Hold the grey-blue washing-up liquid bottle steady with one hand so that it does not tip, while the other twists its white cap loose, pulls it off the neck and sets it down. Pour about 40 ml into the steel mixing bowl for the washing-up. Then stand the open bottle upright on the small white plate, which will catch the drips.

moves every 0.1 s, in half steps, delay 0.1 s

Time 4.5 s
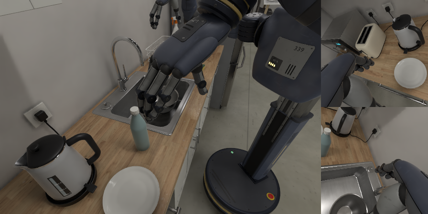C540 R502541435500600500407500463096t515488623i521606624m504606625r487607622l472604602e538551497 L502543305500600500593500537096t515512623i521394624m504394625r487393622l472396602e585532273

hold
R500494500 L500494500
R500480500e500482500 L500480500e500482500
R500468500e502466502 L500466500e500466500
R502464500e502460504 L502464500e502462498
R504472500e502472502 L504474500e502472498
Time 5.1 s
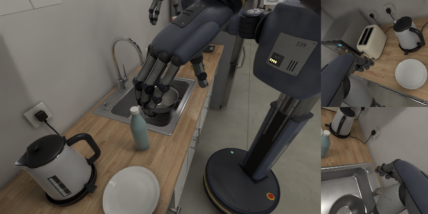C540 R502535435500600500407500463096t515488623i521606624m504606625r487607622l472604602e538545496 L502537305500600500593500537096t515512623i521394624m504394625r487393622l472396602e585526273

L502488500
hold
hold
hold
hold
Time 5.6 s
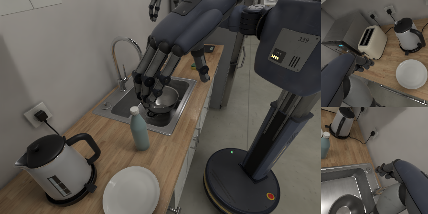C540 R502533435500600500407500463096t515488623i521606624m504606625r487607622l472604602e538544497 L502535304500600500593500537096t515512623i521394624m504394625r487393622l472396602e585524273

hold
Li499500500m500508500r500503501
Li497500500m500530494r500525500l501510505
Li495500500m501552474r501555484l504540505
Li495500500m502550454r502558458l507562483
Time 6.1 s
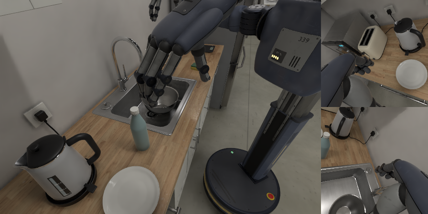C540 R502533435500600500407500463096t515488623i521606624m504606625r487607622l472604602e538544497 L502535305500600500593500537086t515512623i518395624m504428617r488424620l473412609e585524273

Lm502528458r502536448l506550456
Lr501511463l503522457
Lr501501485l500501478
Lr501500496l501500494
Ll501500498
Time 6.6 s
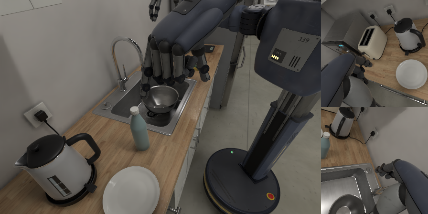C540 R502533435500600500407500463096t515488623i521606624m504606625r487607622l472604602e538544497 L502535305500600500593500537072t515512623i515395624m506456575r490460567l479462563e585524273

Lr500500499l500500498
Ll500500498
Ll500500498
R498504498498500500500
R493512493492502499500e513502513
R488526483484504498500e525506526
R479546474471506495500e537516533 Le500500500
R473562464461508494500
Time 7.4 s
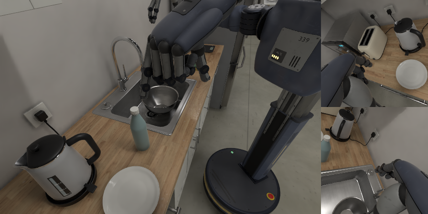C540 R500537432501600491406498465096t515488623i521606624m504606625r487607622l472604602e543546501 L502535304500600500593500537072t515512623i515395624m506456575r490460566l479461560e585524273

R466576455453510492500
R463584449449510491500
R463586447447510491500
R463586447447512493500
R461588447447512493500
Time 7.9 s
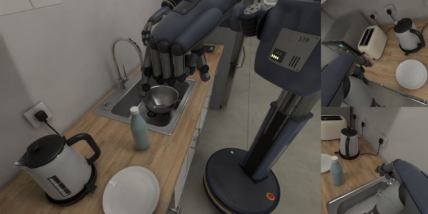C540 R491558418506586449403493475096t515488623i521606624m504606625r487607622l472604602e556547510 L502535305500600500593500537072t515512623i515395624m506456575r490460566l479461560e585524273

R463588447445512491500
R461590447445512491500
R463590445447512491500
R463590445447512491500
R465590443447512491500
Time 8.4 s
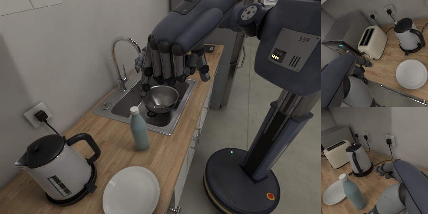C540 R480580402505551414401492489096t515488623i521606624m504606625r487607622l472604602e552559506 L502535305500600500593500537072t515512623i515395624m506456575r490460566l479461560e585524273

R465594443447512491500
R467592443451512493500
R468588443457510492500 L500500500
R474582440465508493500
R480574436476506496500
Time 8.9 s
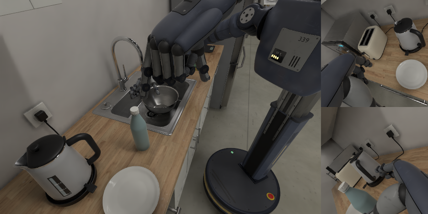C540 R471602386499510400400497501096t515488623i521606624m504606625r487607622l472604602e546585490 L502535305500600500593500537072t515512623i515395624m506456575r490460566l479461560e585524273

R490566437488504497500
R495554444
R498540458
R500524474
R501512486
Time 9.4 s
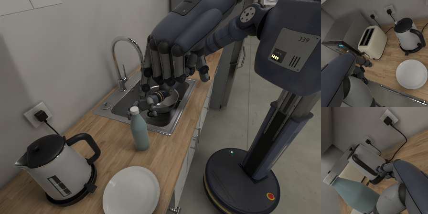C540 R469617372497501400400499503096t515488623i521606624m504606625r487607622l472604602e543596476 L502535304500600500593500537072t515512623i515395624m506456575r490460566l479461560e585524273

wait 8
R500500500
hold
hold
hold
hold
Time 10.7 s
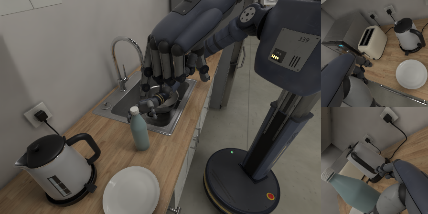C540 R469618371496502400400499504096t515488623i521606624m504606625r487607622l472604602e543596475 L502535305500600500593500537072t515512623i515395624m506456575r490460566l479461560e585524273

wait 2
R497500490t500502501i500498501m500498500r500498500l500499501
R496502476t500508502i500496501r500494500l500496502
R492502457t500502501i500497501m500497500r500497500l500498501
R491502443t500508500i500491500m500490500r500491500l500493503
R492502438t500511500i500487500m500488500r500488500
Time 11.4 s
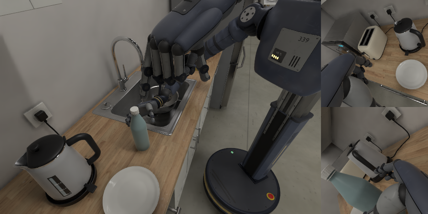C540 R467618363497501400400499503092t515494624i521600626m504601625r488601622l472600604e542599468 L502535305500600500593500537072t515512623i515395624m506456575r490460566l479461560e585524273

R496502440m500488500
R499500444t500519501i500492501m500495500l500495503
R499500448t500503500i500497500m500498500r500498500l500491503
R498500462t500503500i500496500m500495500r500495500
R498500476t500496499
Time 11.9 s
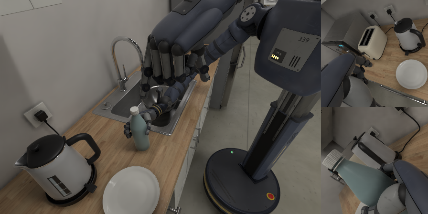C540 R466618348497501400400499503064t515509625i521586626m504589625r488589622l472588609e541604455 L502535305500600500593500537072t515512623i515395624m506456575r490460566l479461560e585524273

R499500488t500497500i500498500m500495500r500496500
Rt500513499i500493500
Rt502530496i500485499m500494499l500498500
Rt503544488i500478496m500490498r500496500l500497501
Rt504543483i499478494m500488497l501495501
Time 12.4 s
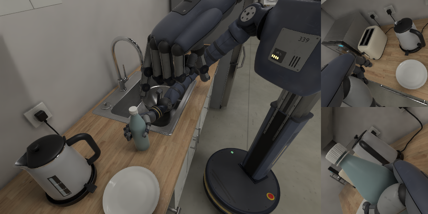C540 R466618347496501400400499504039t517524623i521575625m504580624r488584622l472588609e541604454 L502535305500600500593500537072t515512623i515395624m506456575r490460566l479461560e585524273

Rt502536486i499481496m500492499l501493501
Rt501530489l501492502
Rt500528490i500484498l501492501
Rt500529490
hold
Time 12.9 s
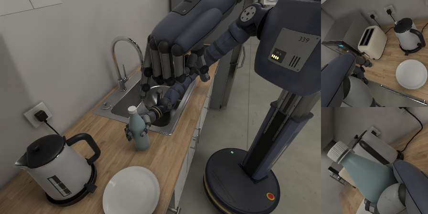C540 R466618347496502400400499504030t518528621i520573623m504572623r488581622l472585609e541604454 L502535305500600500593500537072t515512623i515395624m506456575r490460566l479461560e585524273

hold
hold
hold
hold
Rt499530490l501494501
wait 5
Rt498530490l502495501
hold
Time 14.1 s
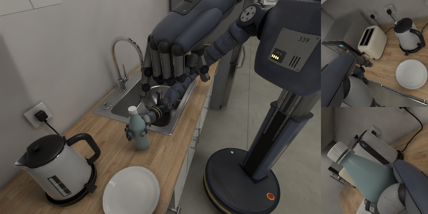C540 R466618347496502400400499504030t518527621i520573623m504572623r488581622l472584609e541604454 L502535305500600500593500537072t515512623i515395624m506456575r490460566l479461560e585524273

hold
hold
hold
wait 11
Rt497530490i501484498l501495501
hold
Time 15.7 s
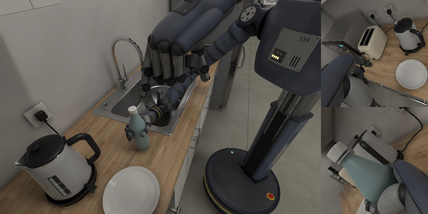C540 R466618347496502400400499504030t517527621i521573623m504572623r488581622l473585609e541605454 L502535305500600500593500537072t515512623i515395624m506456575r490460566l479461560e585524273

hold
R500502500498500500500
hold
hold
hold
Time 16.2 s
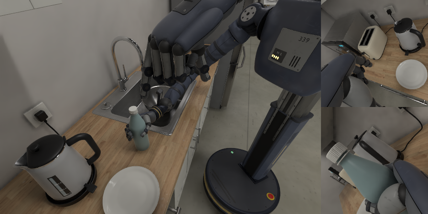C540 R466618347496501400400499504031t516527621i521573624m504572623r488581622l473586608e541604454 L503535305500600500593500537072t515512623i515395624m506456575r490460566l479461560e585524273

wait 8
Rt499530490i499485498l500495501
hold
hold
hold
R500496500 L498506502504502500500t500496501i500509502
R500492500 L497512506512506499500t500488502i500517502
R506486499 L495524511522510500500t500489501i500516501
R514478501 L496536516530514501500t500488500i500511500
R528476499500500502500 L496548522540518500500t500490500i500504500
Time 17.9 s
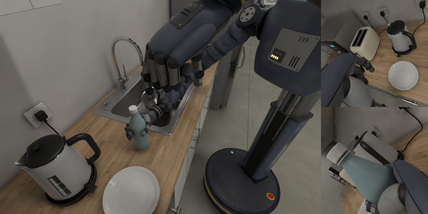C540 R467616347496501400400499504031t515527621i521573624m504572623r488581622l472586608e543606454 L501540308501599515595495530050t515499625i515413625m506456575r490460566l479461560e586530271

R538476498500502502500t500529491 L496554524548522499500t500489500i500505500
R548480499500502502500 L492558525550522499500t500495500
R557486503500502502500 L492558527550522499500t500497500
R563492504502502504500 L491558529550522499500t500498500i500504500m500500499
R569496504502504504500 L491560529550522501500t500485498i501516498m500500497r500500498l500499498
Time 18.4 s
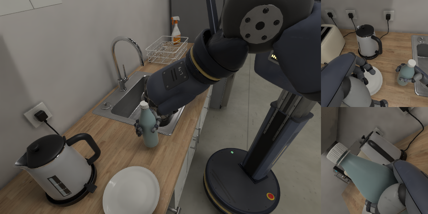C540 R481612347495502400400497505031t515527622i521573624m504572623r488581622l472586608e565621449 L499555316509583555599485505038t515490625i515418626m506456575r490460566l479461560e587549268

R571496503500504504500 L491562529550524501500t500498500i500504500m500501500r499500500l500500499
R570498501 L491562531550524499500i500495500m500500501r500500501
R566498502500502502500 L489562531550522499500r500500501
R560500502500502502500 L489564533550522499500t500503500
R550504501500502502500 L491564533548522499500
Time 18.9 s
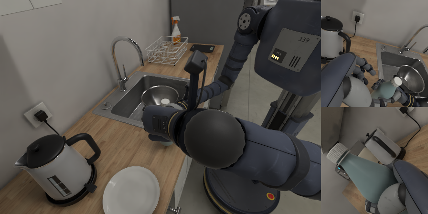C540 R499612348492502400400495508031t515527622i521573624m504572623r488581622l472586608e587627444 L497570326525549583597489477035t515488625i515419625m506456574r490460566l478461559e584570276

R540508500 L491562535548522499500
R528512501500500502500 L493560537544518498500
R518514500 L500556540540514496500e481538550
R508514501 L508550543532510495500
R504514500t501529491l500495501 L514546543526506494500
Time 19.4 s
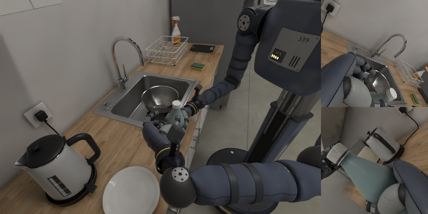C540 R505615348491502400401494509031t515527622i521573624m504572623r488581622l472586608e593627445 L497584335539516591592499461036t515488624i515419625m506456575r490460566l478461559e579581288

R502512500 L516540539520502494500
R502510500 L515530533516500495500
L512520523510500495500
R500502500 L507514515506500497500
hold
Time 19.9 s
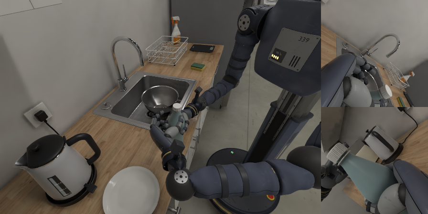C540 R505618348491502400401494509031t515527622i521573624m504572623r488581622l472586608e592626448 L500591343541501591591500459036t515488624i515419625m506456575r490460566l478461559e581591294

hold
hold
hold
L507498509t500498500i500501500
L514498521t500495500i500504500
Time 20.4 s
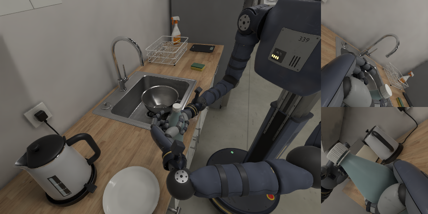C540 R505618348491502400401494509031t515527622i521573624m504572623r488581622l472586608e592626448 L501592345541500591591501459036t515488624i515419625m506456575r490460566l478461559e582592295

L519498532500500502500t501487499i501512499m500500499r500500499
L522498540500500504500t500497500i500503500m500501500r500499500
L522500540t500486498i501513498m500500499r500500499l500499499
L519500536t499504500i499496500m500500501r500500501l501500500
L515500529i499495501
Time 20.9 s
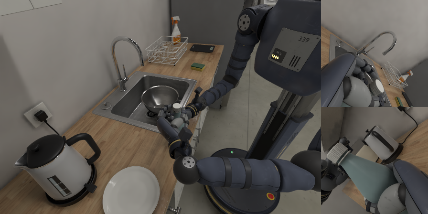C540 R505618348491502400401494509031t515527622i521573624m504572623r488581622l472586608e592626448 L506592354541501591591502459017t515475624i516430624m506456574r490460565l479461559e588598295

L510500519i499492501l500500501
L505500510
Lm500500499
Rt501529491l500497501
Lt500495500i500504500
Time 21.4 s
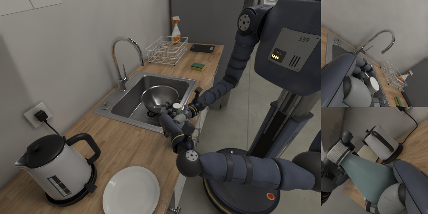C540 R505618348491502400401494509031t515527622i521573624m504572623r488581622l472586608e592626448 L507592357541501591591502459029t515483624i515422625m506456574r490460566l478461560e589599296

Li500505500
Li500505500
Lt500496500i500505500
L500500500i500505500
Lt500497500i500505500
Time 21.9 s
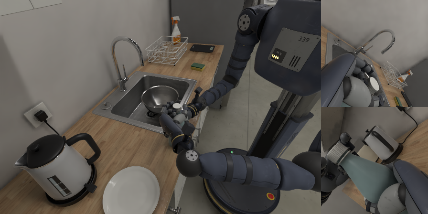C540 R505618348491502400401494509031t515527622i521573624m504572623r488581622l472587608e592626447 L507592357541501591591502459019t515477624i515430625m506456574r490460566l478461560e589599296

Lt500497500i500505500
Lt500496500i500505500
Li500505500
Lt500496500i500501500
Lt500496500
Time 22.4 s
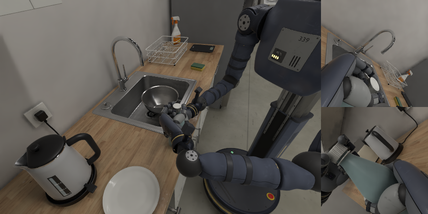C540 R505618348491502400401494509031t515527622i521573624m504572623r488581622l472587608e592627447 L507592357541501591591502459012t515473624i515435626m506456574r490460566l478461560e589599296

Lt500496500
Lt501492498i502512497r500500499l501500499
Lt503473489i505531487m500500497r500500497l501500498
Lt505458477i509544474l501500497
Lt506455473i509544471m500500497r500500497
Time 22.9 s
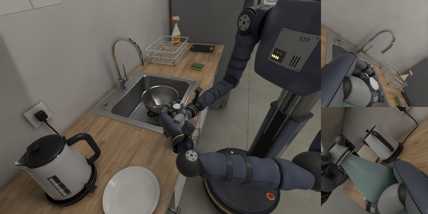C540 R505618348491503400401493509031t515527622i521573624m504572623r488581622l472587608e592627447 L507592357541501591591502459005t516468623i517440624m506456570r490460564l479461558e589599296

Lt506455473m500500497r500500497l501500497
Li509541473m500500498r500500497
Lm500500498r500500497l500500498
Lt505458475m500500498r500500497l500500498
hold
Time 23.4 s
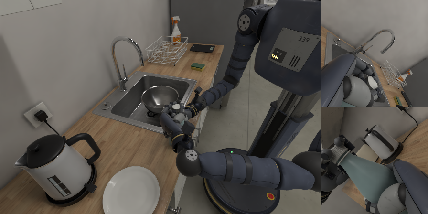C540 R505618348491503400401494508031t516527622i520573624m504572623r488581622l472587608e592627447 L508592357541501591591502459003t516465623i516441624m506453566r490460560l479461554e589599296

Lm500501498r500499497l500499498
Le498486482
Le497476470
Lr499499499l500499499e497474470
Le497474472
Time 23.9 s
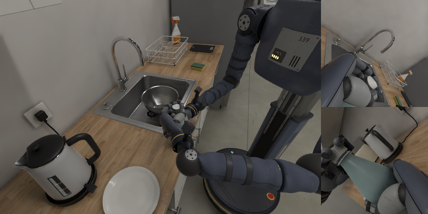C540 R505618347491503400401494508031t516527622i520573624m504572623r488581622l472587608e592627447 L508592358541501591591502459002t516464622i516442623m506452564r490459557l479460552e588596291

L498500498500490500500
L500500500500474500500r500498499l500499499
L504500502500464498500
L506500501500460498500t505459475i508538475
L504502502502458500500
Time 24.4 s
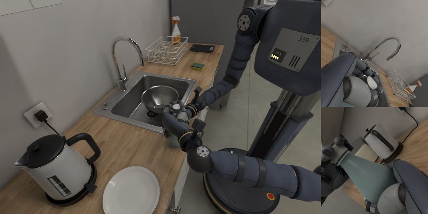C540 R506618348492503400400494508031t516527622i521573624m504572623r488581622l472587608e592627448 L507592359521502598598502479003t516466623i517444623m506452564r490457556l478458551e597598285

L502502504504456500500
L502502504504456498500i507534478
L502506500502458498500i506531478
R502498498500502502500 L500506498500458498500t507457474i506525481
L500506500502458498500i506526481m500502499
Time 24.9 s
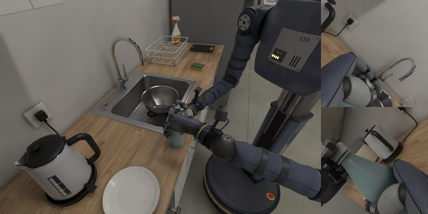C540 R505618348491502400401494508031t517527622i520574624m504572623r488581622l471586609e591626448 L506591359484500599599503516000t515463622i519457618m506453564r490457556l478458551e608599278

R502498498 L500506500504458500500t507457474i506526480e481428450
L500506498502460500500t507457473i507528478e471434465
L498506498502460498500
L498508498502458498500i507529477
R504498500 L498508498500458498500t510457473i507529476e484520524
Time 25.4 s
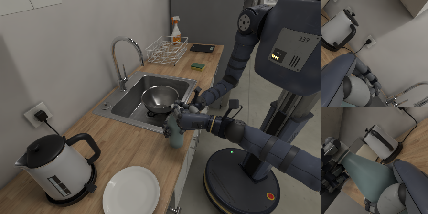C540 R505618348492502400400495508031t517528622i520574624m504572623r488581622l471586609e591627448 L506590359453498588588502547000t511460621i519459620m506454563r490457556l478458551e603586271

L496508498500458498500e487534531
Rt498528491i501483498l502497500 L494508497500458498500i504518484
L494508497500460500500t511461475i503512490
L494506499502460500500
L494506499502458500500i503514488
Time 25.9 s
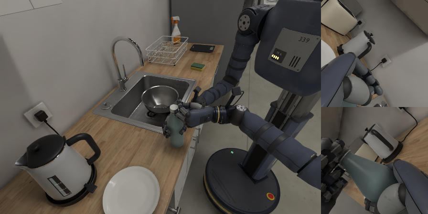C540 R505618348492503400400496508031t518528622i520575624m504572623r488581622l473585608e592627447 L505591359422498563563502578000t511453620i521471613m506454565r490457556l478458551e599596281

Rt497527491l501500500 L494506497500466500500t510465476
L493504495500482500500t510466477i504514487
hold
L493506493
Rl499498501 Li503514487
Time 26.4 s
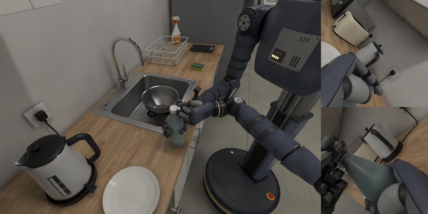C540 R505618347492504400400496508031t517528622i520575624m504572623r488581622l473586608e592627446 L505591358414498551551502586000t512451619i521471613m506454565r490457556l478458551e597600288

Lt509470480i503511491m500500497r500499499l500499499
R498500500500500500500 L498500500500500500500t507477486i501505497r500499498l500499498
Rt497527491l500496501 Lt506483491i501500501m500500497
L498502498t505489495i501497502l501500500
R502500502 Lt505490496i501498500m500501499r500500501l500501501
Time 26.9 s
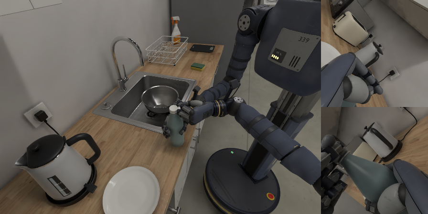C540 R505618347493504400400497507031t516528622i520575624m504572623r488581622l472586608e592627445 L505591358414497551551502586000t511450619i520468616m506453562r490456554l478457549e597600288

Lt505489495i502500499m500501500
L500502498t504493498i501495503m500500499r499499499l500499500
L504502498t503501501i500489507m500499497r499499498l500499499
L512504495t503504502i501486507m500500498
L521506490500504498500t502514504i502481508m500502503r500502502l500501501
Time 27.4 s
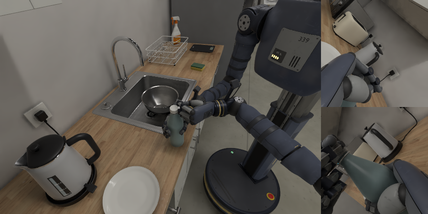C540 R505618347492504400400496507031t516527622i520574624m504572623r488581622l472586608e592627446 L506591358414497551551502586000t510451620i520462619m506454560r489456554l477457549e597600287

L528506481500508498500t501528504i500468507m500502508r501503508l502504505
L529506467500516498500t501534503i500462505m500502512l502503508
L524508456500524496500t502525501i498465501r500501505l501502506
L512510453500534496500i496472499m500500506r500500502
L498504458500542498500t502504500i496488499m500500503r500500502l500500502
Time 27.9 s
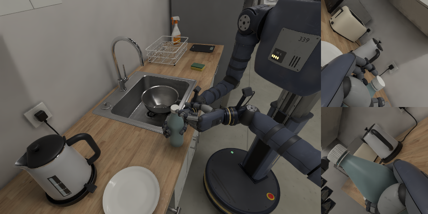C540 R505618348492504400400496508031t515527622i521574624m504572623r488581622l473586608e592627446 L513592352422499563563500578033t511486624i520419625m506457572r490459562l479461556e606596277

L486500461500550500500i497501500r500500502
L479500468500550500500t502500500i499506501r500500502l500500502
L482502476500540498500t501500500r500500502
L486500483500532498500t501500500i500503500
L487498489500528500500r500501501l501500501
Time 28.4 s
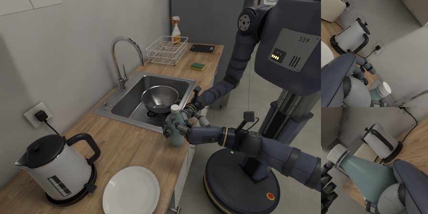C540 R505618348492504400400496508031t515527622i521574624m504572623r488581622l473586608e592627446 L510592344455500589589500545036t514488624i516417625m506457574r490459565l478461559e616586265

L485500489500528500500i499501500
L481506488498530498500t501500500r500500501e513596571
L481508486498534498500
Rt500529491i501484498l499496501 L479502490500540500500
L474500496502548500500
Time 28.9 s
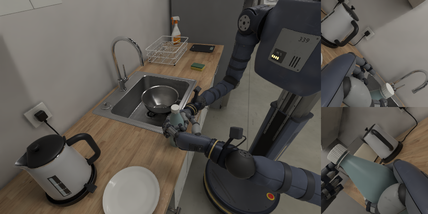C540 R505618348492504400400496508031t515527622i521574624m504572623r488581622l472586608e592627446 L506593341484501599599499516035t515488624i515418625m506457574r490460566l479461560e615603280

L470498501502552502500
L472500505500550502500
L478500504498542500500
L486500503498530500500
L492498501500518500500
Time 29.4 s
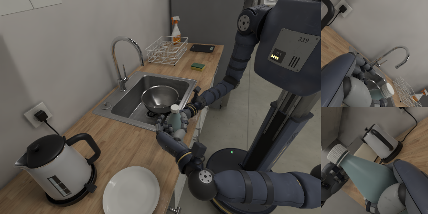C540 R505618348492503400400496508031t515527622i521574624m504572623r488581622l472586608e592627446 L501593342524500597597500476035t515488624i515418625m506457574r490460566l479461560e592597289

hold
L500500500
hold
hold
R502500502498500502500 L503500510500504500500t500499500i500501500
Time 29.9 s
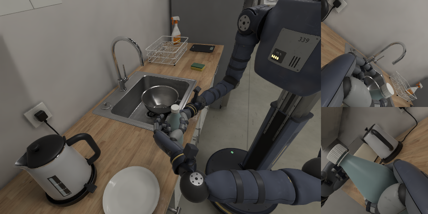C540 R505618348492503400400496508031t515527622i522574624m504572623r488581622l472586608e592627446 L501593342527500596596500473035t515488624i515418625m506457574r490460566l479461560e590596290

R502500504496502502500 L506500520500506500500
R503502506492502503500 L507500533500508500500
R503502508490502505500 L510502539500510500500
R503504508492500505500 L509502535500510500500
R501504506494500503500 L506500526500506500500
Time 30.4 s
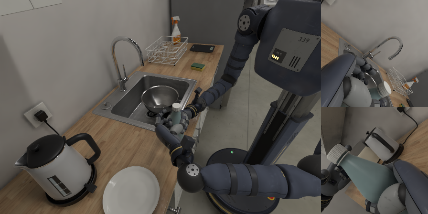C540 R505618349491497400401493509031t516527622i522574624m504572623r488581622l472586608e589626452 L503594350535500594594500465034t515487624i515419625m506457574r490460566l479461560e588597293

R500504502 L503500514
hold
hold
hold
Rt500529491i500485498 L503498506t500497500i500504500
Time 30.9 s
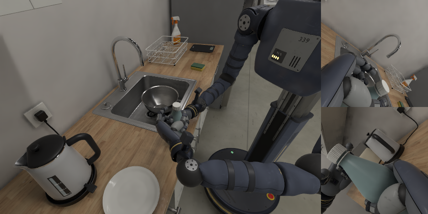C540 R505618349491496401401493510031t516527622i522574624m504572623r488581622l472586608e588626452 L504594351536500593593500464034t515487624i515419625m506457574r490460566l479461560e588597293

L507496513498502500500t501488499i501512499m500500499r500500499l500500499
L510498523t500497500i500503500m500499500r499500500l500501500
L513500531t501486498i501513498m500500499r500500499l500500499
L511502529t499504500i499496500m500500501r500500501l500500501
L506500520t499505501
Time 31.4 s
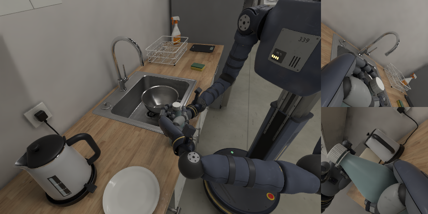C540 R506618349491496401401493510031t517527622i522574624m504572623r488581622l472586608e588626452 L506593357536501593593500464018t516476623i516430625m506456574r490460566l479461559e590599294

L503498510i499492501
hold
Lr500500499
Lt500493500i500504500l500500499
Li500505500
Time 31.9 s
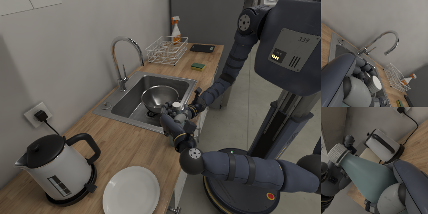C540 R505618349491496401401493510031t517527622i522574624m504572623r488581622l472586608e588626452 L507593359536501593593500464028t515482625i515423625m506456575r490460566l479461560e590600294

Li500505500
Lt500495500i500505500
Lt500495500i500505500
Lt500495500i500506500
Lt500494500i500506500
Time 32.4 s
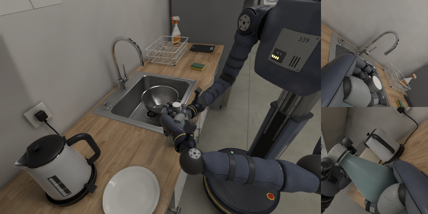C540 R505618349491496401401493510031t517527622i522574624m504572623r488581622l472586608e588626452 L507593359536501593593500464014t515473625i515431626m506456575r490460566l479461559e590600294

Lt500495500i500506500
Lt500499500i500502500
Lt502481493i503519493m500500498r500500499l500500499
Lt505463482i507536482m500500497r500500497l501500497
Lt507452471i510545471m500500497
Lt507455473i510543473m500500497r500500497l501499497
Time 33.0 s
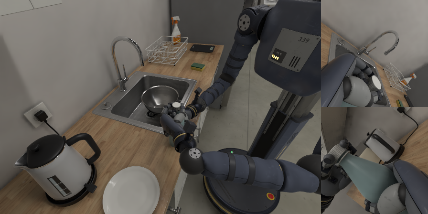C540 R505618349491496401401493509031t517527622i522574624m504572623r488581622l472586608e588626452 L507593359537501593593500463005t515467624i516438624m506456572r490460564l479461557e590600294

Lm500500497r500500497
L498500496500498500500t506457474m500500497l500500498
Lm500500497r500500497l500500498
hold
L498500496500496500500t506459475m500500497r500499497l500499498
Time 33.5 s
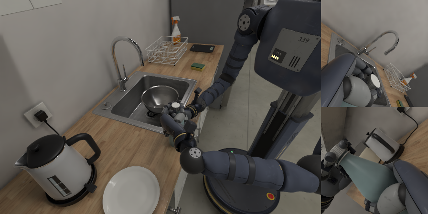C540 R505618349491496400401493509031t517527622i522574624m504572623r488581622l472586608e588626452 L507593359536501593593500464003t516464623i515437624m507455567r490460560l479460554e591600294

L498500498500484500500
L500500500500472500500
L502500502500464500500t506461476i510544472m500500498r499499499l500499499e554520477
L502500502500462500500
L500500502500462500500i509542474l500499499
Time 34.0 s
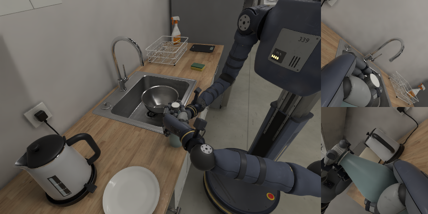C540 R505618349491496400401493509031t517527622i522574624m504572623r488581622l472586608e588626452 L507593360520501598598500480002t516463622i516439623m507454564r490459557l478459552e599604291

L500502502502462500500i509540475r500499499
L500502500502462498500
L500500500500462498500
L498502500500468498500t505459475i508537476r500499499
L500498500504476502500e495450448
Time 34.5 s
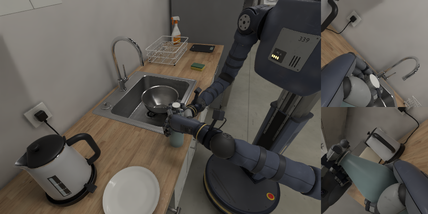C540 R506618349492496400401493508031t517527622i522574624m504572623r488581622l472586608e587625453 L506593361487502599599500513002t516465622i517443622m507453563r490457556l478458551e609604284

L503488512506484503500i508535477
R500504500498504500500 L503492506504482502500
Rl500497501 L499500492502472500500
R502508496 L497504488502462498500
L499500494502458498500
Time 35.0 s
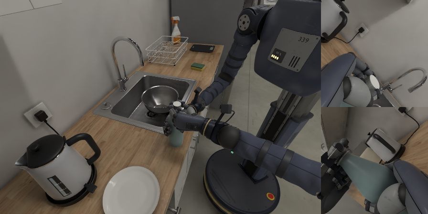C540 R506618350492496400401492508031t517527622i522574624m504572623r488581622l472586608e587625454 L506593361469500595595502531002t515466622i517445623m507453563r490456556l478458551e601584270

L500500500500458498500t507457475i508533478
L500500502500460498500
L500500500502460500500
L500500500502460500500e477528534
L500500502502460500500
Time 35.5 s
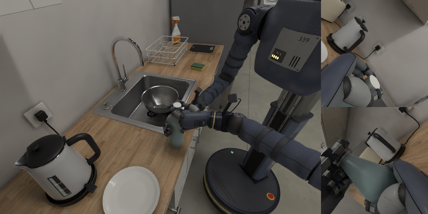C540 R506618349492497400401492508031t517527622i522574624m504572623r488581622l473587608e587625453 L504593360436501577577501564002t516466623i517446622m507453562r490457556l478458551e594582274

L500500502502460502500
L500500500502462502500
L500500500502472500500e483524536
Li507531479
hold
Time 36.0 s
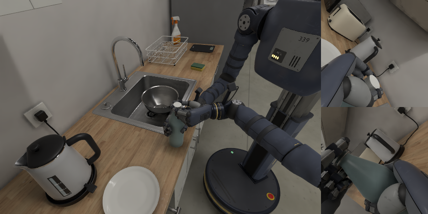C540 R506618350491496401401492510031t517527622i522574624m504572623r488581622l473587608e588625452 L504593360417501555555501583001t516466623i517447622m507454561r490457556l478458551e589589283

hold
L506500497500500502500t503469486i504522488m500501501
L510500497500500504500t501492498i501506498m500500501
L510500499t500501500i500499500
L506500497t500502500i500499500
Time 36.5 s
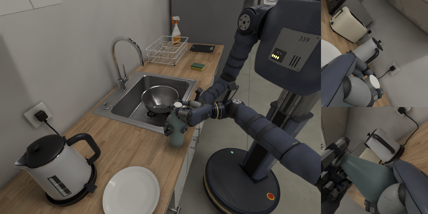C540 R506618349491497401401491510031t517527622i523573624m504572623r488581622l473587608e589626452 L505593359416500555555502584004t517467623i517444623m507453562r490457556l478458551e590589283

Lt500503499i500499499
Lt500505500i500497500m500501501r500501501l500500501
L504500496t499515501i498484501m500503504r500502504l501502503
L506500495t499515502i498478501m500501506r500501503l500501503
L506500495i499480500m500501508r500502506l501502505
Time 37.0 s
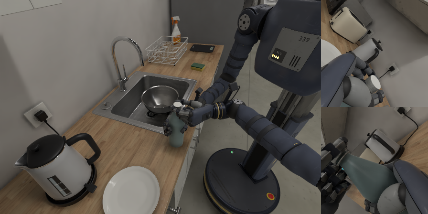C540 R506618350490496401401492510031t517527622i522573624m504572623r488581622l473587608e588626452 L505593359416499555555502584015t516475623i516435624m507455563r490458557l478459552e590589283

Rt500530490l501496501 L506500495500502500500i500493500m500501507r500500504
L503502494500518500500i500501501m500501505r500500504l500500503
L501502492498534498500m500500503r500500502l500500502
L497498490487546489500r500500502e520428434
L495496490476554480500i500501500l501500501e512400433
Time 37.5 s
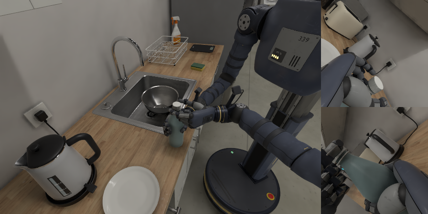C540 R506618350491496401401493510031t517527622i522574624m504572623r488581622l473587608e588626452 L507593358427502568568502573033t515486625i515420626m507457573r490459564l478461558e594582274

L493494493468562475500r500501501l501500501e506378439
L493492495462566475500r500501501e494360456
L493488495460564482500e478352480
L493488495461560488500r500500501e468370503
L491490495461558492500
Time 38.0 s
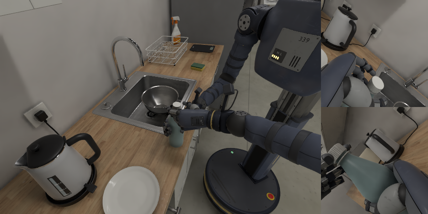C540 R506618350491496401401493510031t517527622i522574624m504572623r488581622l473587608e588626452 L507593358476537590597503525032t515486625i515421626m507456574r490460566l479461559e591548265

L491492495461558496500e472452519
L490494499458562500500e468492523
L490496503454564504500e457500534
L492498505457562508500e452500541
L495494507461560514500e452492545
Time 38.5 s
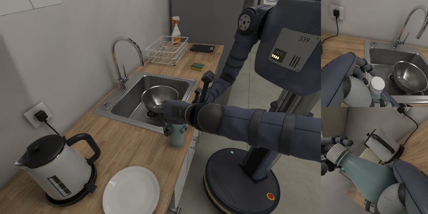C540 R506618349491496401401493510031t517527622i522574624m504572623r488581622l473587608e588626452 L506592357522570568595502468032t515486625i515421626m507456574r490460566l479461559e582543273

L499496508464562519500
L499494510464566523500
L501496508468564527500e459482550
L501498508473560529500
L503496508477562532500
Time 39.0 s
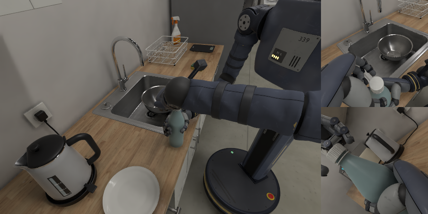C540 R505618350491496401401493510031t517527622i522574624m504572623r488581622l473587608e588626452 L506592357532592525561500421032t515486625i515421626m507456574r490460566l479461559e571540285

L505496506479566536500
L506500503485564538500e490492517
L504500504491560535500
L504500502495562529500
L504500500498568520500
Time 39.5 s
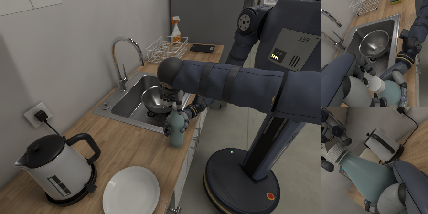C540 R506618350491496401401493510031t517527622i522574624m504572623r488581622l473587608e588626452 L507592358506600499507499400032t515486625i515421626m507456574r490460566l479461559e567540291

L500502500501570510500
L498500500500568502500i500501500e471510559
L498500502498558500500t500491499i501509499m500500499r500500499
L500500502498546500500t500497500i500502500m500500501r500501500
L502500500500526498500t500488498i501512498m500500499r500500499l500500499
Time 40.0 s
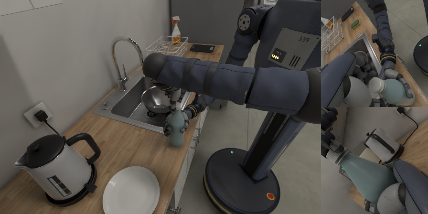C540 R505618350491496401401493510031t517527622i522574624m504572623r488581622l473587608e588625452 L506592358498600498450497413026t515482624i515426625m507456573r490460566l479461559e560543304

L500500498t500502500i500497500m500500501r500500501l500500501
Ll500500501
Li499493501
Lt500500501i499500500
L496500498t500499500r500500499
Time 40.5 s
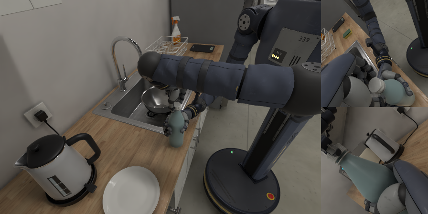C540 R506618350491496401401493510031t517527622i522574624m504572623r488581622l473587608e588625453 L507592358499600499444498417027t515482624i515423625m507456574r490460567l479461560e560543306

L494500499502500498500t500495500i500504500
Lt499494500i500504500
L498500500i500504500
Lt500496500i500504500
Lt500496500i500504500
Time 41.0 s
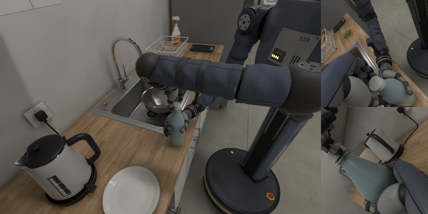C540 R505618350491496401401493510031t517527622i522574624m504572623r488581622l473587608e588625452 L506592358500600499444499417018t515476624i515428625m507456574r490460566l479461560e559543307

Lt500496500i500499500
Lt500496500i500499500
Lt500500499i500501500
Lt501494499i501508499m500500499l500500499
Lt501488497i502514497m500500497r500500497l500500497
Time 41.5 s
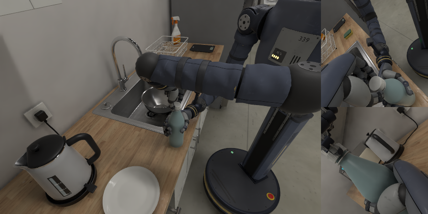C540 R506618350491496401401493510031t517527622i522574624m504572623r488581622l473587608e588625453 L506592358499600499444499417015t515472624i515429625m507456574r490460566l479461560e559543307

L500500500500492500500t501483495i502518495l501500497
L500500500500458500500m500500497r500500497e521494450
L500500498500420500500t502484495m500500497r500500497l501499498
L501498494500400502500m500500497l500500498e551478401
L502498496500396502500m500500497r500500497l500500498
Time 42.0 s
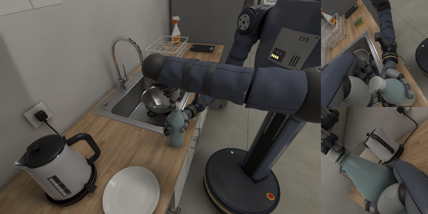C540 R505618350491496401401493510031t517527622i522574624m504572623r488581622l473587608e588625453 L506592358500600498480498402012t514471624i515431625m507456570r490460562l479460556e566541293

L502498500502402502500m500500497r500500497l500500498e548450435
Rl502496501 L500498504502408502500e541422462
L500498502502420502500m500500497r500499498l500499498e529408489
L500498500502430502500t502489497i502511498m500500497r500499498l500499498
L500498500502436502500t502493498i501506499
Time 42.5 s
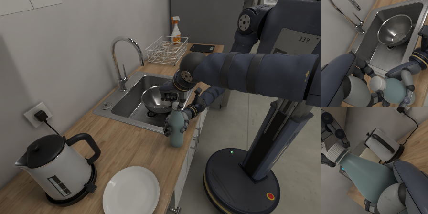C540 R506618350491496401401493509031t517527622i522574624m504572623r488581622l474587608e588626452 L506592357500600499559499419012t514471624i515431625m507456565r490459558l479460553e575521285

Rl501497501 L500498502500440500500m500499498r499499499l500499499
L500500502500442500500m500499499r499498499
L498500502500442500500e500450544
L498498500502442500500e494494517
L498500498502432500500e482526502
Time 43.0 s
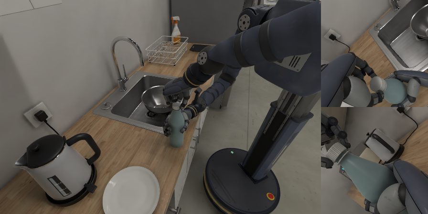C540 R506618350491495401401493510031t517527622i522574624m504572623r488581622l473588608e588626452 L506592358500600499592500462014t515472624i515431625m507455563r490458556l478458551e576506295

L498500498500414500500e469542511
L498498502500400502500t502491498i501507499
L498498504500396502500t502489497i501509498
L498498504498394500500t502487497i501510498
L498498502498394500500t502485496i501511497e457538572
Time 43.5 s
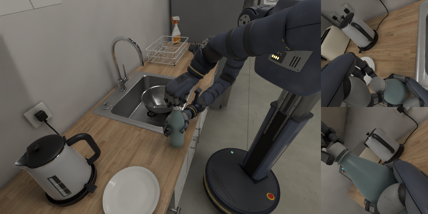C540 R505618350491496401401493509031t518527622i522574624m504572623r488581622l474588608e588626452 L506592358499600500590501543014t515473624i515432625m507455563r490457556l478458551e567511307

L498498502500396500500t503483495i502512497e453582551
L498500500502396500500t503481494i502514496e452612545
L500500498500394498500t504481494e463602554
L500500498500394498500t505481495l500500499
L500500500500396500500t505482495e485526574
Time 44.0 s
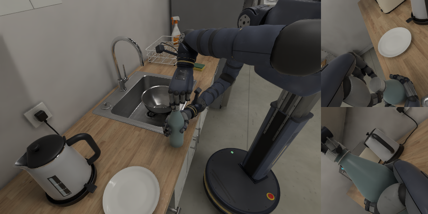C540 R505618349491496401401493509031t518527622i522574624m504572623r488581622l474588608e588626452 L506591358499600500525501597013t513472624i515432625m507455563r490457556l478458551e558530318

L500500500500396500500e494490581
L500494500500422500500e500480564
L500490500502470500500
L502484498502510498500
L502478498502530498500e502486480
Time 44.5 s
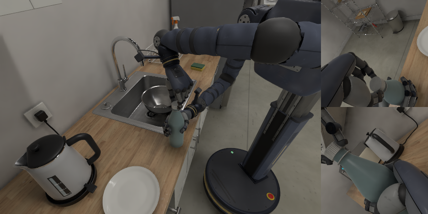C540 R505618349491496401401493509031t518527622i522574624m504572623r488581622l474588608e588626452 L506591358499600498455501589013t515472624i515432625m507455563r490457556l478458551e556531333

L500472500502536498500e504484476
L500468502502538498500t501488497i502510498r500499499e506480473
L500474502500530500500t500490497i501508498
L500488500t500492498i501506499
Lr500500501l501500501
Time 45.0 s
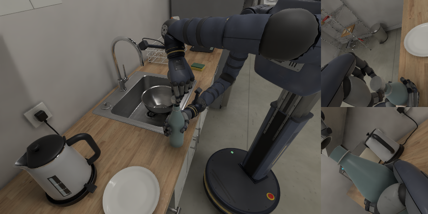C540 R506618350491496401401493510031t518527622i522574624m504572623r488581622l474588608e588626452 L506583358499600499484501599013t516471624i515431625m507455563r490457556l478458550e557526327

Lt500493499
L500500500
L494500497500504500500
L485500489500510500500
L466504479500522500500e497516488
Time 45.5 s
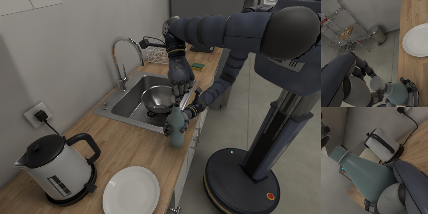C540 R506618350491496401401493510031t518527622i522574624m504572623r488581622l474588608e588626452 L505583358499600499487501599014t516471624i515430625m507455563r490457557l478458551e558526327

L443506469500536500500e494532482
L420510457500548500500t500492497i501508498e496532480
L403510447502558500500t500490497i501510498e498530476
L396512441500566500500t501488497i502512498r500500499e501534470
L396514441500568502500t501487497i502513497e499536472
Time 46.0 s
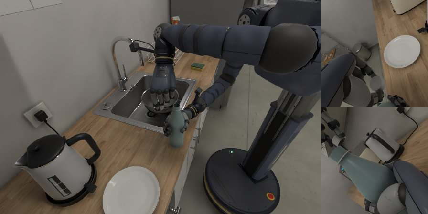C540 R506618350491496401401493510031t518527622i522574624m504572623r488581622l474588608e588626452 L486585347500600500527500596013t515471624i515431625m507455563r490457557l478458551e557534322

L409528450500568502500t501485496i502515496e499542472
L428548459500564502500t501484495i502517495
L451574472500562502500
L473596487500560504500
L487614495500560502500
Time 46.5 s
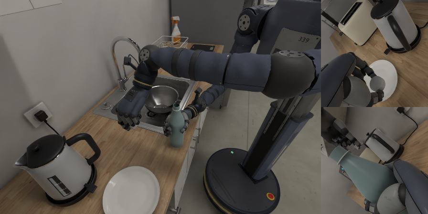C540 R506618350491496401401493510031t518527622i522574624m504572623r488581622l474588608e588626452 L467598337501600499577500564012t515471624i515431625m507455563r490457556l478458551e558547313

L496622498502558502500
L500624500502558502500e517564468
Rt498529491i499486499l500497501 L502622502502556502500
L502612502502550500500
L502598502500540500500
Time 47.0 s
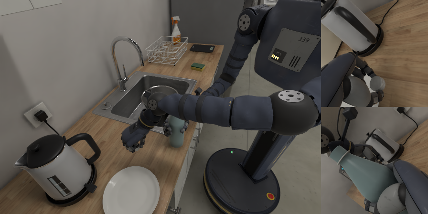C540 R506618350491496401401493510031t518527622i522575624m504572623r488581622l473588608e588626452 L466630336501600500599499517012t515471624i515431625m507455563r490457556l478458551e562564308

L500574502500528502500
Rt498530490i499484498l501497501 L500548502502516502500
L498528500502508502500t501486496i503513497l500500499
L500516500t500491498i502508499
L500506500500500500500t500493498i501507499
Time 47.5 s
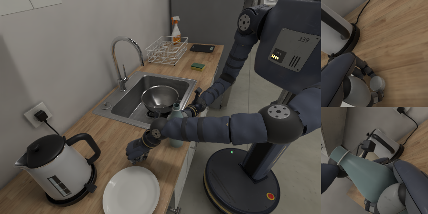C540 R506618350491496401401493510031t517527622i522575624m504572623r488581622l473589608e588626452 L466644336500600500600500498013t515471624i515431625m507455563r490457556l478458551e563572311

Lt501491498i501508498
Lt501489497i501511497
L500506500t501487496i501512497
Lt502485496i502513497
L500500498500500500500i502514497
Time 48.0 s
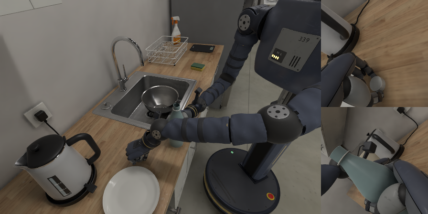C540 R506618350491496401401493510031t517527622i522575624m504572623r488581622l473589608e588626452 L466644337500600500600500498013t515471624i515431625m507455563r490457556l478458550e563572312

hold
hold
hold
Lt501487496i502513497
Lt500494499i501506499
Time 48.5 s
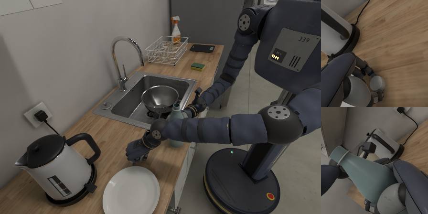C540 R506618350491496401401493510031t517527622i522575624m504572623r488581622l473589608e588626452 L466644336500600500600500498013t515471624i515431625m507455563r490457556l478458550e563572311

Lt500501500i500499500
Lt500502500i500498500
Lt500503500i500497500
L498502500t500503500i500496500
Lt500509500i500492500m500501504r500501502l500500502
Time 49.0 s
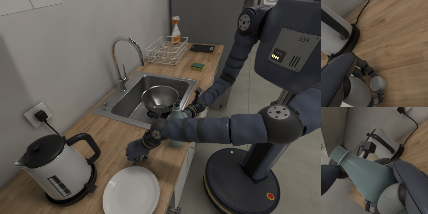C540 R506618350491496401401493510031t517527622i522575624m504572623r488581622l473589608e588626452 L466644336500600500600500498018t515474624i515428625m507455563r490457556l478458550e563572311

Li500491500m500501506r500502506l500501503
Li500492500m499500506r500501504l501502506
Lt500503500m499500506r500503504l500501503
Lm500500505r500502504l501502503
Li499498500m500500504r500501505l501501504
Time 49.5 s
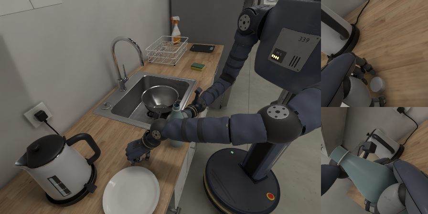C540 R506618350491496401401493510031t517527622i522575624m504572623r488581622l473589608e588626452 L466644336500600500600500498030t515483624i515419625m506456572r490461562l478460556e563572312

Lt500497500i500502500
R500498500 L500500500t501491499i501510499m500500499r500499500l500499501
R500490500 L502498500t501484497i501517498m500500497r500500497l500500498
R498478504 L502486500t501486497i501516497r500500497l501500497
R497464512502502502500 L500468500t499509501i499495501m500500502r500500502l500500501
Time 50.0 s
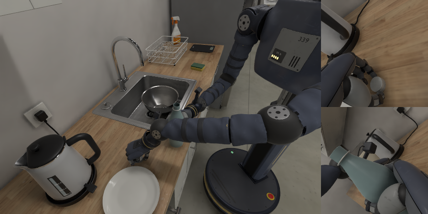C540 R505616350491495401401493510031t516527622i521575624m504572623r488581622l473590608e589626452 L466643336500600500600500498014t516472623i516430624m506456571r490460563l479461557e563571310

R497464534507504505500 L500444500t499513502i499491501m500500502r500500502l500500502
R495472559513508507500 L502424500t499514501i499490501m500500502r500500502
R490486581517510508500 L504412500t500505500i500497500m500500501l500500501
R487500598521512510500 L510410497500500498500t501500500i500501500e503448464
R484506608523514512500 L523420488e511450451
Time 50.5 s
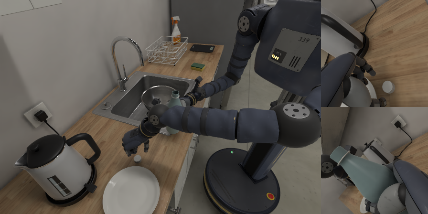C540 R503612367483507402402485516031t516527622i521575624m504572623r488581622l472590608e597625458 L466624336500600500600500498031t515485624i515422625m506456574r490460565l478461559e563561302

R484508610523514512500 L540438476t500498500
R486508608525514512500 L563460460
R486506606525514512500 L580478448
R486506606523514512500 L587488444
R486508606523514512500 L591492443e571488417
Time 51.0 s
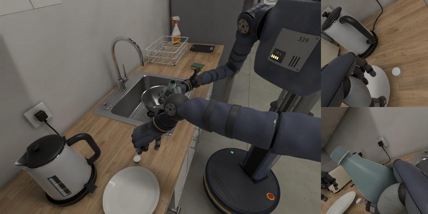C540 R498615397469526409407471523031t516527622i521575624m504572623r488581622l472590608e603617478 L483613325500600500600500498029t515483624i515423625m506456574r490460566l478461559e575555281

R484508608525516512500l501497501 L591494445e577488422
R484508608525516510500 L591494445e580492430
R486508608525514510500 L591494443e584490436
R486510606525514512500 L591494441e585488444
R484510606525514512500 L591494441
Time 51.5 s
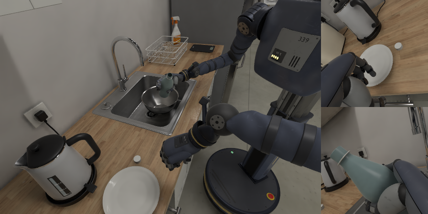C540 R494618426454541421414456527031t516527622i521575624m504572623r488581622l472590608e608605493 L507611310500600500600500498029t515483624i515423625m506456574r490460566l478461559e597552262

R484510608525514512500 L591494443
R484510608525516512500 L591494443
R486510606525516512500 L591494443
R486510606525514510500 L583494448
R486508606525514510500 L572494455
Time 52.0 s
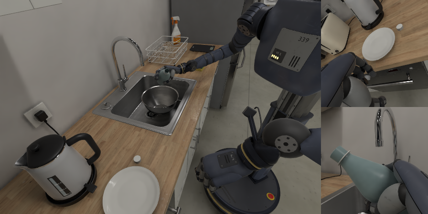C540 R489621456440551439423441526031t516527622i521575624m504572623r488581622l472590608e610595502 L531609295500600500600500498029t515483624i515423625m506456574r490460566l478461559e624550252

R483510602525514512500 L551496467
R481514596527512510500 L532498479
R478518584529510507500 L515500491
R477520573529506507500e475482516
R479522556529504505500e471484515
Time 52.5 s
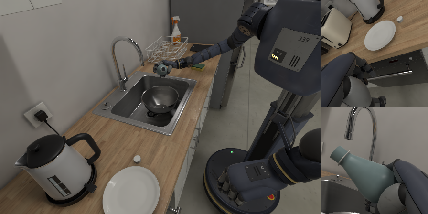C540 R483625481430558458431429517031t516527622i521575624m504572623r488581622l472590608e607589507 L539609290500600500600500498029t515483624i515423625m506456574r490460566l478461559e634549251

R482522544528502503500e475492508
R487520529526500504500
R494520519524500504500
R497516510520502502500
R500512504516502502500 L502500498
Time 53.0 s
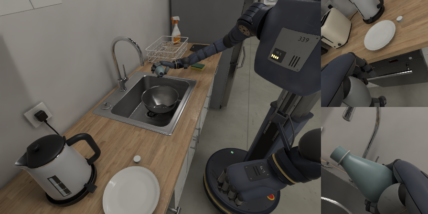C540 R480631489428563472434425502031t516527622i521575624m504572623r488581622l472590608e603589507 L539609290500600500600500498029t515483624i515423625m506456574r490460566l478461559e634549251

R500508502512500501500
R500504502510500499500 L502500500
R500500502
R502500500
hold
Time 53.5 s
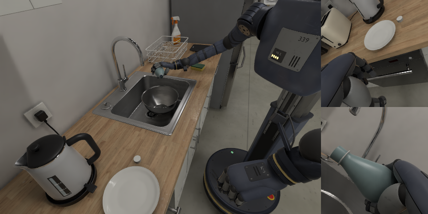C540 R480633490428565476434425497031t516527622i521575624m504572623r488581622l472590608e603590506 L539609290500600500600500498029t515483624i515423625m506456574r490460566l478461559e634549251

hold
hold
hold
R500504502506500501500
R500508502512500501500
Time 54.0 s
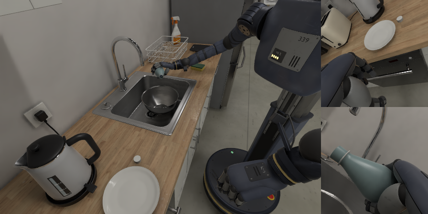C540 R480634490427565477434425496031t516527622i521575624m504572623r488581622l472590608e603591506 L539609290500600500600500498029t515483624i515423625m506456574r490460566l478461559e634549251

R502506500510500501500
R502500500t505541481i499472493m500490498r500497500l500493502
Rr500489500
hold
Rt503541481i499474493m500497499r500491500l501495501
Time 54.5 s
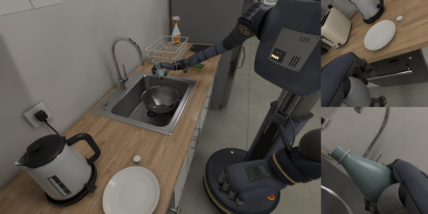C540 R480635491427565480435425493024t519529621i521572623m504563622r488572622l471588609e603591506 L539609290500600500600500498029t515483624i515423625m506456574r490460566l478461559e634549251

hold
hold
hold
hold
Rt502542480i499474494m500498500r500499500l501496501
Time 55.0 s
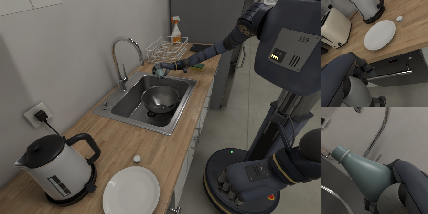C540 R480635491427565480435425493024t519528621i521571622m504562621r488568622l472586609e603591506 L539609290500600500600500498029t515483624i515423625m506456574r490460566l478461559e634549251

hold
hold
hold
hold
hold
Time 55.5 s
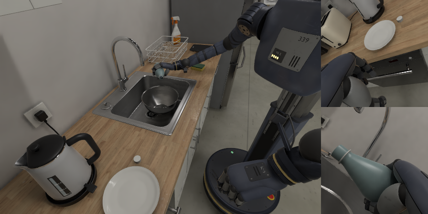C540 R480635491427565480435425493024t519528621i520572623m504562622r488568622l471586609e603591506 L539609290500600500600500498029t515483624i515423625m506456574r490460566l478461559e634549251

hold
hold
hold
R500504500506500499500
R500508500512500501500
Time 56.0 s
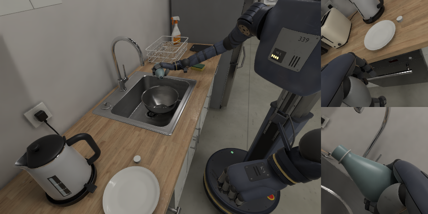C540 R480635491427565481435425492024t519528621i520572623m504562622r488568622l471586609e603592505 L539609290500600500600500498029t515483624i515423625m506456574r490460566l478461559e634549251

R502506500
hold
hold
hold
hold
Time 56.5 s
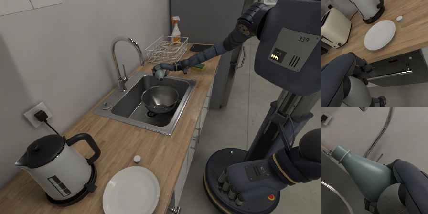C540 R480636491427566483435425489024t519528621i520572623m504562622r488568622l471586609e603592505 L539609290500600500600500498029t515483624i515423625m506456574r490460566l478461559e634549251

R500498500
hold
hold
hold
hold
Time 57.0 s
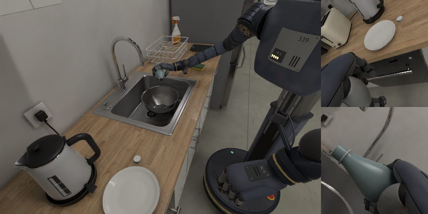C540 R480636491427566483435425489024t519528621i520572623m504562622r488568622l471586609e603592505 L539609290500600500600500498029t515483624i515423625m506456574r490460566l478461559e634549251

hold
hold
hold
hold
hold
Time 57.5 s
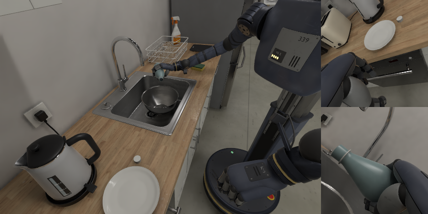C540 R480636491427566483435425489024t519528621i520572623m504562622r488568622l471586609e603592505 L539609290500600500600500498029t515483624i515423625m506456574r490460566l478461559e634549251

hold
hold
hold
R502504500508500501500
R502508502512500501500
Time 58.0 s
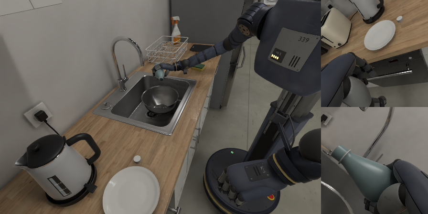C540 R480637491426566485435425488024t519528621i520572623m504562622r488568622l471586609e603593504 L539609290500600500600500498029t515483624i515423625m506456574r490460566l478461559e634549251

R500506502
R500500500
R500498500502500500500
R502498500
hold
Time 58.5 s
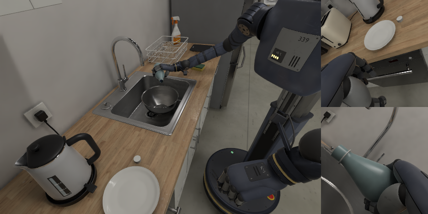C540 R480638491426566487435425485024t519528621i520572623m504562622r488568622l471586609e603593504 L539609290500600500600500498029t515483624i515423625m506456574r490460566l478461559e634549251

hold
hold
hold
hold
hold
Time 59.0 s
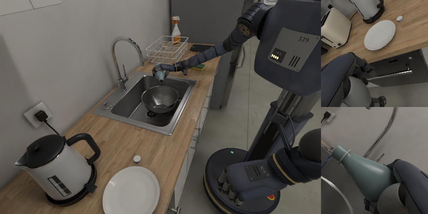C540 R480638491426566487435425485024t519528621i520572623m504562622r488568622l471586609e603593504 L539609290500600500600500498029t515483624i515423625m506456574r490460566l478461559e634549251

hold
hold
hold
hold
hold
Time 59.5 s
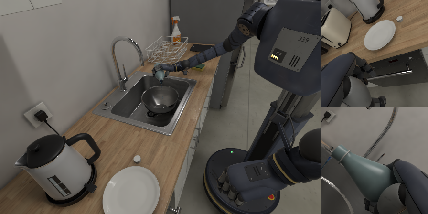C540 R480638491426566487435425485024t519528621i520572623m504562622r488568622l471586609e603593504 L539609290500600500600500498029t515483624i515423625m506456574r490460566l478461559e634549251

hold
hold
hold
hold
hold
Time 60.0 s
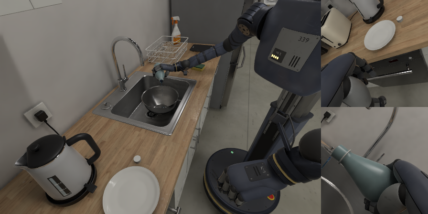C540 R480638491426566487435425485024t519528621i520572623m504562622r488568622l471586609e603593504 L539609290500600500600500498029t515483624i515423625m506456574r490460566l478461559e634549251

R500496500504500502500
R500496500508500501500
hold
R502498500
R502498500502500500500
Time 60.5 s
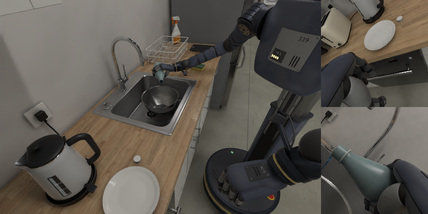C540 R480637491426566489436425483024t519528621i520572623m504562622r488568622l471586609e603594504 L539609290500600500600500498029t515483624i515423625m506456574r490460566l478461559e634549251

hold
hold
hold
hold
hold
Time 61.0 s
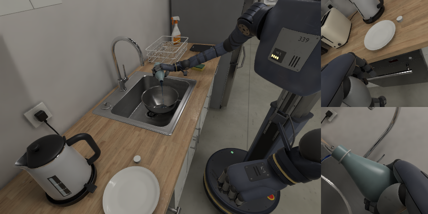C540 R480637491426566489436425482024t519528621i520572623m504562622r488568622l471586609e603594504 L539609290500600500600500498029t515483624i515423625m506456574r490460566l478461559e634549251

hold
hold
hold
hold
hold
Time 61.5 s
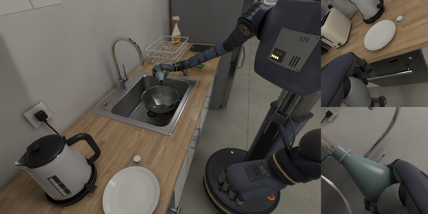C540 R480637491426566489436425483024t519528621i520572623m504562622r488568622l471586609e603594504 L539609290500600500600500498029t515483624i515423625m506456574r490460566l478461559e634549251

hold
hold
hold
hold
hold
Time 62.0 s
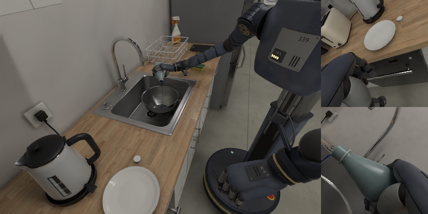C540 R480637491426566489436425482024t519528621i520572623m504562622r488568622l471586609e603594504 L539609290500600500600500498029t515483624i515423625m506456574r490460566l478461559e634549251

hold
hold
hold
hold
hold
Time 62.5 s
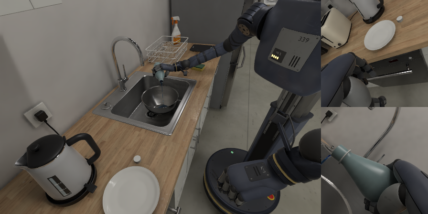C540 R480637491426566489436425482024t519528621i520572623m504562622r488568622l471586609e603594504 L539609290500600500600500498029t515483624i515423625m506456574r490460566l478461559e634549251

hold
hold
hold
hold
hold
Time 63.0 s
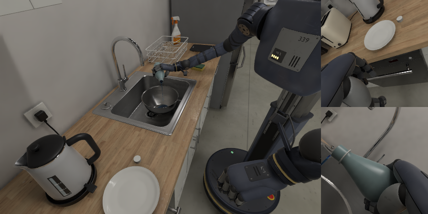C540 R480637491426566489436425482024t519528621i520572623m504562622r488568622l471586609e603594504 L539609290500600500600500498029t515483624i515423625m506456574r490460566l478461559e634549251

hold
hold
hold
hold
hold
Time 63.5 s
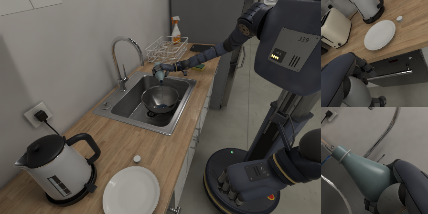C540 R480637491426566489436425482024t519528621i520572623m504562622r488568622l471586609e603594504 L539609290500600500600500498029t515483624i515423625m506456574r490460566l478461559e634549251

hold
hold
hold
R502496500498500500500
R502488498486500497500
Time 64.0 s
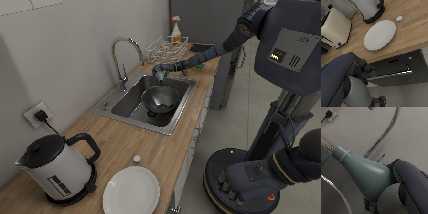C540 R480637491426566489436425483024t519528621i520572623m504562622r488568622l471586609e604594504 L539609290500600500600500498029t515483624i515423625m506456574r490460566l478461559e634549251

R502478496471500495500
R501472494467500495500
R501472494474500496500
R502482496486500497500
hold
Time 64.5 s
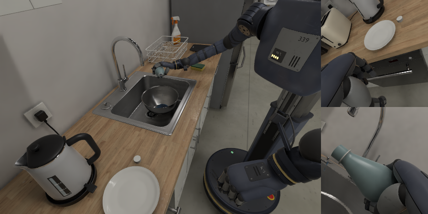C540 R480632489428564474433425500024t519528621i520572623m504562622r488568622l471586609e603589507 L539609290500600500600500498029t515483624i515423625m506456574r490460566l478461559e634549251

hold
hold
hold
hold
hold
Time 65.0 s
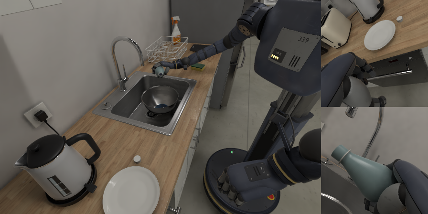C540 R480632489428564474433425501024t519528621i520572623m504562622r488568622l471586609e603589507 L539609290500600500600500498029t515483624i515423625m506456574r490460566l478461559e634549251

hold
hold
hold
hold
hold
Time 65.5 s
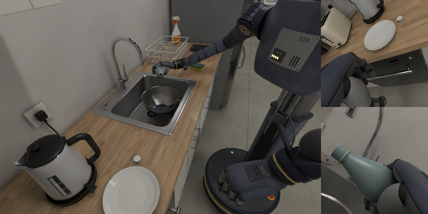C540 R480632489428564474433425501024t519528621i520572623m504562622r488568622l471586609e603590507 L539609290500600500600500498029t515483624i515423625m506456574r490460566l478461559e634549251

hold
R505492491498498500500
R510488483492496499500
R517480466484494498500
R526472451478494496500
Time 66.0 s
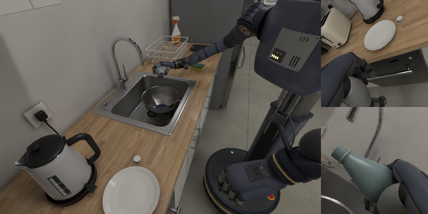C540 R482630485429563467433426504024t519528621i520572623m504562622r488568622l471586609e605588507 L539609290500600500600500498029t515483624i515423625m506456574r490460566l478461559e634549251

R532464437471492495500
R535460428467490493500
R529462421469488493500
R520468416471488493500
R507476407475490492500
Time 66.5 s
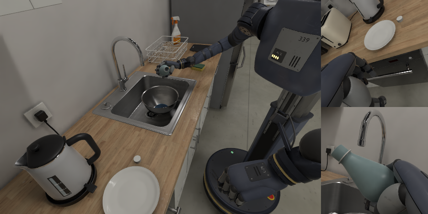C540 R489621467436555447428432517024t519528621i520572623m504562622r488568622l471586609e610587508 L539609290500600500600500498029t515483624i515423625m506456574r490460566l478461559e634549251

R495482400479492492500
R488484395483490492500
R484486393483490492500
R484488395483490492500
R484488395485492491500
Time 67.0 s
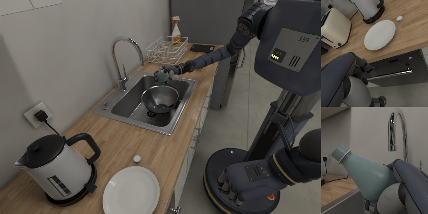C540 R487617439445547431422443523024t519528621i520572623m504562622r488568622l471586609e606599499 L539609290500600500600500498029t515483624i515423625m506456574r490460566l478461559e634549251

R484488393485492491500
R484490393485492491500
R482490393485490491500
R482490395485490491500
R484490395483492492500
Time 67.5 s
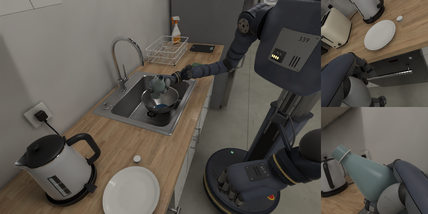C540 R482613407456539419415454524024t519528621i520572623m504562622r488568622l471586609e595619475 L539609290500600500600500498029t515483624i515423625m506456574r490460566l478461559e634549251

R484488395483492492500
R484488393485492491500
R484488393485492491500
R484490393483492492500
R484490393483490492500
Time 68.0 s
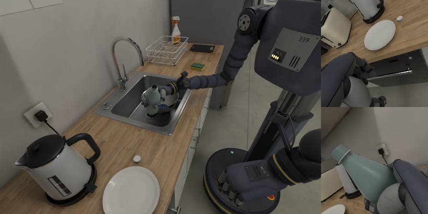C540 R477610377465528411410465524024t519528621i520572623m504562622r488568622l471586609e585626450 L539609290500600500600500498029t515483624i515423625m506456574r490460566l478461559e634549251

R484490395485490491500
R484490395485492491500
R484490393485492491500
R484490393483492492500
R484490393483492492500
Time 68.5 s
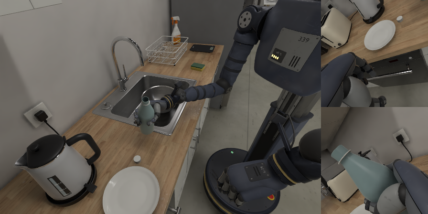C540 R473608348475515404405476521024t519528621i520572623m504562622r488568622l471586609e575624429 L539609290500600500600500498029t515483624i515423625m506456574r490460566l478461559e634549251

R484490393485492491500
R482490395485492489500
R484490395485492489500
R484494397485492491500
R485498403487494493500
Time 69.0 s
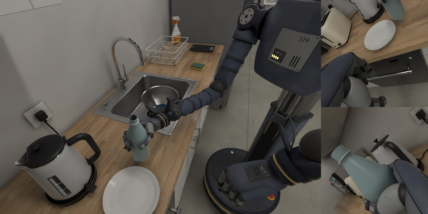C540 R469605319484502401402487516024t518528621i520572623m504562622r488568622l471586609e560615414 L539609290500600500600500498029t515483624i515423625m506456574r490460566l478461559e634549251

R486510415491496495500
R491518425494498497500e433440466
R491524443
R488524459
R493518471
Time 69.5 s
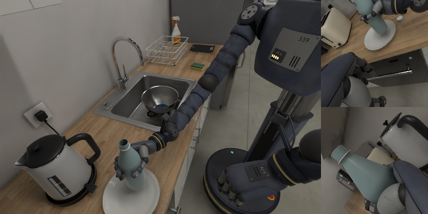C540 R466610300486496401402491515024t518528621i520572623m504562622r488568622l471586609e545600404 L539609290500600500600500498029t515483624i515423625m506456574r490460566l478461559e634549251

R497508484e484472479
R497504494e489486493
R498500500502500500500
hold
hold
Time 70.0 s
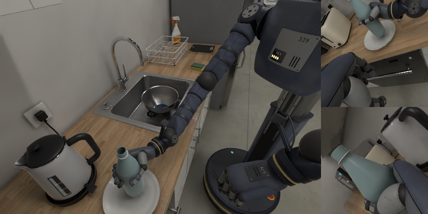C540 R465611298486497401402491515024t518528621i520572623m504562622r488568622l471586609e543596401 L539609290500600500600500498029t515483624i515423625m506456574r490460566l478461559e634549251

R500504500
R500508500
R500512502
R500518502
R500520502
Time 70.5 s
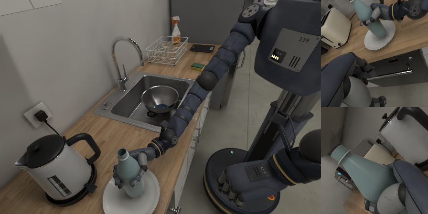C540 R465614298486497401402491515024t518528621i520572623m504562622r488568622l471586609e543595400 L539609290500600500600500498029t515483624i515423625m506456574r490460566l478461559e634549251

R500518502e493482485
R498514502e495482484
R498508502t504543480i501473493m500498499e497490486
R500506502e497498492
Re498500496
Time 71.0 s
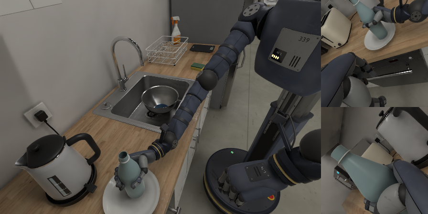C540 R465617298486497401402490515024t520528621i522571623m504561621r488568622l472586609e542592397 L539609290500600500600500498029t515483624i515423625m506456574r490460566l478461559e634549251

hold
hold
R500500500
hold
hold
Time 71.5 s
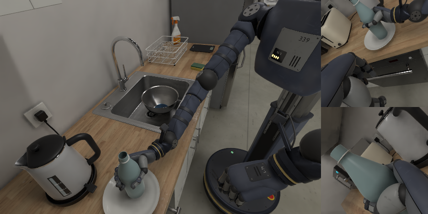C540 R465617298485498401402491515024t520528621i522571623m504561621r488568622l473586609e542592397 L539609290500600500600500498029t515483624i515423625m506456574r490460566l478461559e634549251

hold
R500500500500500500500
hold
hold
hold
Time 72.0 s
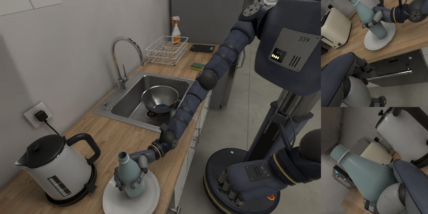C540 R465617298485498401401491515024t520528621i522571623m504561621r488568622l473586609e542592397 L539609290500600500600500498029t515483624i515423625m506456574r490460566l478461559e634549251

Rt501532488i498481497m500499500l499497501
Rt500510498i499494500l500499500
Rt500499500i501500500m500501500r500501500l500501500
Rt500499500i501501500m500503500r500503500l501502500
Rt500499500i501502500m500504500r500504500l500505499
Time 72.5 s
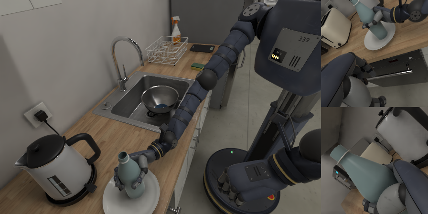C540 R464617298485498401401491515030t520523622i522574623m504562622r488569622l472588609e542592397 L539609290500600500600500498029t515483624i515423625m506456574r490460566l478461559e634549251

Rt499499500i500504500m500506500r500506500l501502500
Rt497487502i500515502m500519503r500517500l501506498
Rt495474502i499525502m500527504r500521500l501509496
Rt494472500i499518501m500523502r500518500l500512494
Rt497486500i499506500r500510499
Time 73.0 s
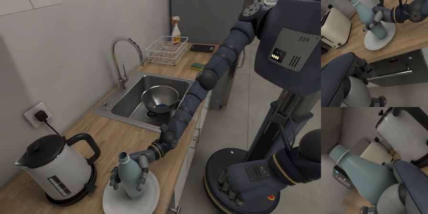C540 R465617298486498401401491515080t516499624i521598625m504590625r488592622l473600605e542592397 L539609290500600500600500498029t515483624i515423625m506456574r490460566l478461559e634549251

Rt499499500i500498500m500505500l499505497
Rl499499501
R500500502t500498500i500504500m500507500r500506500l499500500
R501502508t500491499i500510499m500512500r500510500
R502504518498500502500m500510500r500510500
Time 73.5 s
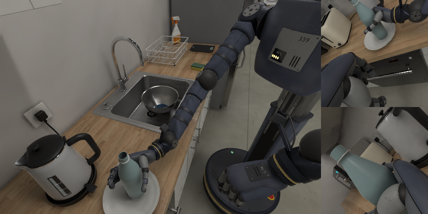C540 R465617298485498401402491515094t515492624i521602625m504601625r488601622l472604603e542592398 L539609290500600500600500498029t515483624i515423625m506456574r490460566l478461559e634549251

R505504530e488522547
R504500540e484528568
R507502552e485532580
R510500559
R510498565
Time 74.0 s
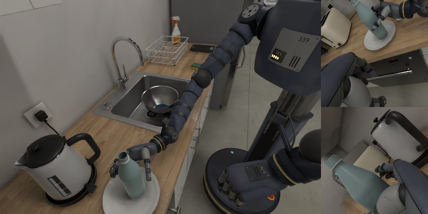C540 R466618310485497401402490515096t515488623i521606624m504606625r488607621l472604602e539600415 L539609290500600500600500498029t515483624i515423625m506456574r490460566l478461559e634549251

R511490569
R511482573
R511474575
R511470571
R510472561
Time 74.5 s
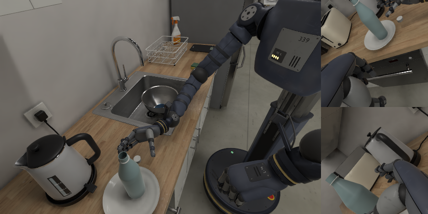C540 R469613329485497401402490515096t515488623i521606624m504606625r488607621l472604602e543608438 L539609290500600500600500498029t515483624i515423625m506456574r490460566l478461559e634549251

R506478542
R504486524
R503494510
hold
hold
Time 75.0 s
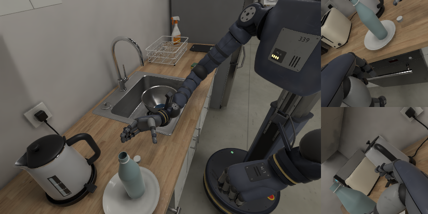C540 R470610335486497401402490515096t515488623i521606624m504606625r488607621l472604602e544609445 L539609290500600500600500498029t515483624i515423625m506456574r490460566l478461559e634549251

hold
hold
hold
hold
hold
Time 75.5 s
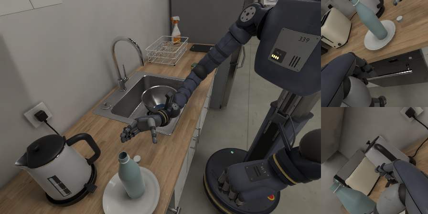C540 R470610335486497401402490515096t515488623i521606624m504606625r488607621l472604602e544609445 L539609290500600500600500498029t515483624i515423625m506456574r490460566l478461559e634549251

hold
hold
hold
hold
hold
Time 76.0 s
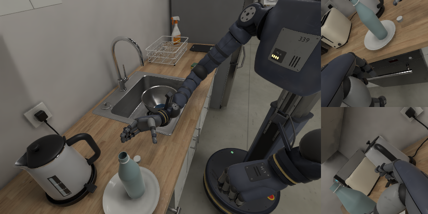C540 R470610335486497401402490515096t515488623i521606624m504606625r488607621l472604602e544609445 L539609290500600500600500498029t515483624i515423625m506456574r490460566l478461559e634549251

hold
hold
hold
hold
hold
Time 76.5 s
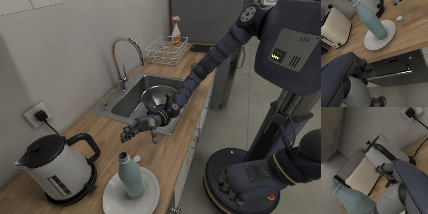C540 R470610335486497401402490515096t515488623i521606624m504606625r488607621l472604602e544609445 L539609290500600500600500498029t515483624i515423625m506456574r490460566l478461559e634549251

hold
hold
hold
hold
hold
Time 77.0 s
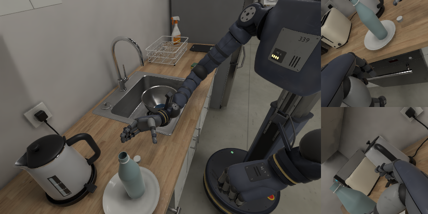C540 R470610335486497401402490515096t515488623i521606624m504606625r488607621l472604602e544609445 L539609290500600500600500498029t515483624i515423625m506456574r490460566l478461559e634549251

hold
hold
hold
hold
hold
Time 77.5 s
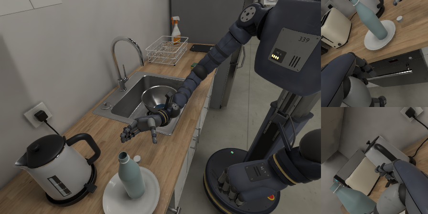C540 R470610335486497401402490515096t515488623i521606624m504606625r488607621l472604602e544609445 L539609290500600500600500498029t515483624i515423625m506456574r490460566l478461559e634549251

hold
hold
hold
hold
hold
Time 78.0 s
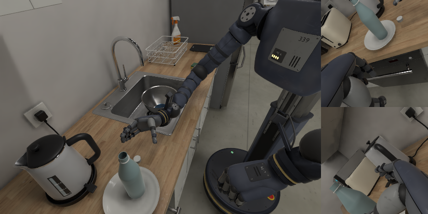C540 R470610335486497401402490515096t515488623i521606624m504606625r488607621l472604602e544609445 L539609290500600500600500498029t515483624i515423625m506456574r490460566l478461559e634549251

hold
hold
hold
hold
hold
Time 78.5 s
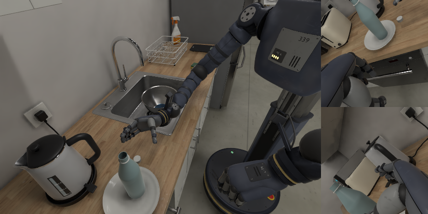C540 R470610335486497401402490515096t515488623i521606624m504606625r488607621l472604602e544609445 L539609290500600500600500498029t515483624i515423625m506456574r490460566l478461559e634549251

hold
hold
hold
hold
hold
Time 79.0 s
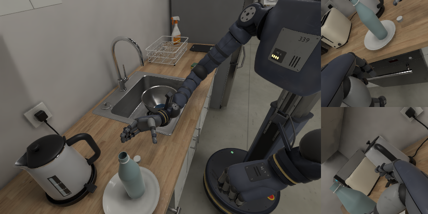C540 R470610335486497401402490515096t515488623i521606624m504606625r488607621l472604602e544609445 L539609290500600500600500498029t515483624i515423625m506456574r490460566l478461559e634549251

done
